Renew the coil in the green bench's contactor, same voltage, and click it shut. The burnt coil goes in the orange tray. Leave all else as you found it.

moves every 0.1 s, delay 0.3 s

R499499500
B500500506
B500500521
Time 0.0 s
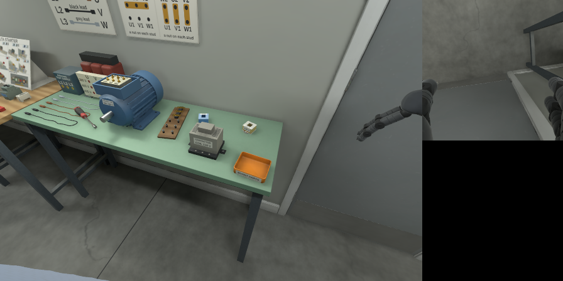C541 R639599358500600500417500555153t500408677i515590678m485590678e656484252

R497498500 B500500539
B500500552
B500500555
B500500549
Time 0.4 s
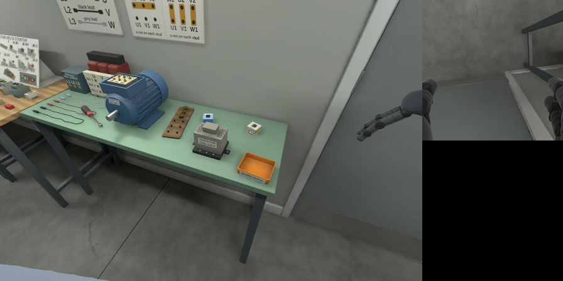C541 R639599358499600500417499555153t500408677i515590678m485590678e657484249

B500500534
R500498498 B500500516
hold
hold
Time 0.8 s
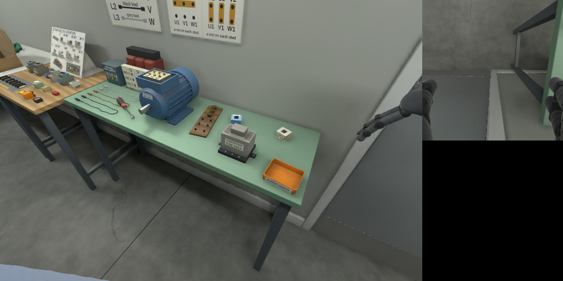C541 R639599357500600500417500555153t500408677i515590678m485590678e656484252

hold
R497499501t500501500i500499500m500499500
R490499503500496500500t500509500i500491500m500491500
R480498506500492500500t500512500i500488500m500488500
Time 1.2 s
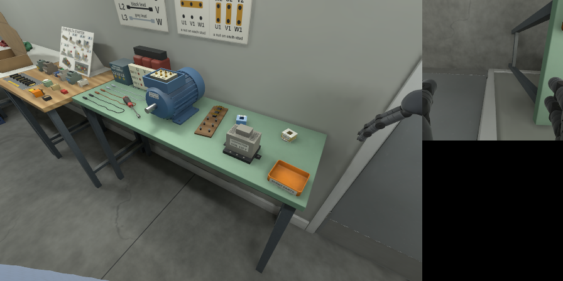C541 R639599358499600500417500555153t500408677i515590678m485590678e656484252

R467498511500487500500t500511499i500489499m500489499
R457499514500483500500t500508499i500490499m500490499e484495523
R449500517500480500500t500507500i500489500m500489500e479493528
R446499518500478500500t500506500i500488500m500488500e477494529
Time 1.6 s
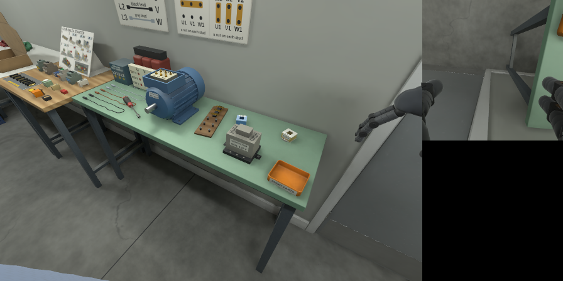C541 R632598360499600500411499546136t500420677i515578678m485578678e654483256

R445499519500477500500t500506500i500488500m500488500e476496530
R445499519500477501500t500507500i500490500m500490500e475496530
R444499519500478501500t500508500i500495500m500495500e473496530
R444499518500478501500t500509500i500497500m500497500e471497530
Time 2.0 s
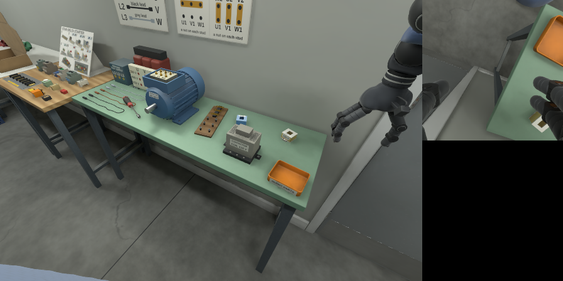C541 R611599368500600499401500516114t500428677i515564678m485564678e644479268

R444499519500477501500t500501500e469497530
R445499519500477501500t500508501i500490500m500490500e468497530
R445500518500477500500t500501500i500499500m500499500e467498529
R445500519501478500500t500510500i500494500m500494500e465499528
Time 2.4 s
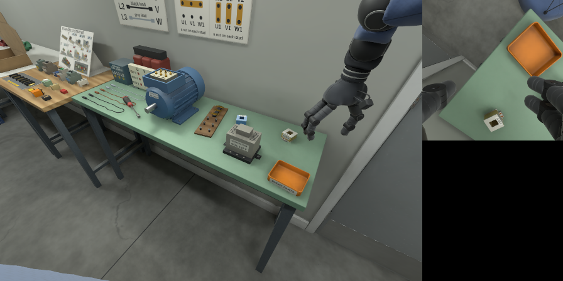C541 R588599376499600499401499483100t500437677i515559678m485559678e631476281

R445499519501478501500t500501499i500504500m500504500e463499527
R444498519500477501500e460499526
R444499519500477501500e458500526
R445500518501478500500e458501524
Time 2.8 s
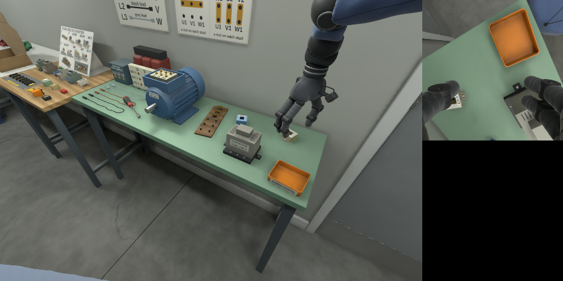C541 R565599384499600499412499452088t500443677i515554678m485554678e615475292

R448499517501480500500e459501522
R455500515500483501500e464502519
R466502511500487501500
R478504507501490501500
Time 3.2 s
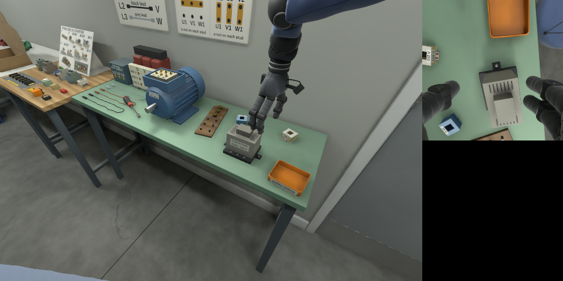C541 R543599392500600498432499426094t500441676i515557678m485557678e597474302

R490503503
hold
R499499499500500500500
hold
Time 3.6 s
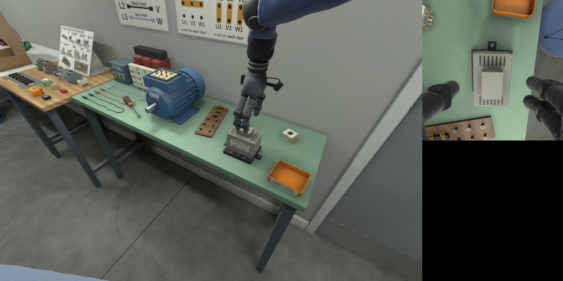C541 R533601396499600498444498417094t500441676i515558678m485558678e589475307

hold
hold
hold
R499498499
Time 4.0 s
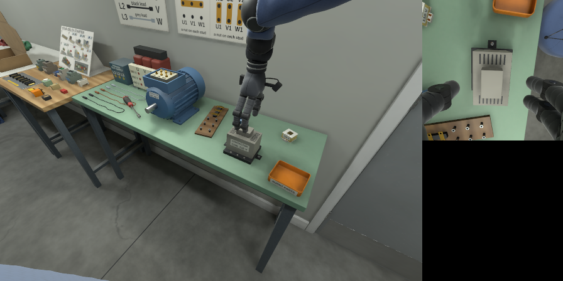C541 R533601396499600498444498417094t500441676i515558678m485558678e589475307

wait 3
R497505501500499500500t500509500i500492500m500492500
R495512502t500513500i500488500m500488500
R495519502500498500500t500512500i500488500m500488500
R496521502t500505500i500495500m500495500
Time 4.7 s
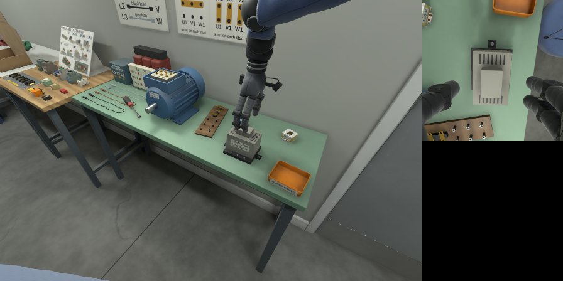C541 R533601396499600498444498417094t500441676i515557678m485557678e588475307

R497520501t500510499i500492499m500492499
R499515500501500500500t500503500i500497500m500497500
R499508499i500499500m500499500
Rt500516497i500487498m500487498
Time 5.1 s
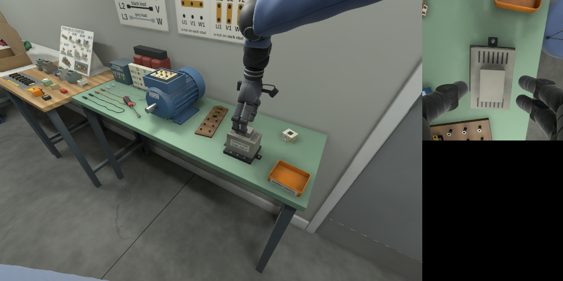C541 R531610397499600498446497416070t500453676i515546678m485546678e588480311

R499499499t500501500i500498500m500498500
Rt500510498i500491499m500491499
Rt500492502i500504501m500504501
Rt500502501i500497501m500497501
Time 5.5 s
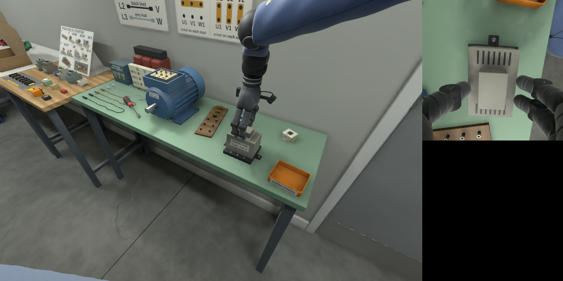C541 R531613397499600499446498416050t500465675i515537677m485537677e589482311

Rt500502501i500497501m500497501
hold
Rt500504500i500495500m500495500
Rt500504500i500495500m500495500
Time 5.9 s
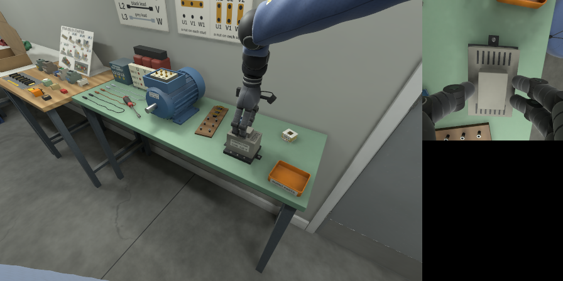C541 R531613397499600499446498416048t500465676i515535678m485535678e589482311

Rt500504500i500495500m500495500
Rt500499500i500495500m500495500
Ri500495500m500495500
Rt500515496i500489497m500489497
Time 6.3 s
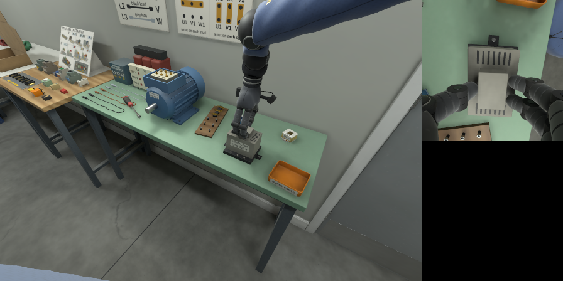C541 R531613397499600499446498416039t500469676i515530678m485530678e589482311

Rt500531488i500478492m500478492
Rt500542479i500468486m500468486
Rt500540480
Rt500540480i500467486m500467486
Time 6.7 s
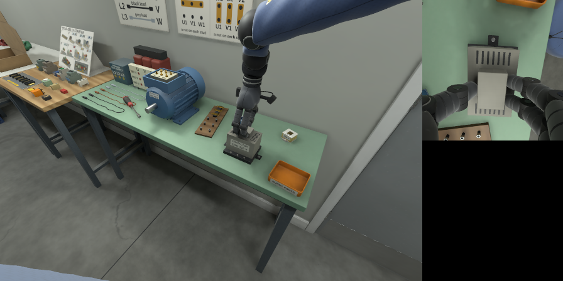C541 R531613397499600499446498416035t500470676i515527678m485527678e589482311

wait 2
R499496499
R499493499
R499491499
R499488499
R500487499
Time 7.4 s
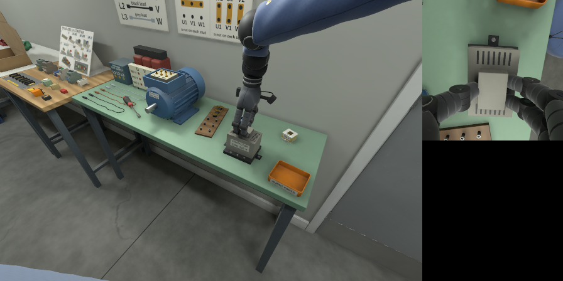C541 R531613396499600498446498416033t500471676i515527678m485527678e589482311

R500489499
R499484500
R499477500e494489494
R500467500e492483490
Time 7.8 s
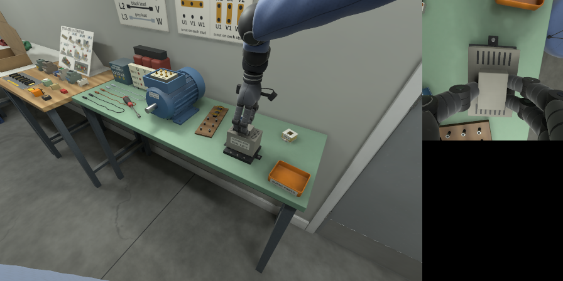C541 R531609397499600499446498416033t500471675i515527678m485527678e589479310

R502461503
R512465514
R522476526
R530487536
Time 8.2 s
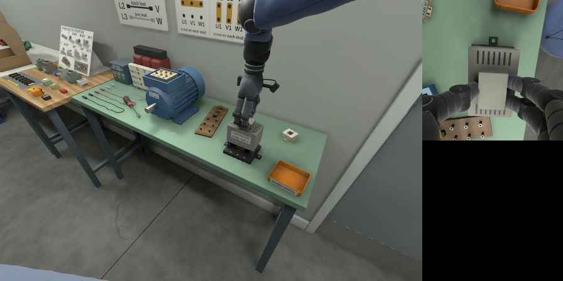C541 R531598397499600499446498416033t500471675i515527678m485527678e587472305

R534496540
R533507539
R530516535
R519533521e503535522
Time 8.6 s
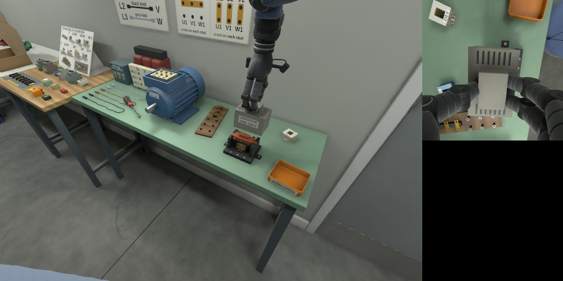C541 R542590409498600498446498416033t500471675i515527678m485527678e583474308

R507545508e512536519
R500547500
R499538498
R499527498
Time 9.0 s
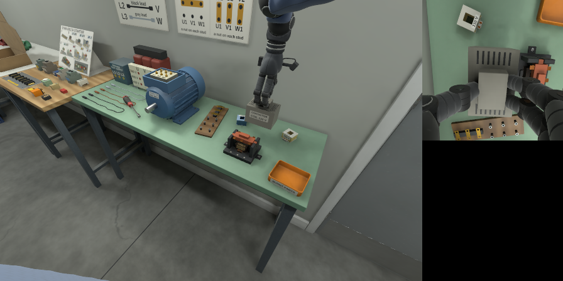C541 R552600421498600498446497416033t500471675i515527678m485527678e583486316

R499517499e505518508
R499507499e504513506
hold
hold
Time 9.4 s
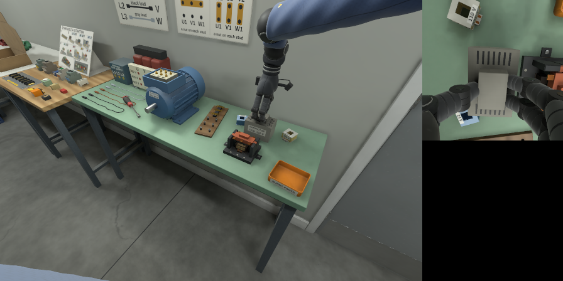C541 R552615421499600498446498416033t500471675i515527678m485527678e586494319

hold
Rt500521492i500483494m500483494
Rt500499500i500499500m500499500
R499498500t500499500i500501500m500501500
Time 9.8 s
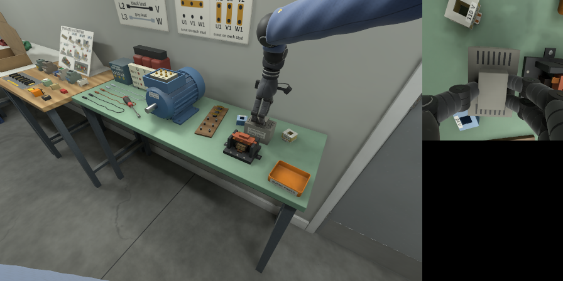C541 R552617421499600498446498416033t500471675i515527678m485527678e587495319

R499497499t500498500i500503500m500503500
R499497499t500498500i500504500m500504500
R500496499t500495500i500507500m500507500
R499490499t500494500
R498483499t500497500
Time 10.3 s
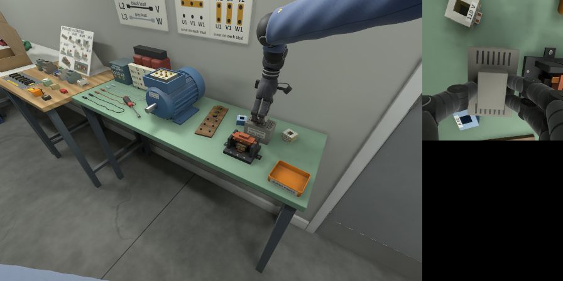C541 R552617421499600499446498416039t500468676i515529678m485529678e587495319

R495475495i500501500
R490472488
R481480477t500500501
R471492466
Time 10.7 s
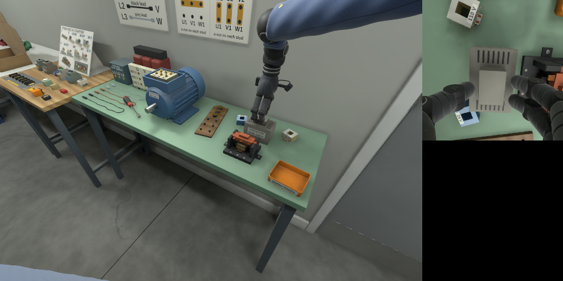C541 R552612420499600499446498416050t500463676i515535678m485535678e587491317

R468498462
R467499462e505492493
R471504467
R476508472
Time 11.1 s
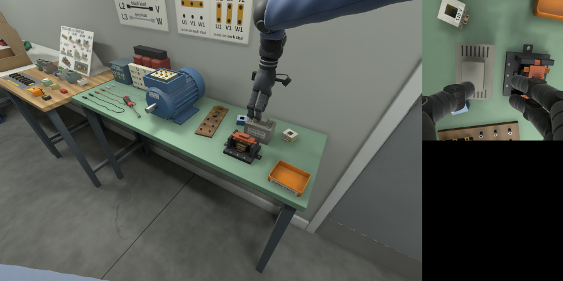C541 R543605410499600499446499416051t500463677i515535678m485536678e591485313

R486512484
R493513493
R497509498
hold
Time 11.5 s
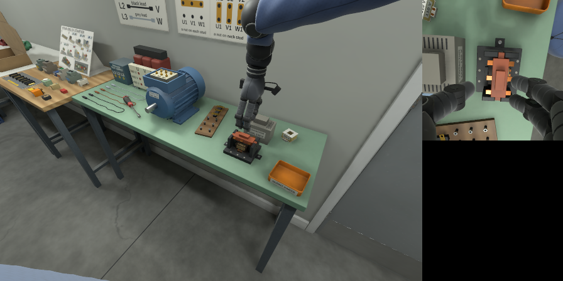C541 R532607397499600499446499416051t500463677i515535678m485536678e593484311

hold
hold
hold
R500504500t500505500i500496500m500496500
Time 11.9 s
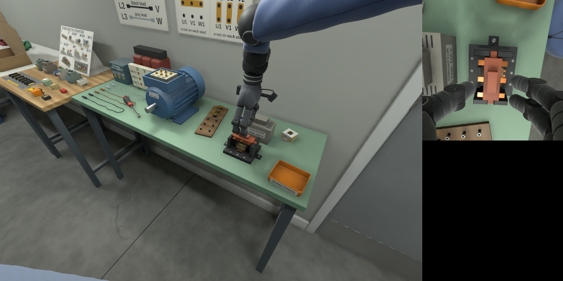C541 R531611396499600499446498416051t500463677i515535678m485536678e593485312

R499509500t500506500i500495500m500495500
R499512500t500506500i500495500m500495500
R499513499t500506500i500495500m500495500
R499512499t500501500i500499500m500499500
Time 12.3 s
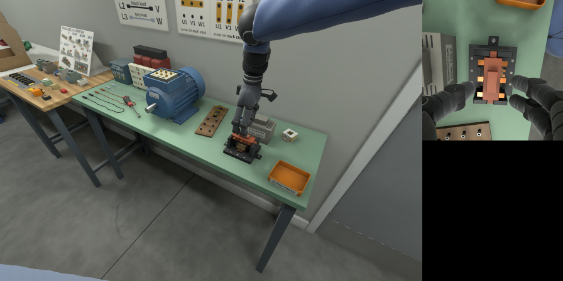C541 R531612397499600499446498416046t500465677i515534678m485534678e593487313

R498510499t500510497i500493498m500493498
R499505499t500501500i500497500m500497500
R499501499t500508498i500494499m500494499
Rt500497501i500501501m500500501
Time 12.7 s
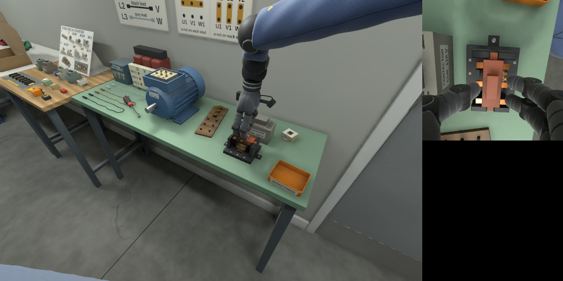C541 R531617397499600498446498416036t500471677i515529678m485529678e594490315

hold
Rt500502501i500498501m500498501
Ri500496500m500496500
Ri500495500m500495500
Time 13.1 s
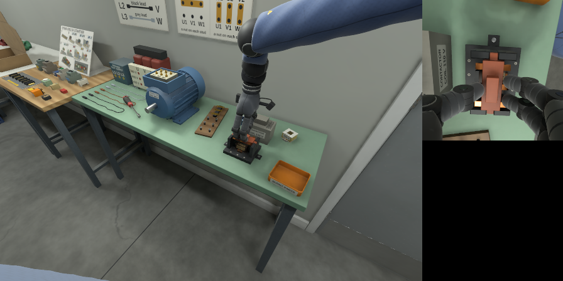C541 R531619396499600499446498416027t500475676i515525678m485525678e594490315

Rt500505500i500495500m500495500
Rt500505500i500495500m500495500
Rt500501500i500495500m500495500
Rt500498500i500495500m500495500
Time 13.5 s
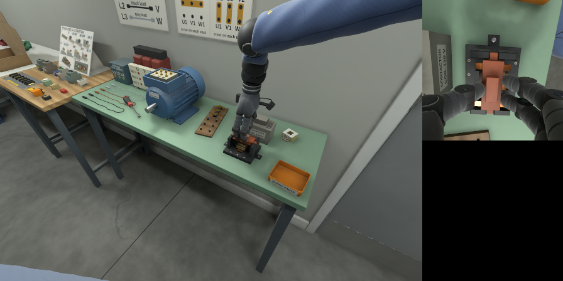C541 R531619396499600499446498416021t500478676i515522678m485522678e594490315

Rt500503499i500499499m500499499
Rt500508498i500498499m500498499
Rt500512496i500496498m500496498
Rt500511496i500493497m500493497
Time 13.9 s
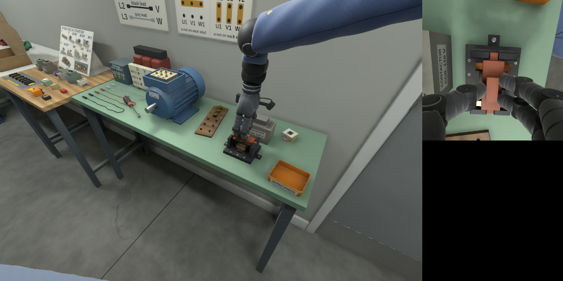C541 R531618396499600499446498416016t500479677i515517678m485517678e594490315

hold
Rm500492497
Rm500493498
Ri500493498
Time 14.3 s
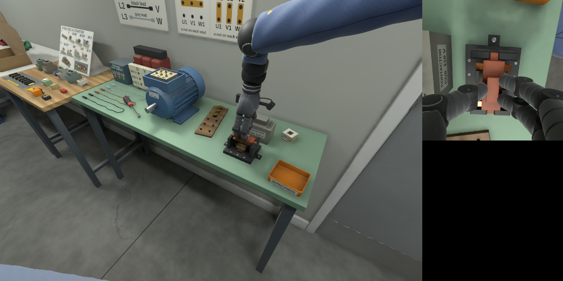C541 R531619396499600499446498416014t500482676i515518678m485518678e594490315

hold
R499498499
R499497499
R499496500
R499494500
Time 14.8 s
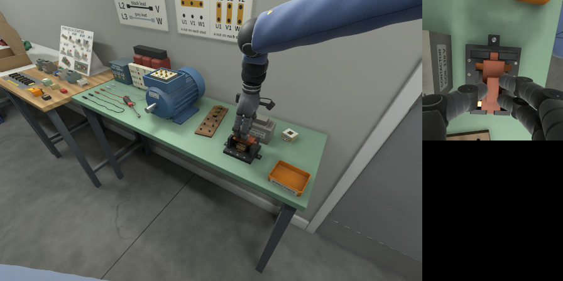C541 R531619396499600499446498416014t500482676i515518678m485518678e594490315

R499487499e495493498
R498480499
R493473500
R486470500499500500500
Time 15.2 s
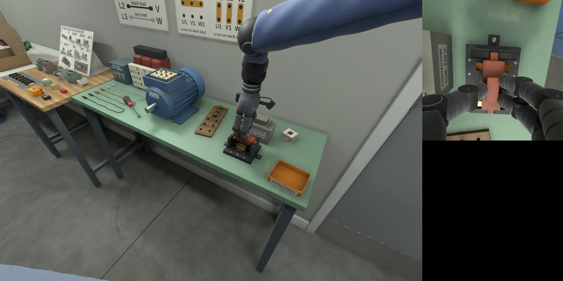C541 R531617396499600499446498416014t500482676i515518678m485518678e593488314

R470478500
R455489499
R445496500
R442498501e460505514
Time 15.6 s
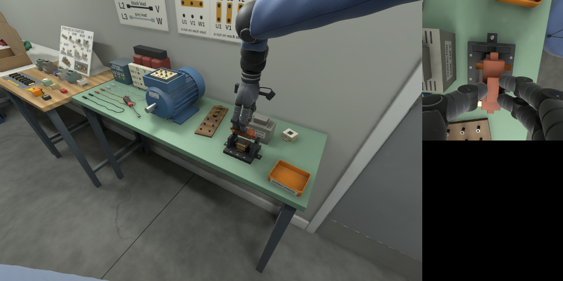C541 R527606397499600498446498416014t500482676i515518678m485518678e588483313

R442504500e459507514
R448511499
R465528499
R484543499
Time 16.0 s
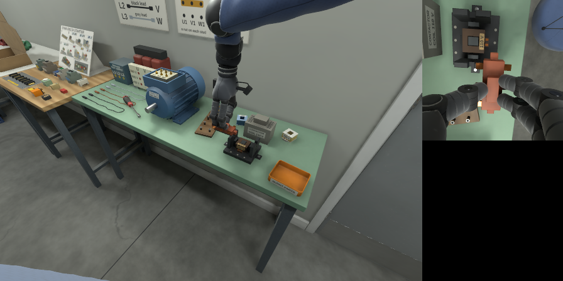C541 R502606397499600498446497416014t500482676i515518678m485518678e572485318

R497547499
R500541498
R500528498
R500518498501500500500e500511504
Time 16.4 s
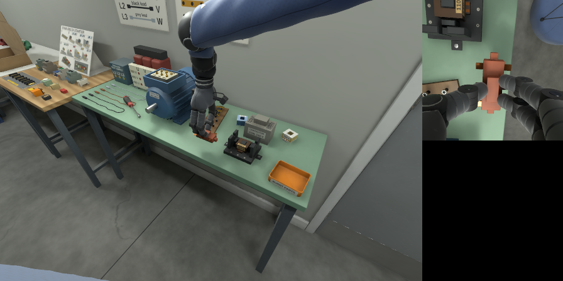C541 R493620397499600497446497416014t500482676i515518678m485518678e566496325

R500507498
hold
hold
hold
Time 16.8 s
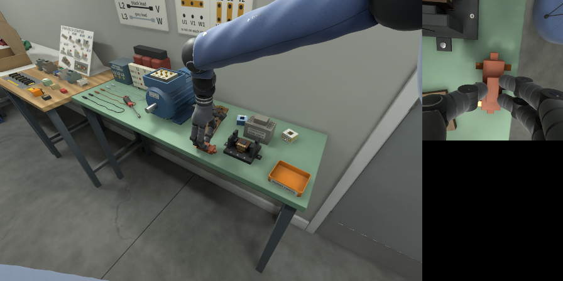C541 R492631397499600498446497416013t500482676i515518678m485517678e566500327

hold
hold
Rt500505499i500496499m500496499
Rt500499500i500499500m500499500
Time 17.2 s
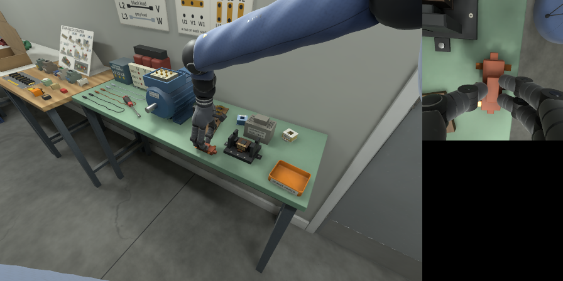C541 R493631397499600498446498416014t500482676i515518678m485518678e566500327

R500498499t500499500i500502500m500502500
R500496499t500498500i500503500m500503500
R500490499t500497500i500504500m500504500
R500482499t500492500i500508500m500508500
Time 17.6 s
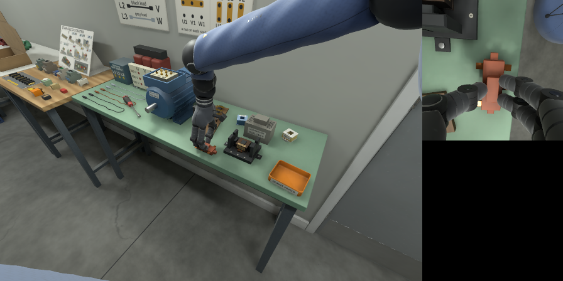C541 R493631397499600498446498416016t500480677i515518678m485518678e566500327

R500470499t500484500i500515500m500515500
R503462499t500480500i500520500m500520500
R518464499
R535474499
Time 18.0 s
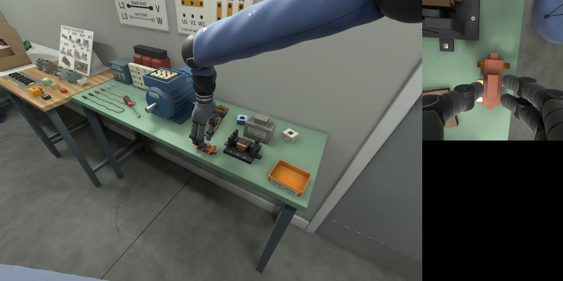C541 R493624397499600498446498416033t500472677i515527678m485527678e567496325

R547486500t500497500
R552495499e534492489
R553499499
R550500499
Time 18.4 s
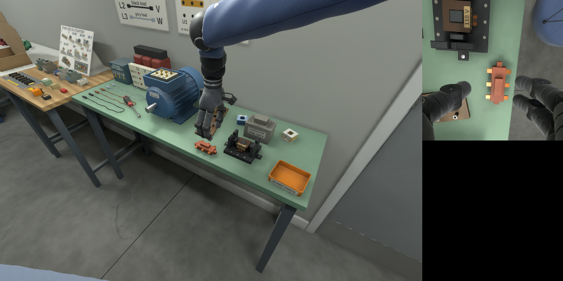C541 R505613397499600498446498416063t500457677i515542678m485542678e576489320

R545511498
R536523498
R520532499
R506533500e502519509
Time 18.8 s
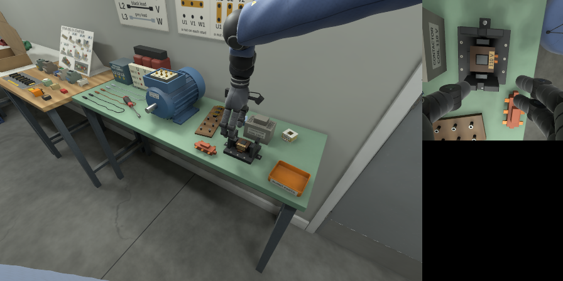C541 R526615397499600498446498416063t500457677i515542678m485542678e590488315

R498527499e497516509
R498518499
R499507500
R499502499
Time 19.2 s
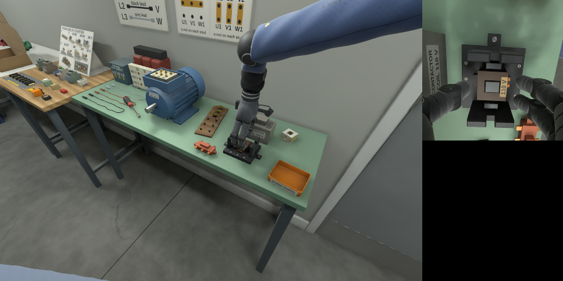C541 R531628396499600498446497416063t500457677i515542678m485542678e593495317

hold
hold
Rt500505500i500495500m500495500
hold
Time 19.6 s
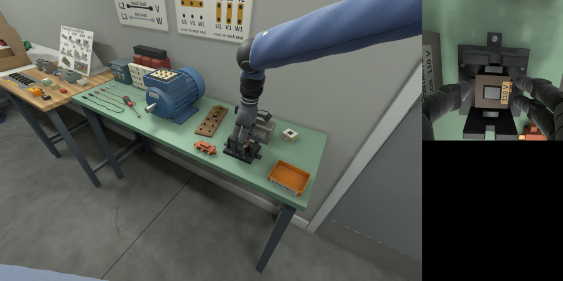C541 R531630396499600498446498416063t500457677i515542678m485542678e593496318

Rt500506500i500495500m500495500
Rt500506500i500494500m500494500
Rt500506500i500494500m500494500
Rt500506500i500494500m500494500
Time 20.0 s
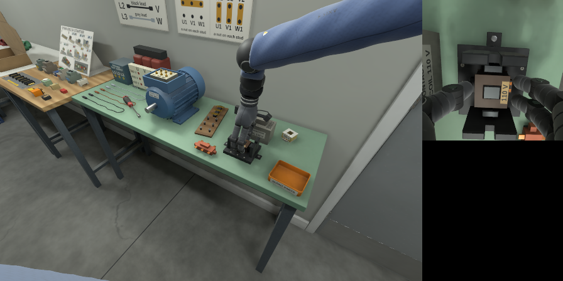C541 R531630396499600498446498416054t500461677i515538678m485538678e593496318

Rt500500499i500494500m500494500
Rt500503499i500499499m500499499
Rt500508498i500495499m500495499
Rt500515497i500493498m500493498
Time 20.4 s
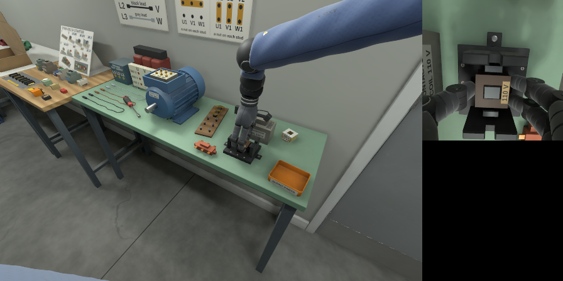C541 R531630396499600498446498416046t500464677i515532678m485532678e593496318

Rt500517495i500489497m500489497
hold
R499498499i500489497m500489497
R499496499t500515496
R499493499
R499487499
R499480499
R499472499
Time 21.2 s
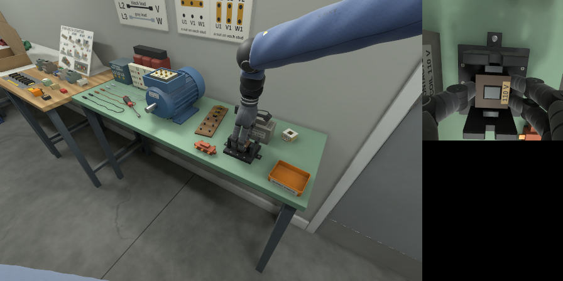C541 R531630396499600498446498416043t500467677i515532678m485532678e593496318

R500467498500501500500
R505467494500505500500
R511471487500511500500
R521482476500522500500e530493483
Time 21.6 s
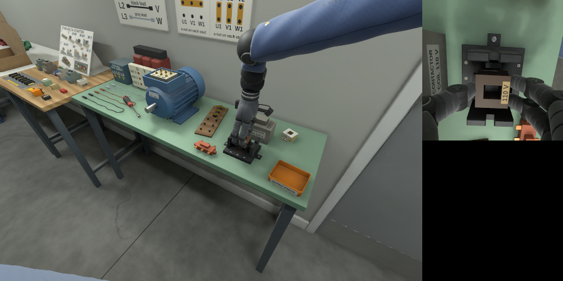C541 R531621396499600498446498416043t500467677i515532678m485532678e593490315

R531492466499533500500
R536497461499538500500
R537498460500539500500
R536499459500540500500e551509472
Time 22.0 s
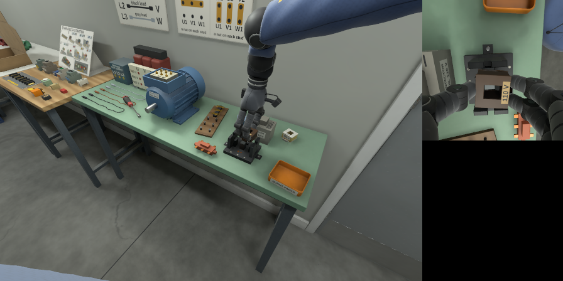C541 R540612387498600499423498436043t500467677i515532678m485532678e606487307

R536499459499540500500e547508470
R536500459499540500500e545510469
R534503461499538500500e542513470
R526513470499529500500
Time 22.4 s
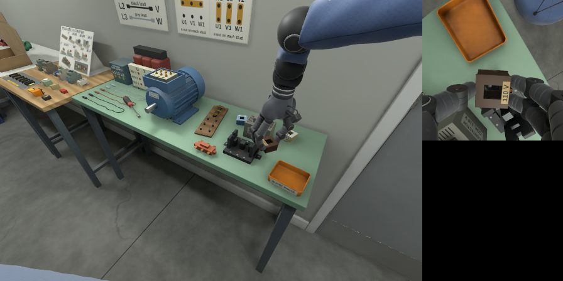C541 R553612373498600500402498481043t500467677i515532678m485532678e628490294

R516523481499517500500
R506525491499508499500
R500519497
R498509500
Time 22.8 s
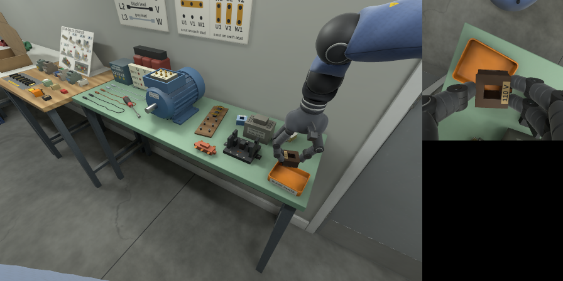C541 R566617358498600501405497530043t500467677i515532678m485532678e642496285

hold
R499499499500500500500
hold
R499500500
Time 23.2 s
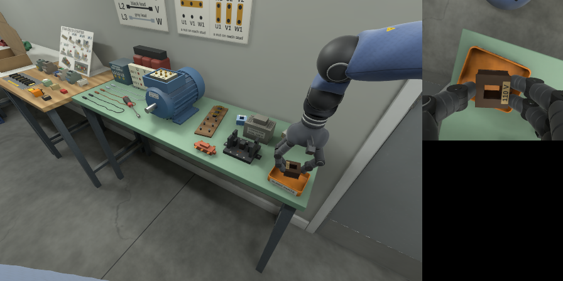C541 R567623357498600500406498533043t500467677i515532678m485532678e643500286

R499505501
R500512502500499500500
R500517501e501511505
R499520500e501512506
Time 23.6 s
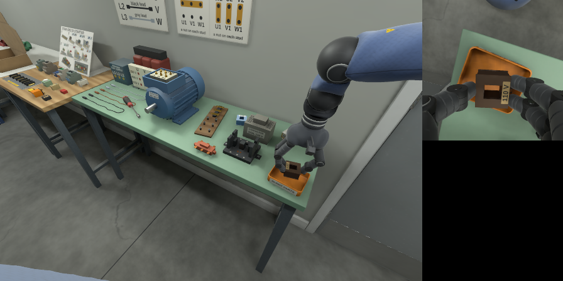C541 R567623357498600500406498533043t500467677i515532678m485532678e643501287

R498517500
R499512500
R499505500
hold
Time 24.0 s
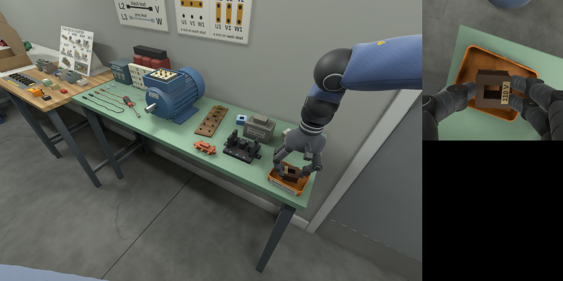C541 R567631358498600500405498532043t500467677i515532678m485532678e643505289

hold
hold
Rt500508498i500494499m500494499
Rt500499500i500499500m500499500
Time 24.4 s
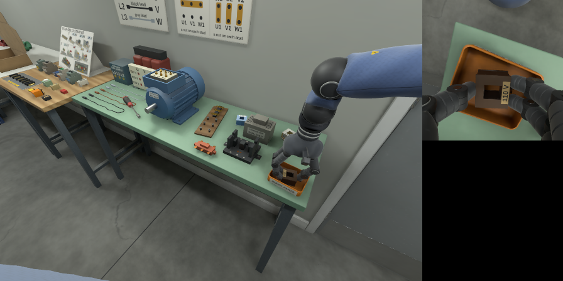C541 R567634358498600500405498532043t500467677i515532678m485532678e643507290

R499498499t500498500i500501500m500501500
R499497499t500498500i500503500m500503500
R499490500t500497500i500504500m500504500
R499481500t500497500i500504500m500504500
R499469500
R499461501e497477489
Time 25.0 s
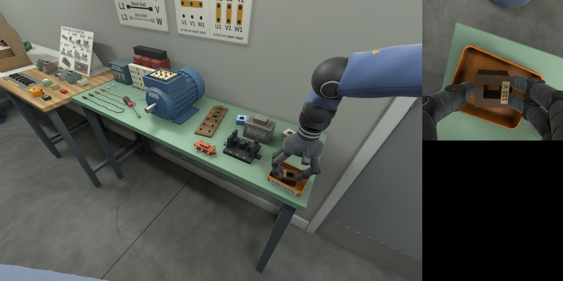C541 R567632358498600500405498532049t500463677i515535678m485535678e643506289

R501455507500497500500e494473489
R504457516500493500500e490475493
R509471532500486500500
R512488544499479500500
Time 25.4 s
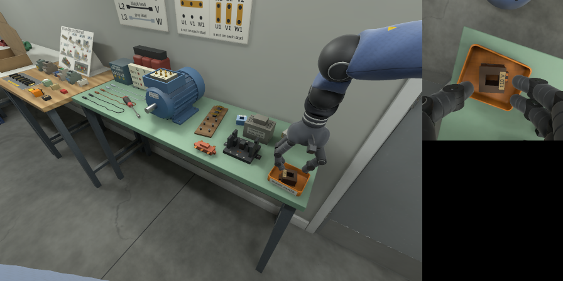C541 R568615360498600501404498529054t500461677i515537678m485537678e642496285

R515498550500476499500
R515500551500475499500e475498522
R516499550501476499500e473498523
R515498550501476500500e471499524
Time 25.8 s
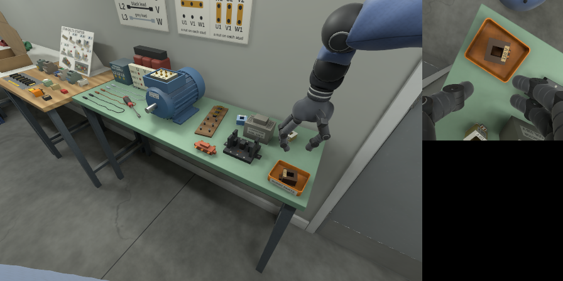C541 R573610375497600499400497504054t500461677i515537678m485537678e635492289

R515499550501476500500
R515500551501476499500
R515503549502475499500
R514508545502476499500
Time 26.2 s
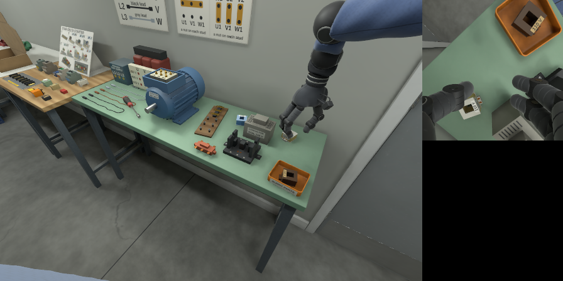C541 R581610399497600498406496465054t500461677i515537678m485537678e622491299

R510520532501484499500
R504530517e489522517
R501530505e499520510
R500521500e503515505
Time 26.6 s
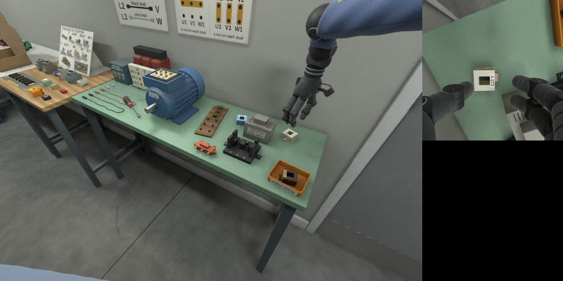C541 R586614414498600498419497441054t500461677i515537678m485537678e610496310

R498510498e502509503
hold
hold
hold
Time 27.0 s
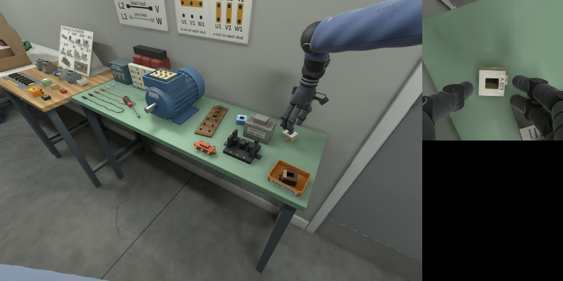C541 R587624416498600498420497441054t500461677i515537678m485537678e610501312

hold
hold
R498505501500499500500t500495500i500505500m500505500
R498511503
R498518503500499500500
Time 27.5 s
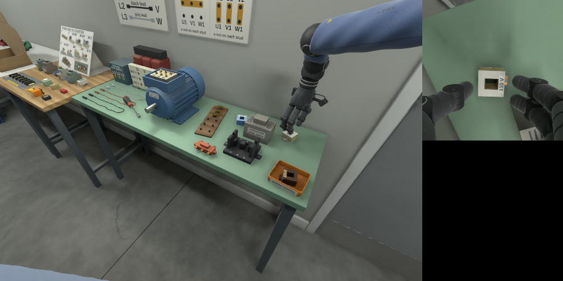C541 R587624416498600498419498441054t500461677i515537678m485537678e610501312

R498519502
R498518500
R499513500
R499507499
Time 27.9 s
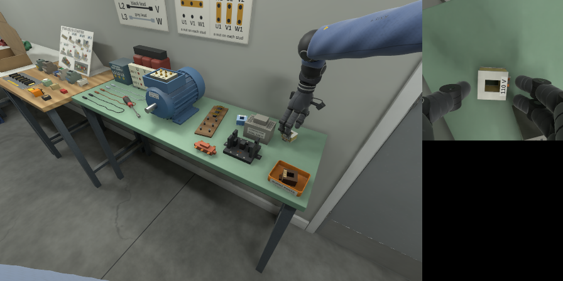C541 R586631417498600498420497440063t500457677i515542678m485542678e610506315

hold
hold
hold
hold
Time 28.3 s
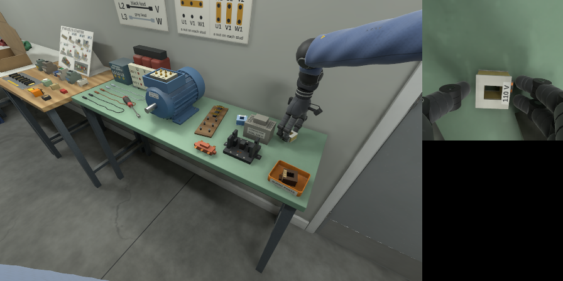C541 R586635417498600498420497440063t500457677i515542678m485542678e610508315

hold
R498498500
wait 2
R499499500
hold
Rt500504500i500496500m500496500
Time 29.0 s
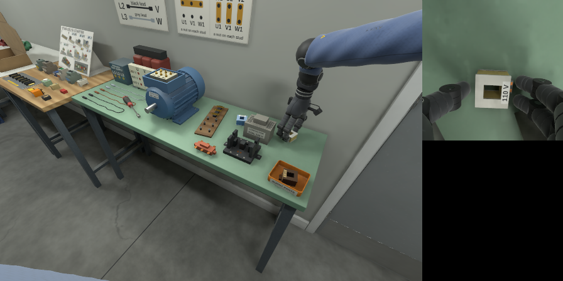C541 R586635417498600498420498440063t500457677i515542678m485542678e610508315

Rt500505500i500495500m500495500
Rt500505500i500495500m500495500
Rt500505500i500495500m500495500
Rt500505500i500495500m500495500
Rt500506500i500495500m500495500
Rt500506500i500495500m500495500
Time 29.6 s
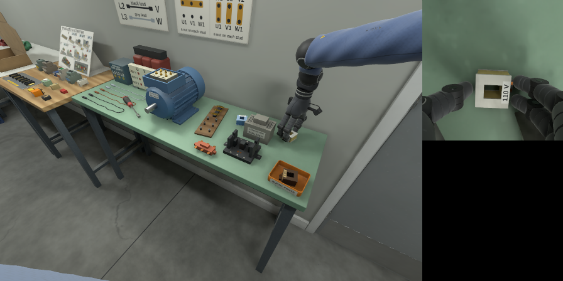C541 R586635417498600498420498440054t500461677i515537678m485537678e610508315

Rt500501500i500495500m500499500
Rt500505498i500496499m500496499
Rt500511497i500493498m500492498
Rt500516495i500490497m500489497
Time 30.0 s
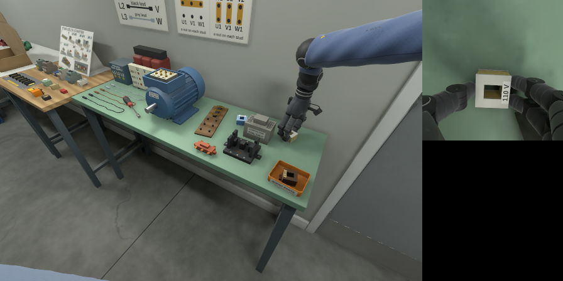C541 R586635417498600498420498440044t500466677i515532678m485533678e610508315

Rt500515496
R499497500i500489497m500489497
R499496500
R499493499
R498487499
R499479499
R499467500
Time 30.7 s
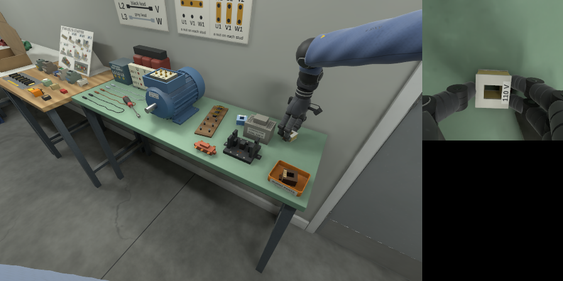C541 R586634417498600498420498440043t500467676i515532678m485532678e610508315

R498457500
R496449499e488473493
R492448497500499500500e486471492
R477460491500496499500
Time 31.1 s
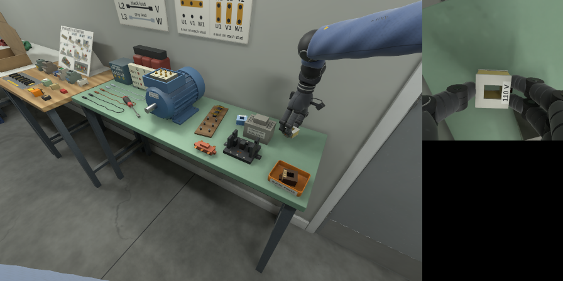C541 R586624417498600499420498440043t500467676i515532678m485532678e609501313

R461477485500493499500
R451491482499491500500
R449496481499490500500
R447499480500490500500
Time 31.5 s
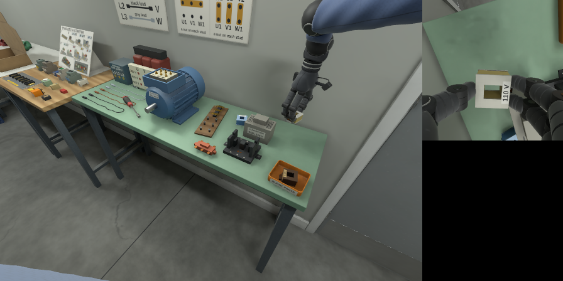C541 R580606415499600499423499437043t500467676i515532678m485532678e605489309

R447499480500491501500
R448498480499491501500e484495504
R447499480499491500500e481494505
R448503480500490500500e481497507
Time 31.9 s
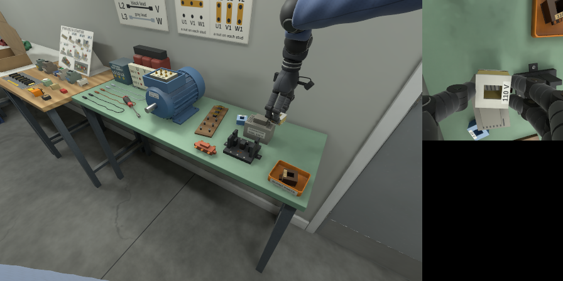C541 R559605407499600499432499426043t500467676i515532678m485532678e601485308

R452509482500490501500e484502508
R467522488
R484531494
R495531497
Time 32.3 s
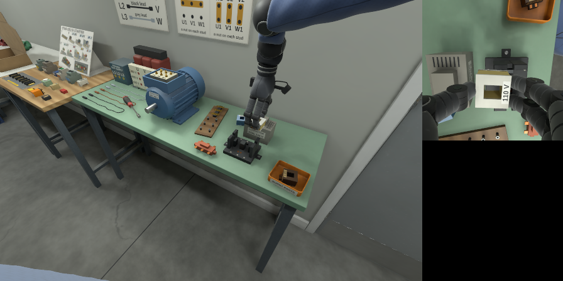C541 R538607399500600499443499418043t500467676i515532678m485532678e593483311

R499521499
R499509499500499500500
hold
hold
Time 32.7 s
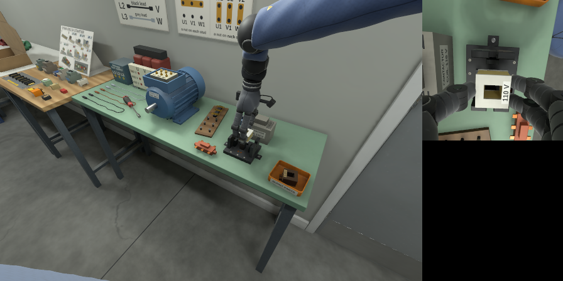C541 R531619396499600498446498416043t500467676i515532678m485532678e593490315

hold
hold
hold
hold
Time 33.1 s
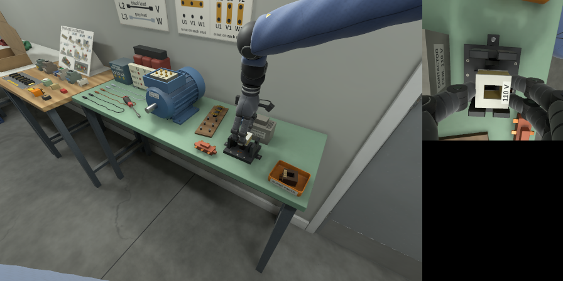C541 R531620396499600498446498416043t500467676i515532678m485532678e593490315

R500499499
hold
hold
hold
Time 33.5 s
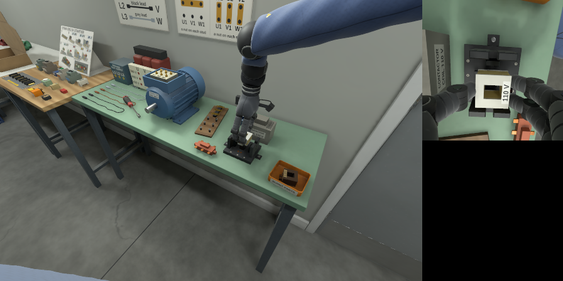C541 R531620396499600498446498416043t500467676i515532678m485532678e593490315

R499499501500501500500
R499501502499501500500
R499505501
R499507500
R499508499
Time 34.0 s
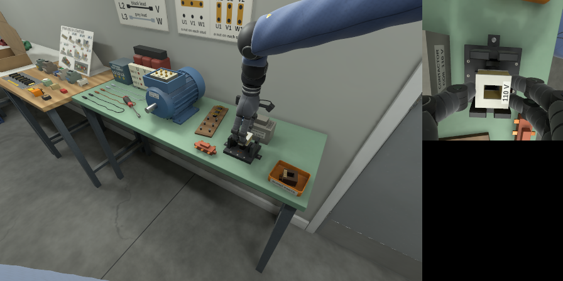C541 R531621397499600498446497416043t500467676i515532678m485532678e593491316

R499509499
R499513499
R499515499
R499513499
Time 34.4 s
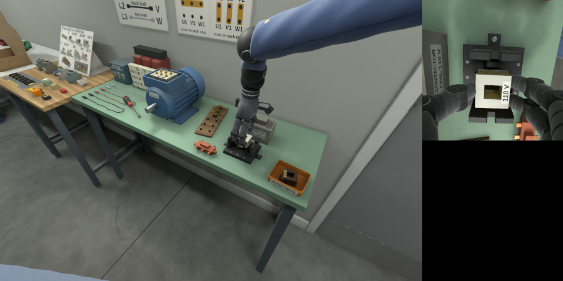C541 R531625397499600497446497416043t500467676i515532678m485532678e593494317

R499510499
R499505499
hold
hold
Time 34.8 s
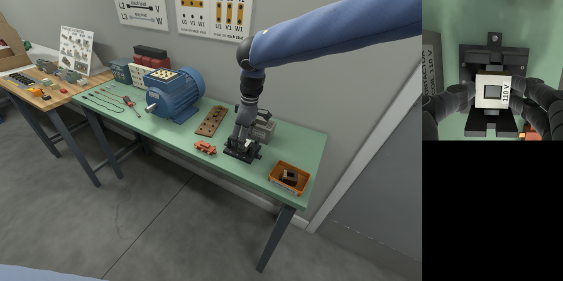C541 R531631397499600497446497416043t500467676i515532678m485532678e593498319

hold
Rt500507498i500494499m500494499
R500499500t500499500i500499500m500499500
Rt500498500i500501500m500501500
R499497500t500498500i500503500m500503500
R499491499t500497500i500504500m500504500e497494498
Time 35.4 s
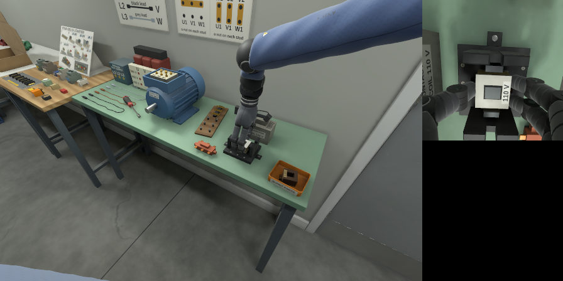C541 R531631397499600497446497416045t500466676i515533678m485533678e594498319

R499482499t500497500
R498470499
R493464500t500498500
R479468500
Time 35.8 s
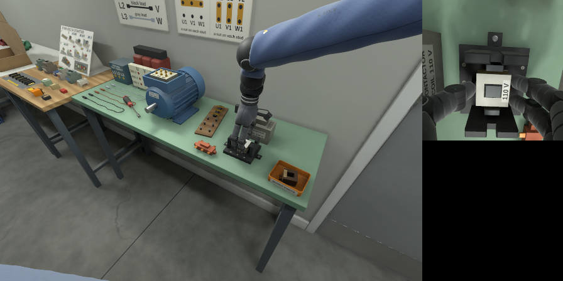C541 R531628397499600497446497416051t500463676i515536678m485536678e593495317

R462479500
R451489500
R448496500e464502512
R446499500501500500500
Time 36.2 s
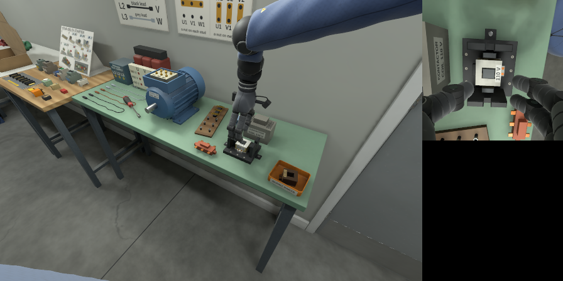C541 R520615397499600497446497416054t500461676i515537678m485537678e587489316

R448501499
R455508499
R466514499
R480517500
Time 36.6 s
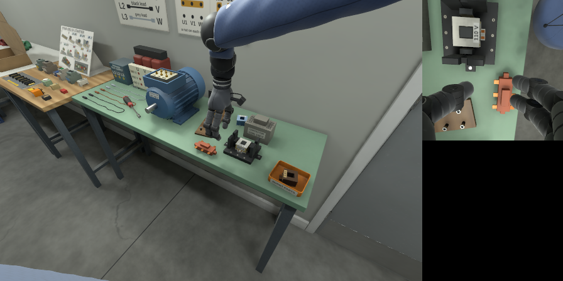C541 R502615397499600498446498416054t500461676i515537678m485537678e573490321

R492514499
R499508498
hold
R500499499
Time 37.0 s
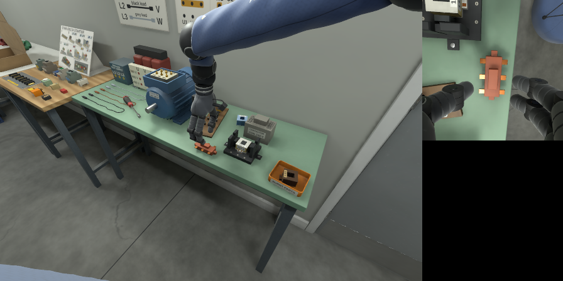C541 R492622397499600498445498416054t500461676i515537678m485537678e566496325

hold
R500500499t500504500i500496500m500496500
R501505499t500511500i500489500m500489500
R501510499t500503500i500497500m500497500
R500513499t500502500i500498500m500498500
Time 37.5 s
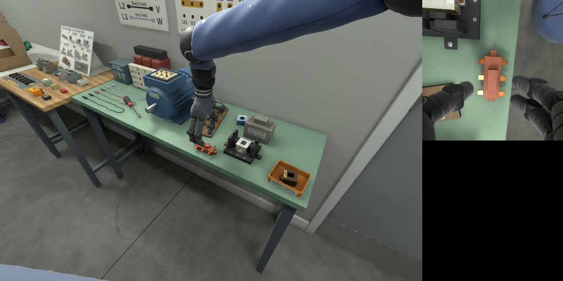C541 R492623397499600498446498416054t500461676i515537678m485537678e566496325

R500514498t500501500i500498500m500499500
R499513498t500508499i500493499m500494499e498507503
R499511498t500503500i500497500m500497500e498506502
R499505499t500502500i500498500m500498500e499505502
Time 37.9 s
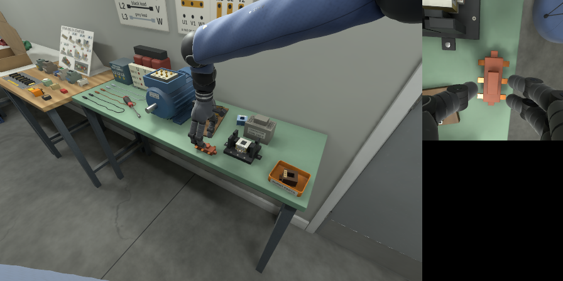C541 R492627397499600498446498416042t500467676i515531678m485532678e567500326

Rt500507499i500494499m500494499
R501499500501500500500t500502500i500498500m500499500
Rt500507499i500495499m500495499
Rt500497501i500503501m500502501
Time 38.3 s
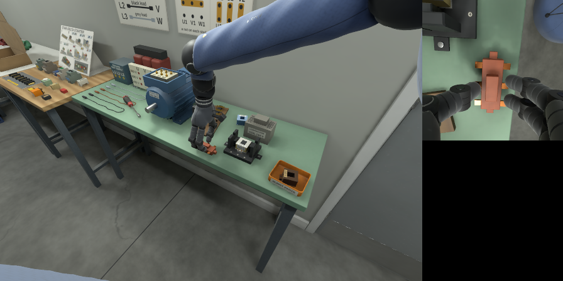C541 R492631397499600498446498416034t500472676i515527678m485528678e566501327

hold
hold
R500498498i500501500m500501500
Rt500499500
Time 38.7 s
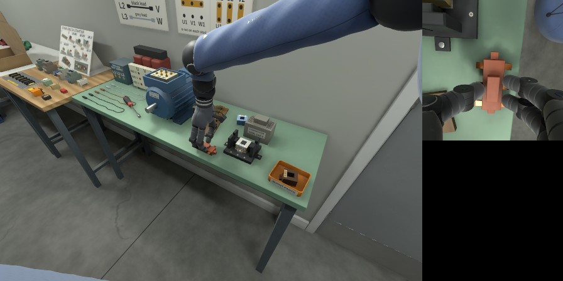C541 R492631397499600499446498416027t500475676i515524678m485525678e566501327

hold
hold
Rt500505500i500495500m500495500
hold
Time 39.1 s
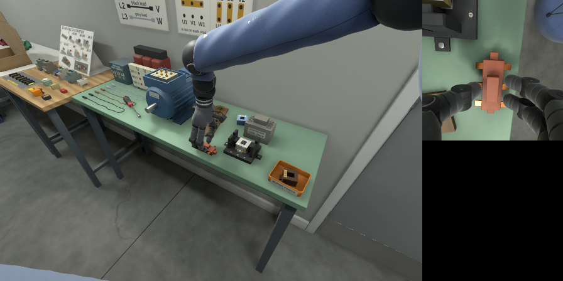C541 R492631397499600499446498416032t500472677i515526678m485527678e567501327

Rt500505500i500495500m500495500
Rt500505500i500495500m500495500
Rt500505500i500495500m500495500
Rt500505500i500495500m500495500
Rt500500499i500494500m500495500
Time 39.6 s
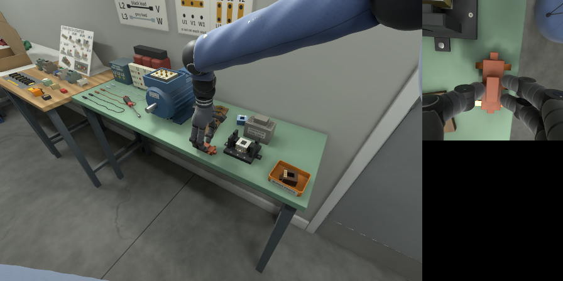C541 R492631397499600499446498416020t500478677i515521678m485521678e567501327

Rt500503499i500498499m500498499
Rt500507497i500496498m500496498
Rt500512496i500495497m500495497
Ri500493497m500494497
hold
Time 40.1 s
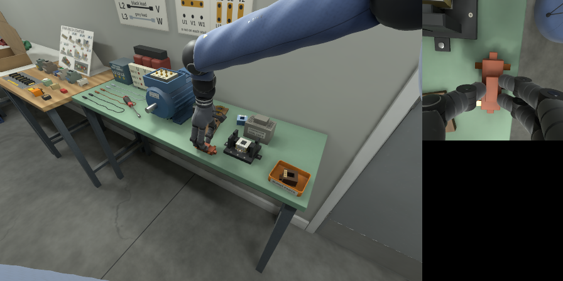C541 R492631397499600499446498416015t500479677i515517678m485517678e567501327

Rt500509497i500492497m500493498
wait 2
R500498499
R500497499
R500496499
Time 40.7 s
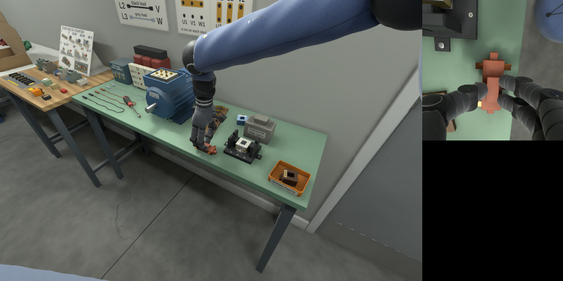C541 R492631397499600499446498416014t500482676i515518678m485518678e567501327

R500494499
R499488499
R499480499
R500467499
R502457499
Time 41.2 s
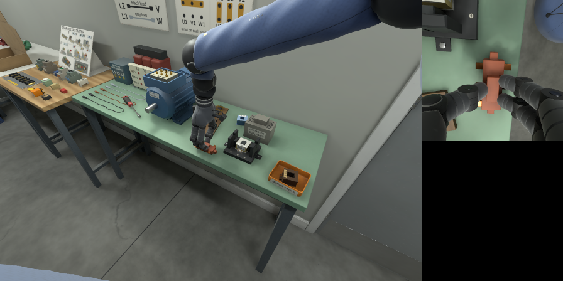C541 R492629397499600499446498416014t500482676i515518678m485518678e567499326

R510454499
R521458499
R537473499e522482486
R549488499e530489488
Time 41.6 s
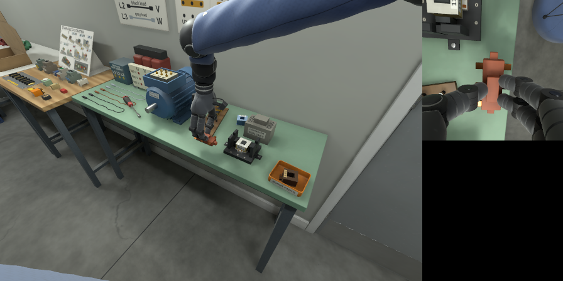C541 R494614397499600499446499416014t500482676i515518678m485518678e568490322

R555498499499499500500e535495489
R554499499
R550500499
R542502499
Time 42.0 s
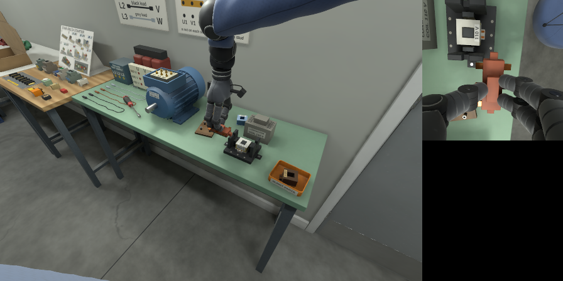C541 R512607397499600499446498416014t500482676i515518678m485518678e580484316

R528507499
R514510499
R504507499
hold
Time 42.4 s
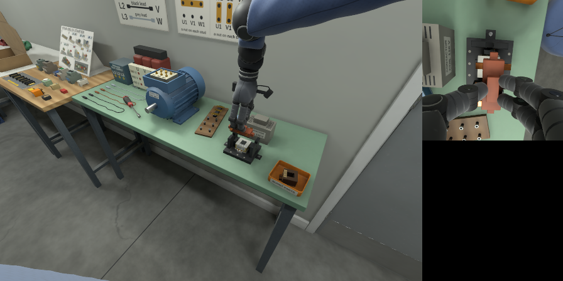C541 R530609397498600499446498416014t500482676i515518678m485518678e592485312

hold
hold
hold
R499499500
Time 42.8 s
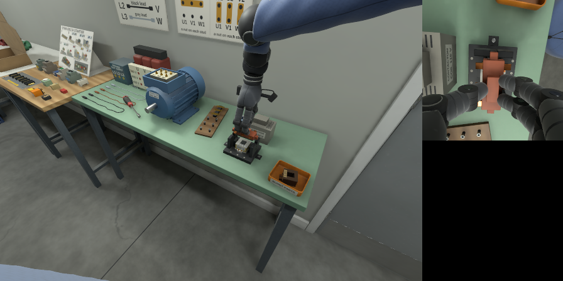C541 R531611396499600498446498416014t500482676i515518678m485518678e593486312

hold
R498499500
hold
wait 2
R500500500499501501500
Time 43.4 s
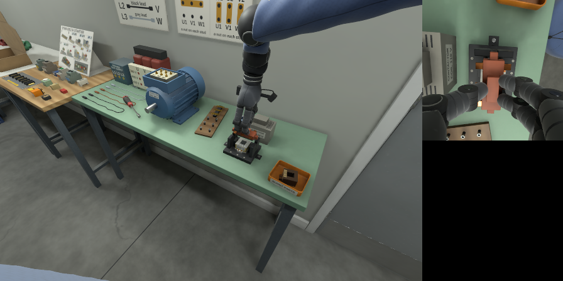C541 R531611397499600498446498416014t500482676i515518678m485518678e593486313

R500501500498501502500
R500504500
R500507499
R499510499
R499511499
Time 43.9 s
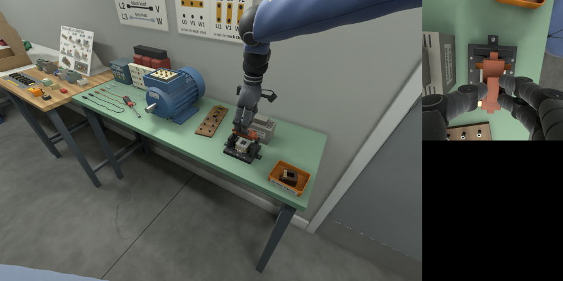C541 R531612397497600497446496416014t500482676i515518678m485518678e593487313

R499510499e499507504
R499509499e499506504
Re500505503
R499500500
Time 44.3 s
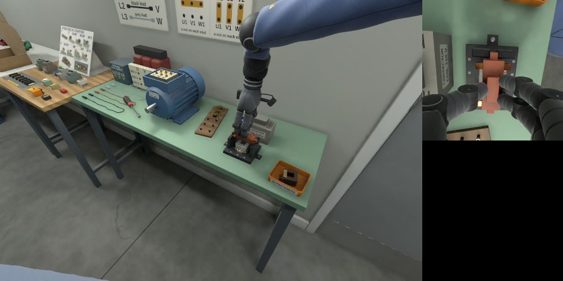C541 R531617397497600496446495416014t500482676i515518678m485518678e594490315

hold
hold
Rt500506498i500494498m500494498
Rt500502499i500498499m500498499
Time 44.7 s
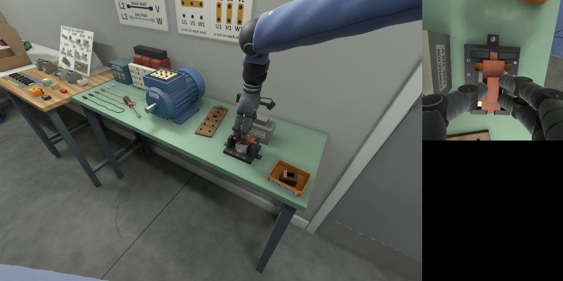C541 R531619397497600497446495416014t500482676i515518678m485518678e594491315

R499498499t500499500i500501500m500501500
R499497499t500498500i500502500m500502500
R499491499t500497500i500503500m500503500
R499483500t500496500i500504500m500504500
R501472502t500488500i500511500m500512500
R504467506t500481500i500519500m500519500
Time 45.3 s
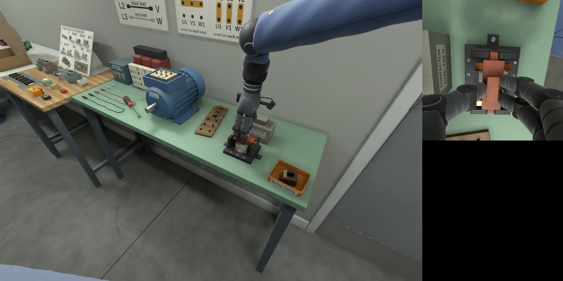C541 R531618397497600497446495416018t500479677i515520678m485520678e594490315

R514472517t500483500i500517500e492489496
R525483529501500499500e488496502
R530493535e487504507
R531498536
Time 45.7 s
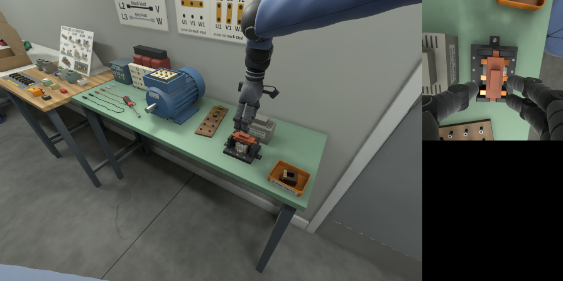C541 R534606400497600497446496416052t500462677i515536678m485537678e592484312

R528499533501500499500
R524500528
R516502519
R510505511501500499500
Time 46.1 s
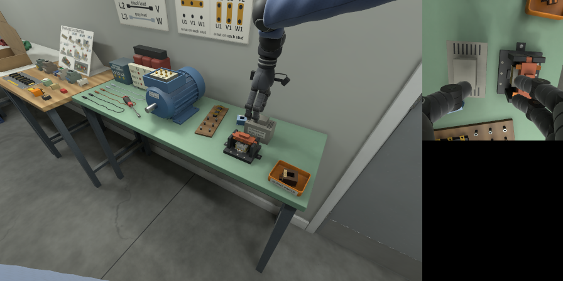C541 R547605415497600497446496416060t500458677i515541678m485540678e587487315

R503504504
R500501500501500499500
R499499499
hold
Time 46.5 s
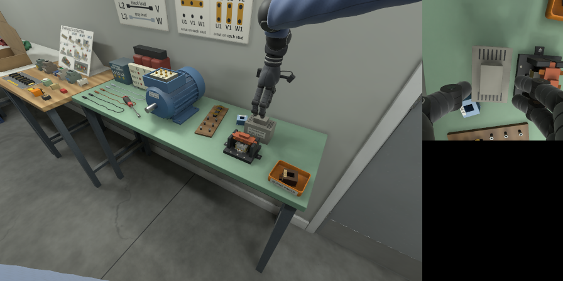C541 R552606421498600498446497416060t500458677i515541678m485540678e585490317

R500500499
R500505499
R500511499
R499517499
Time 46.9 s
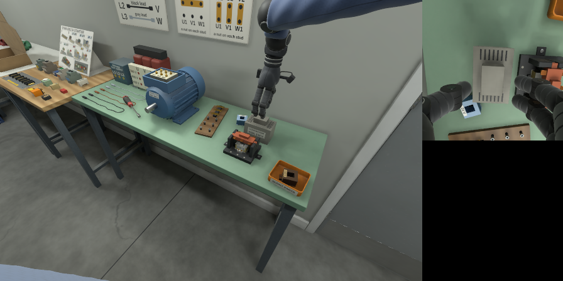C541 R552606421499600498446498416060t500458677i515541678m485540678e585490317

R499519499
R499517499
R499513499
R499507499
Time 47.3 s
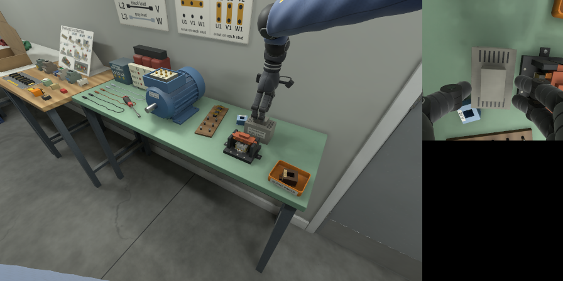C541 R553613421499600498446498416060t500458677i515541678m485540678e587493319

hold
hold
hold
hold
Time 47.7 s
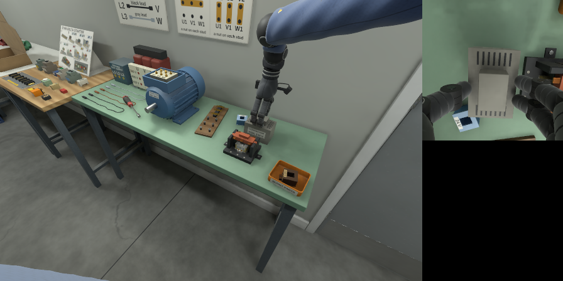C541 R552617421499600498446498416060t500458677i515541678m485540678e588496320

Rt500505500i500495500m500495500
hold
Rt500505500i500495500m500495500
Rt500505500i500494500m500495500
Rt500505500i500494500m500495500
Rt500505500i500494500m500495500
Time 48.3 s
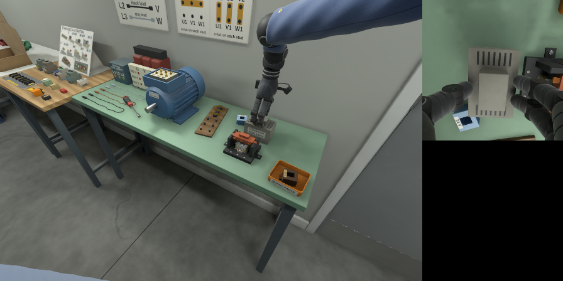C541 R552617421499600498446498416051t500463677i515536678m485536678e588496320

Rt500505500i500494500m500495500
Rt500505500i500494500m500495500
Rt500505500i500499500m500495500
Rt500508498i500493498m500494499
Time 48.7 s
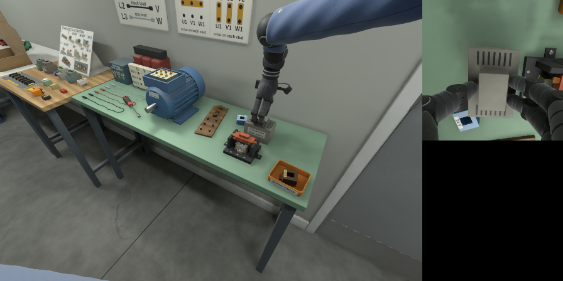C541 R552617421499600498446498416040t500468677i515530678m485531678e588496320

Rt500524491i500481494m500482494
Rt500538482i500469488m500470488
Rt500541479i500467486m500468486
R500497499t500541478i500465485m500466486
Rt500541479
R499496500
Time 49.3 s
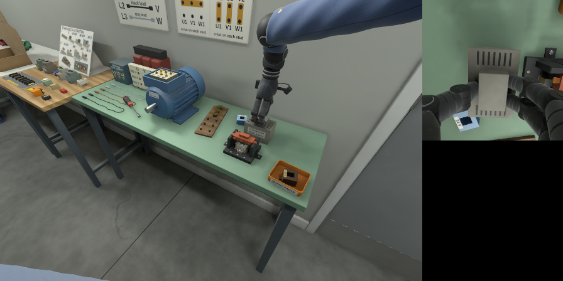C541 R552617421499600498446498416033t500472676i515528678m485528678e588496320

R499495500
R499493499
R499490499
R499484499
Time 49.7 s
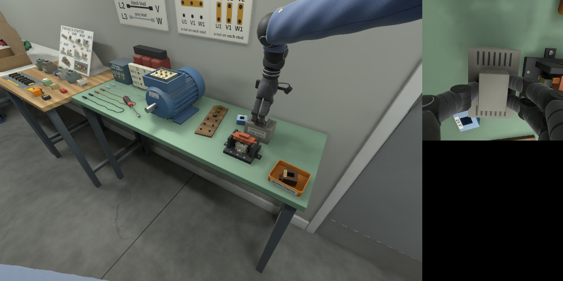C541 R553616421499600498446498416033t500472676i515528678m485528678e587495319

R499474499
R499464499
R498456498e487477492
R495451495e485474490
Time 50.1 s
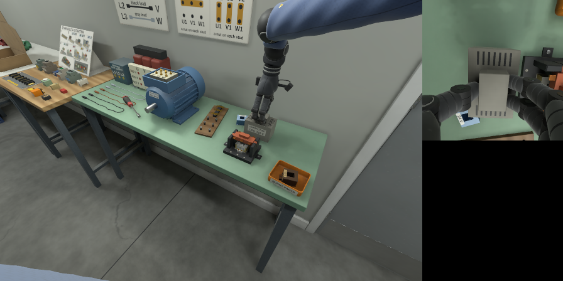C541 R552612421499600498446498416033t500472676i515528678m485528678e587492318

R487457486
R476476473
R468491463
R466497460
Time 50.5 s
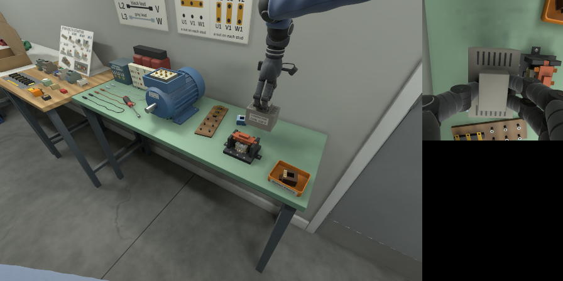C541 R551594419499600499446498416033t500472676i515528678m485528678e583481312

R467501463
R470506467500499500500
R478511476
R488514487499500500500e501506504
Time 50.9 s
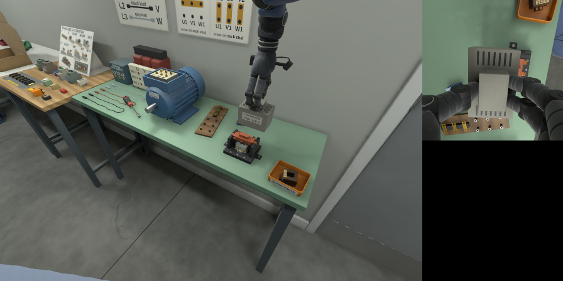C541 R538590405499600499446499416033t500472676i515528678m485528678e588476307

R496512496
hold
R499500499
hold
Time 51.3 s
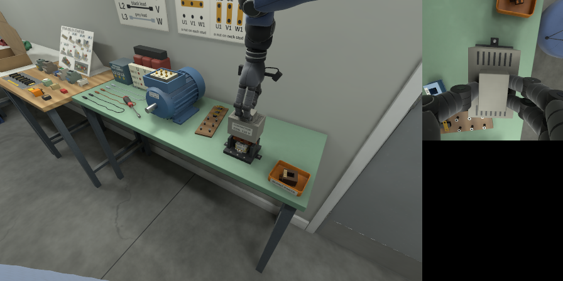C541 R531596397500600499446499416033t500472676i515528678m485528678e590477308

hold
hold
R499500500499500501500
R500502500498500502500
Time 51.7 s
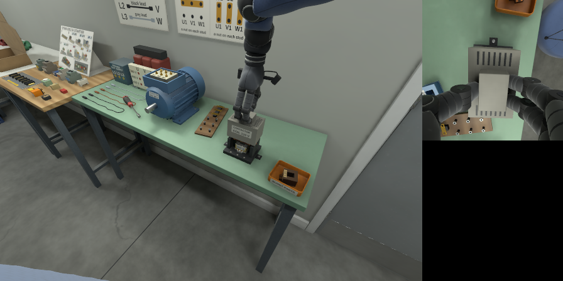C541 R531596397499600499446498416033t500472676i515528678m485528678e590477308

R500505500
R500507500
R499508499
R499509499
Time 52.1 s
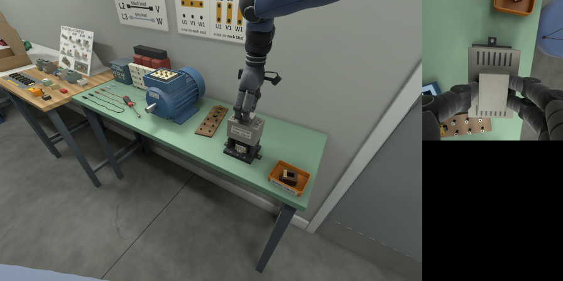C541 R531598397497600497446496416033t500472676i515528678m485528678e591479308

R499514499
R499519500
R499522500
R499522499
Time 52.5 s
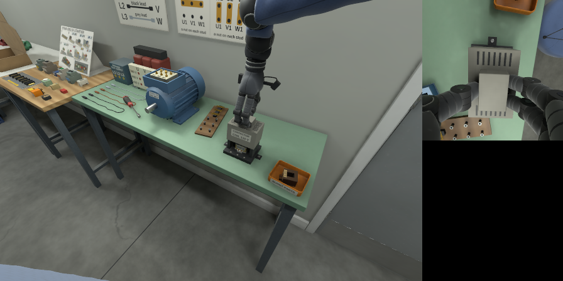C541 R531603397498600497446496416033t500472676i515528678m485528678e592482310

R499518499
R499512499500500500500
R499509499e498507505
R499510499t500539480e498507505
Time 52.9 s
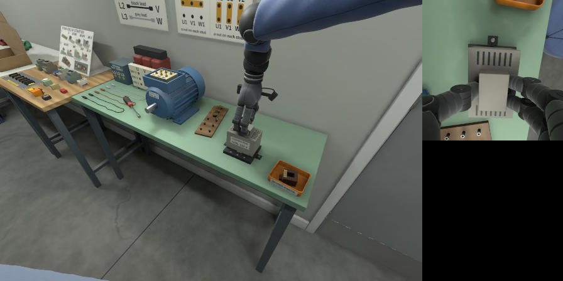C541 R531612397498600497446496416033t500472676i515528678m485528678e593487313

R499514499e499510506
R499516499
R499516499
hold
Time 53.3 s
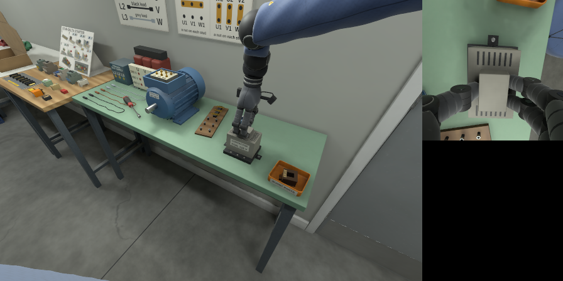C541 R532614398498600497446496416033t500473675i515528678m485528678e593488315

Rt500540481i500466487m500467487
hold
R499514499
R498509499
R498503499
R498500499
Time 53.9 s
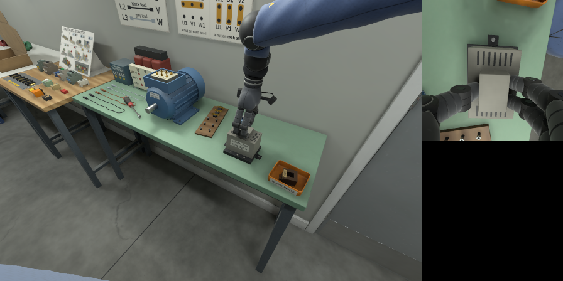C541 R532614398497600497446496416033t500473675i515528677m485528677e593488315

R499497499
hold
R499497499
hold
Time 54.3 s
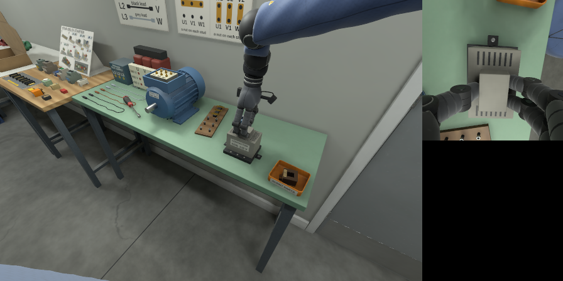C541 R531613397497600496446495416033t500473675i515528678m485528678e593488314

hold
R499499499t500522492i500482495m500482495
Rt500501500i500499500m500499500
Rt500499500i500501500m500501500
Rt500498500i500503500m500503500
Rt500497500i500503500m500503500
R499498500t500492500i500508500m500508500
R499490500t500482500i500515500m500515500
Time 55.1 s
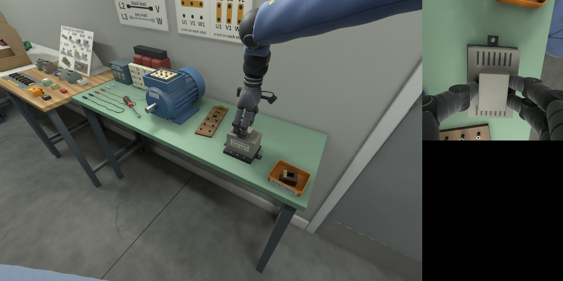C541 R531613397497600496446496416038t500470676i515530678m485530678e593488313

R498481499t500479501i500520500m500520500
R498469496
R498461493t500492500e496478487
R497458488e497475484
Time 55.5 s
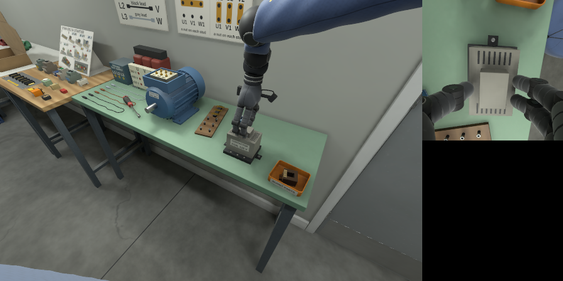C541 R531610397497600496446496416068t500454676i515544679m485544678e593486312

R496461484
R496470485
R497480489
R497490494
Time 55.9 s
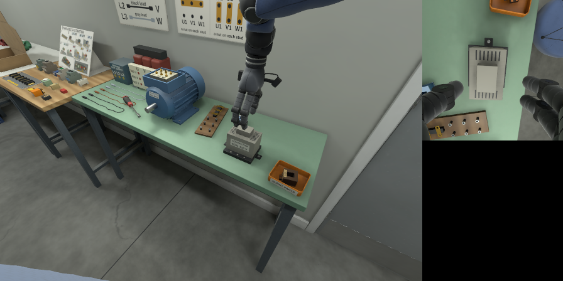C541 R530593393498600497446496416084t500446676i515553678m485553678e593475305

hold
hold
hold
hold
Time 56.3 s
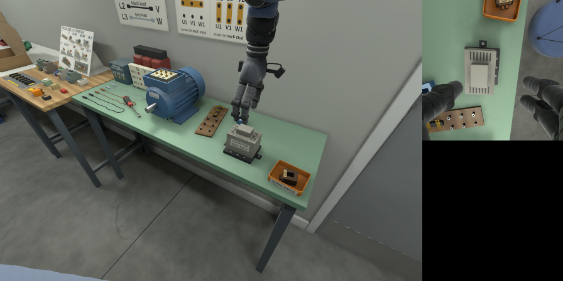C541 R530588390498600497446496416085t500446676i515553678m485553678e593472303

hold
hold
hold
hold
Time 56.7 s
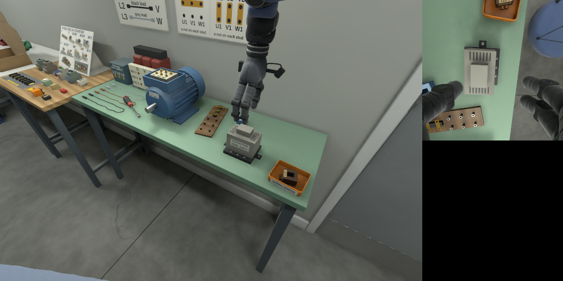C541 R530588390498600496446496416085t500446676i515553678m485553678e593472303

hold
hold
hold
hold
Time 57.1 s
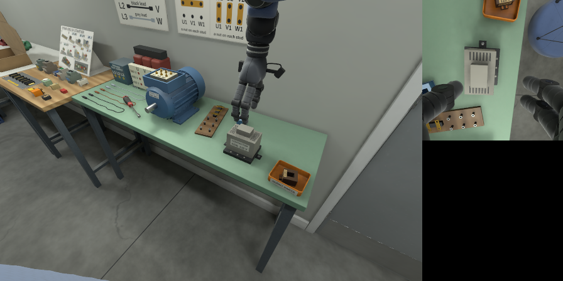C541 R530588390498600496446496416085t500446676i515553678m485553678e593472303

done
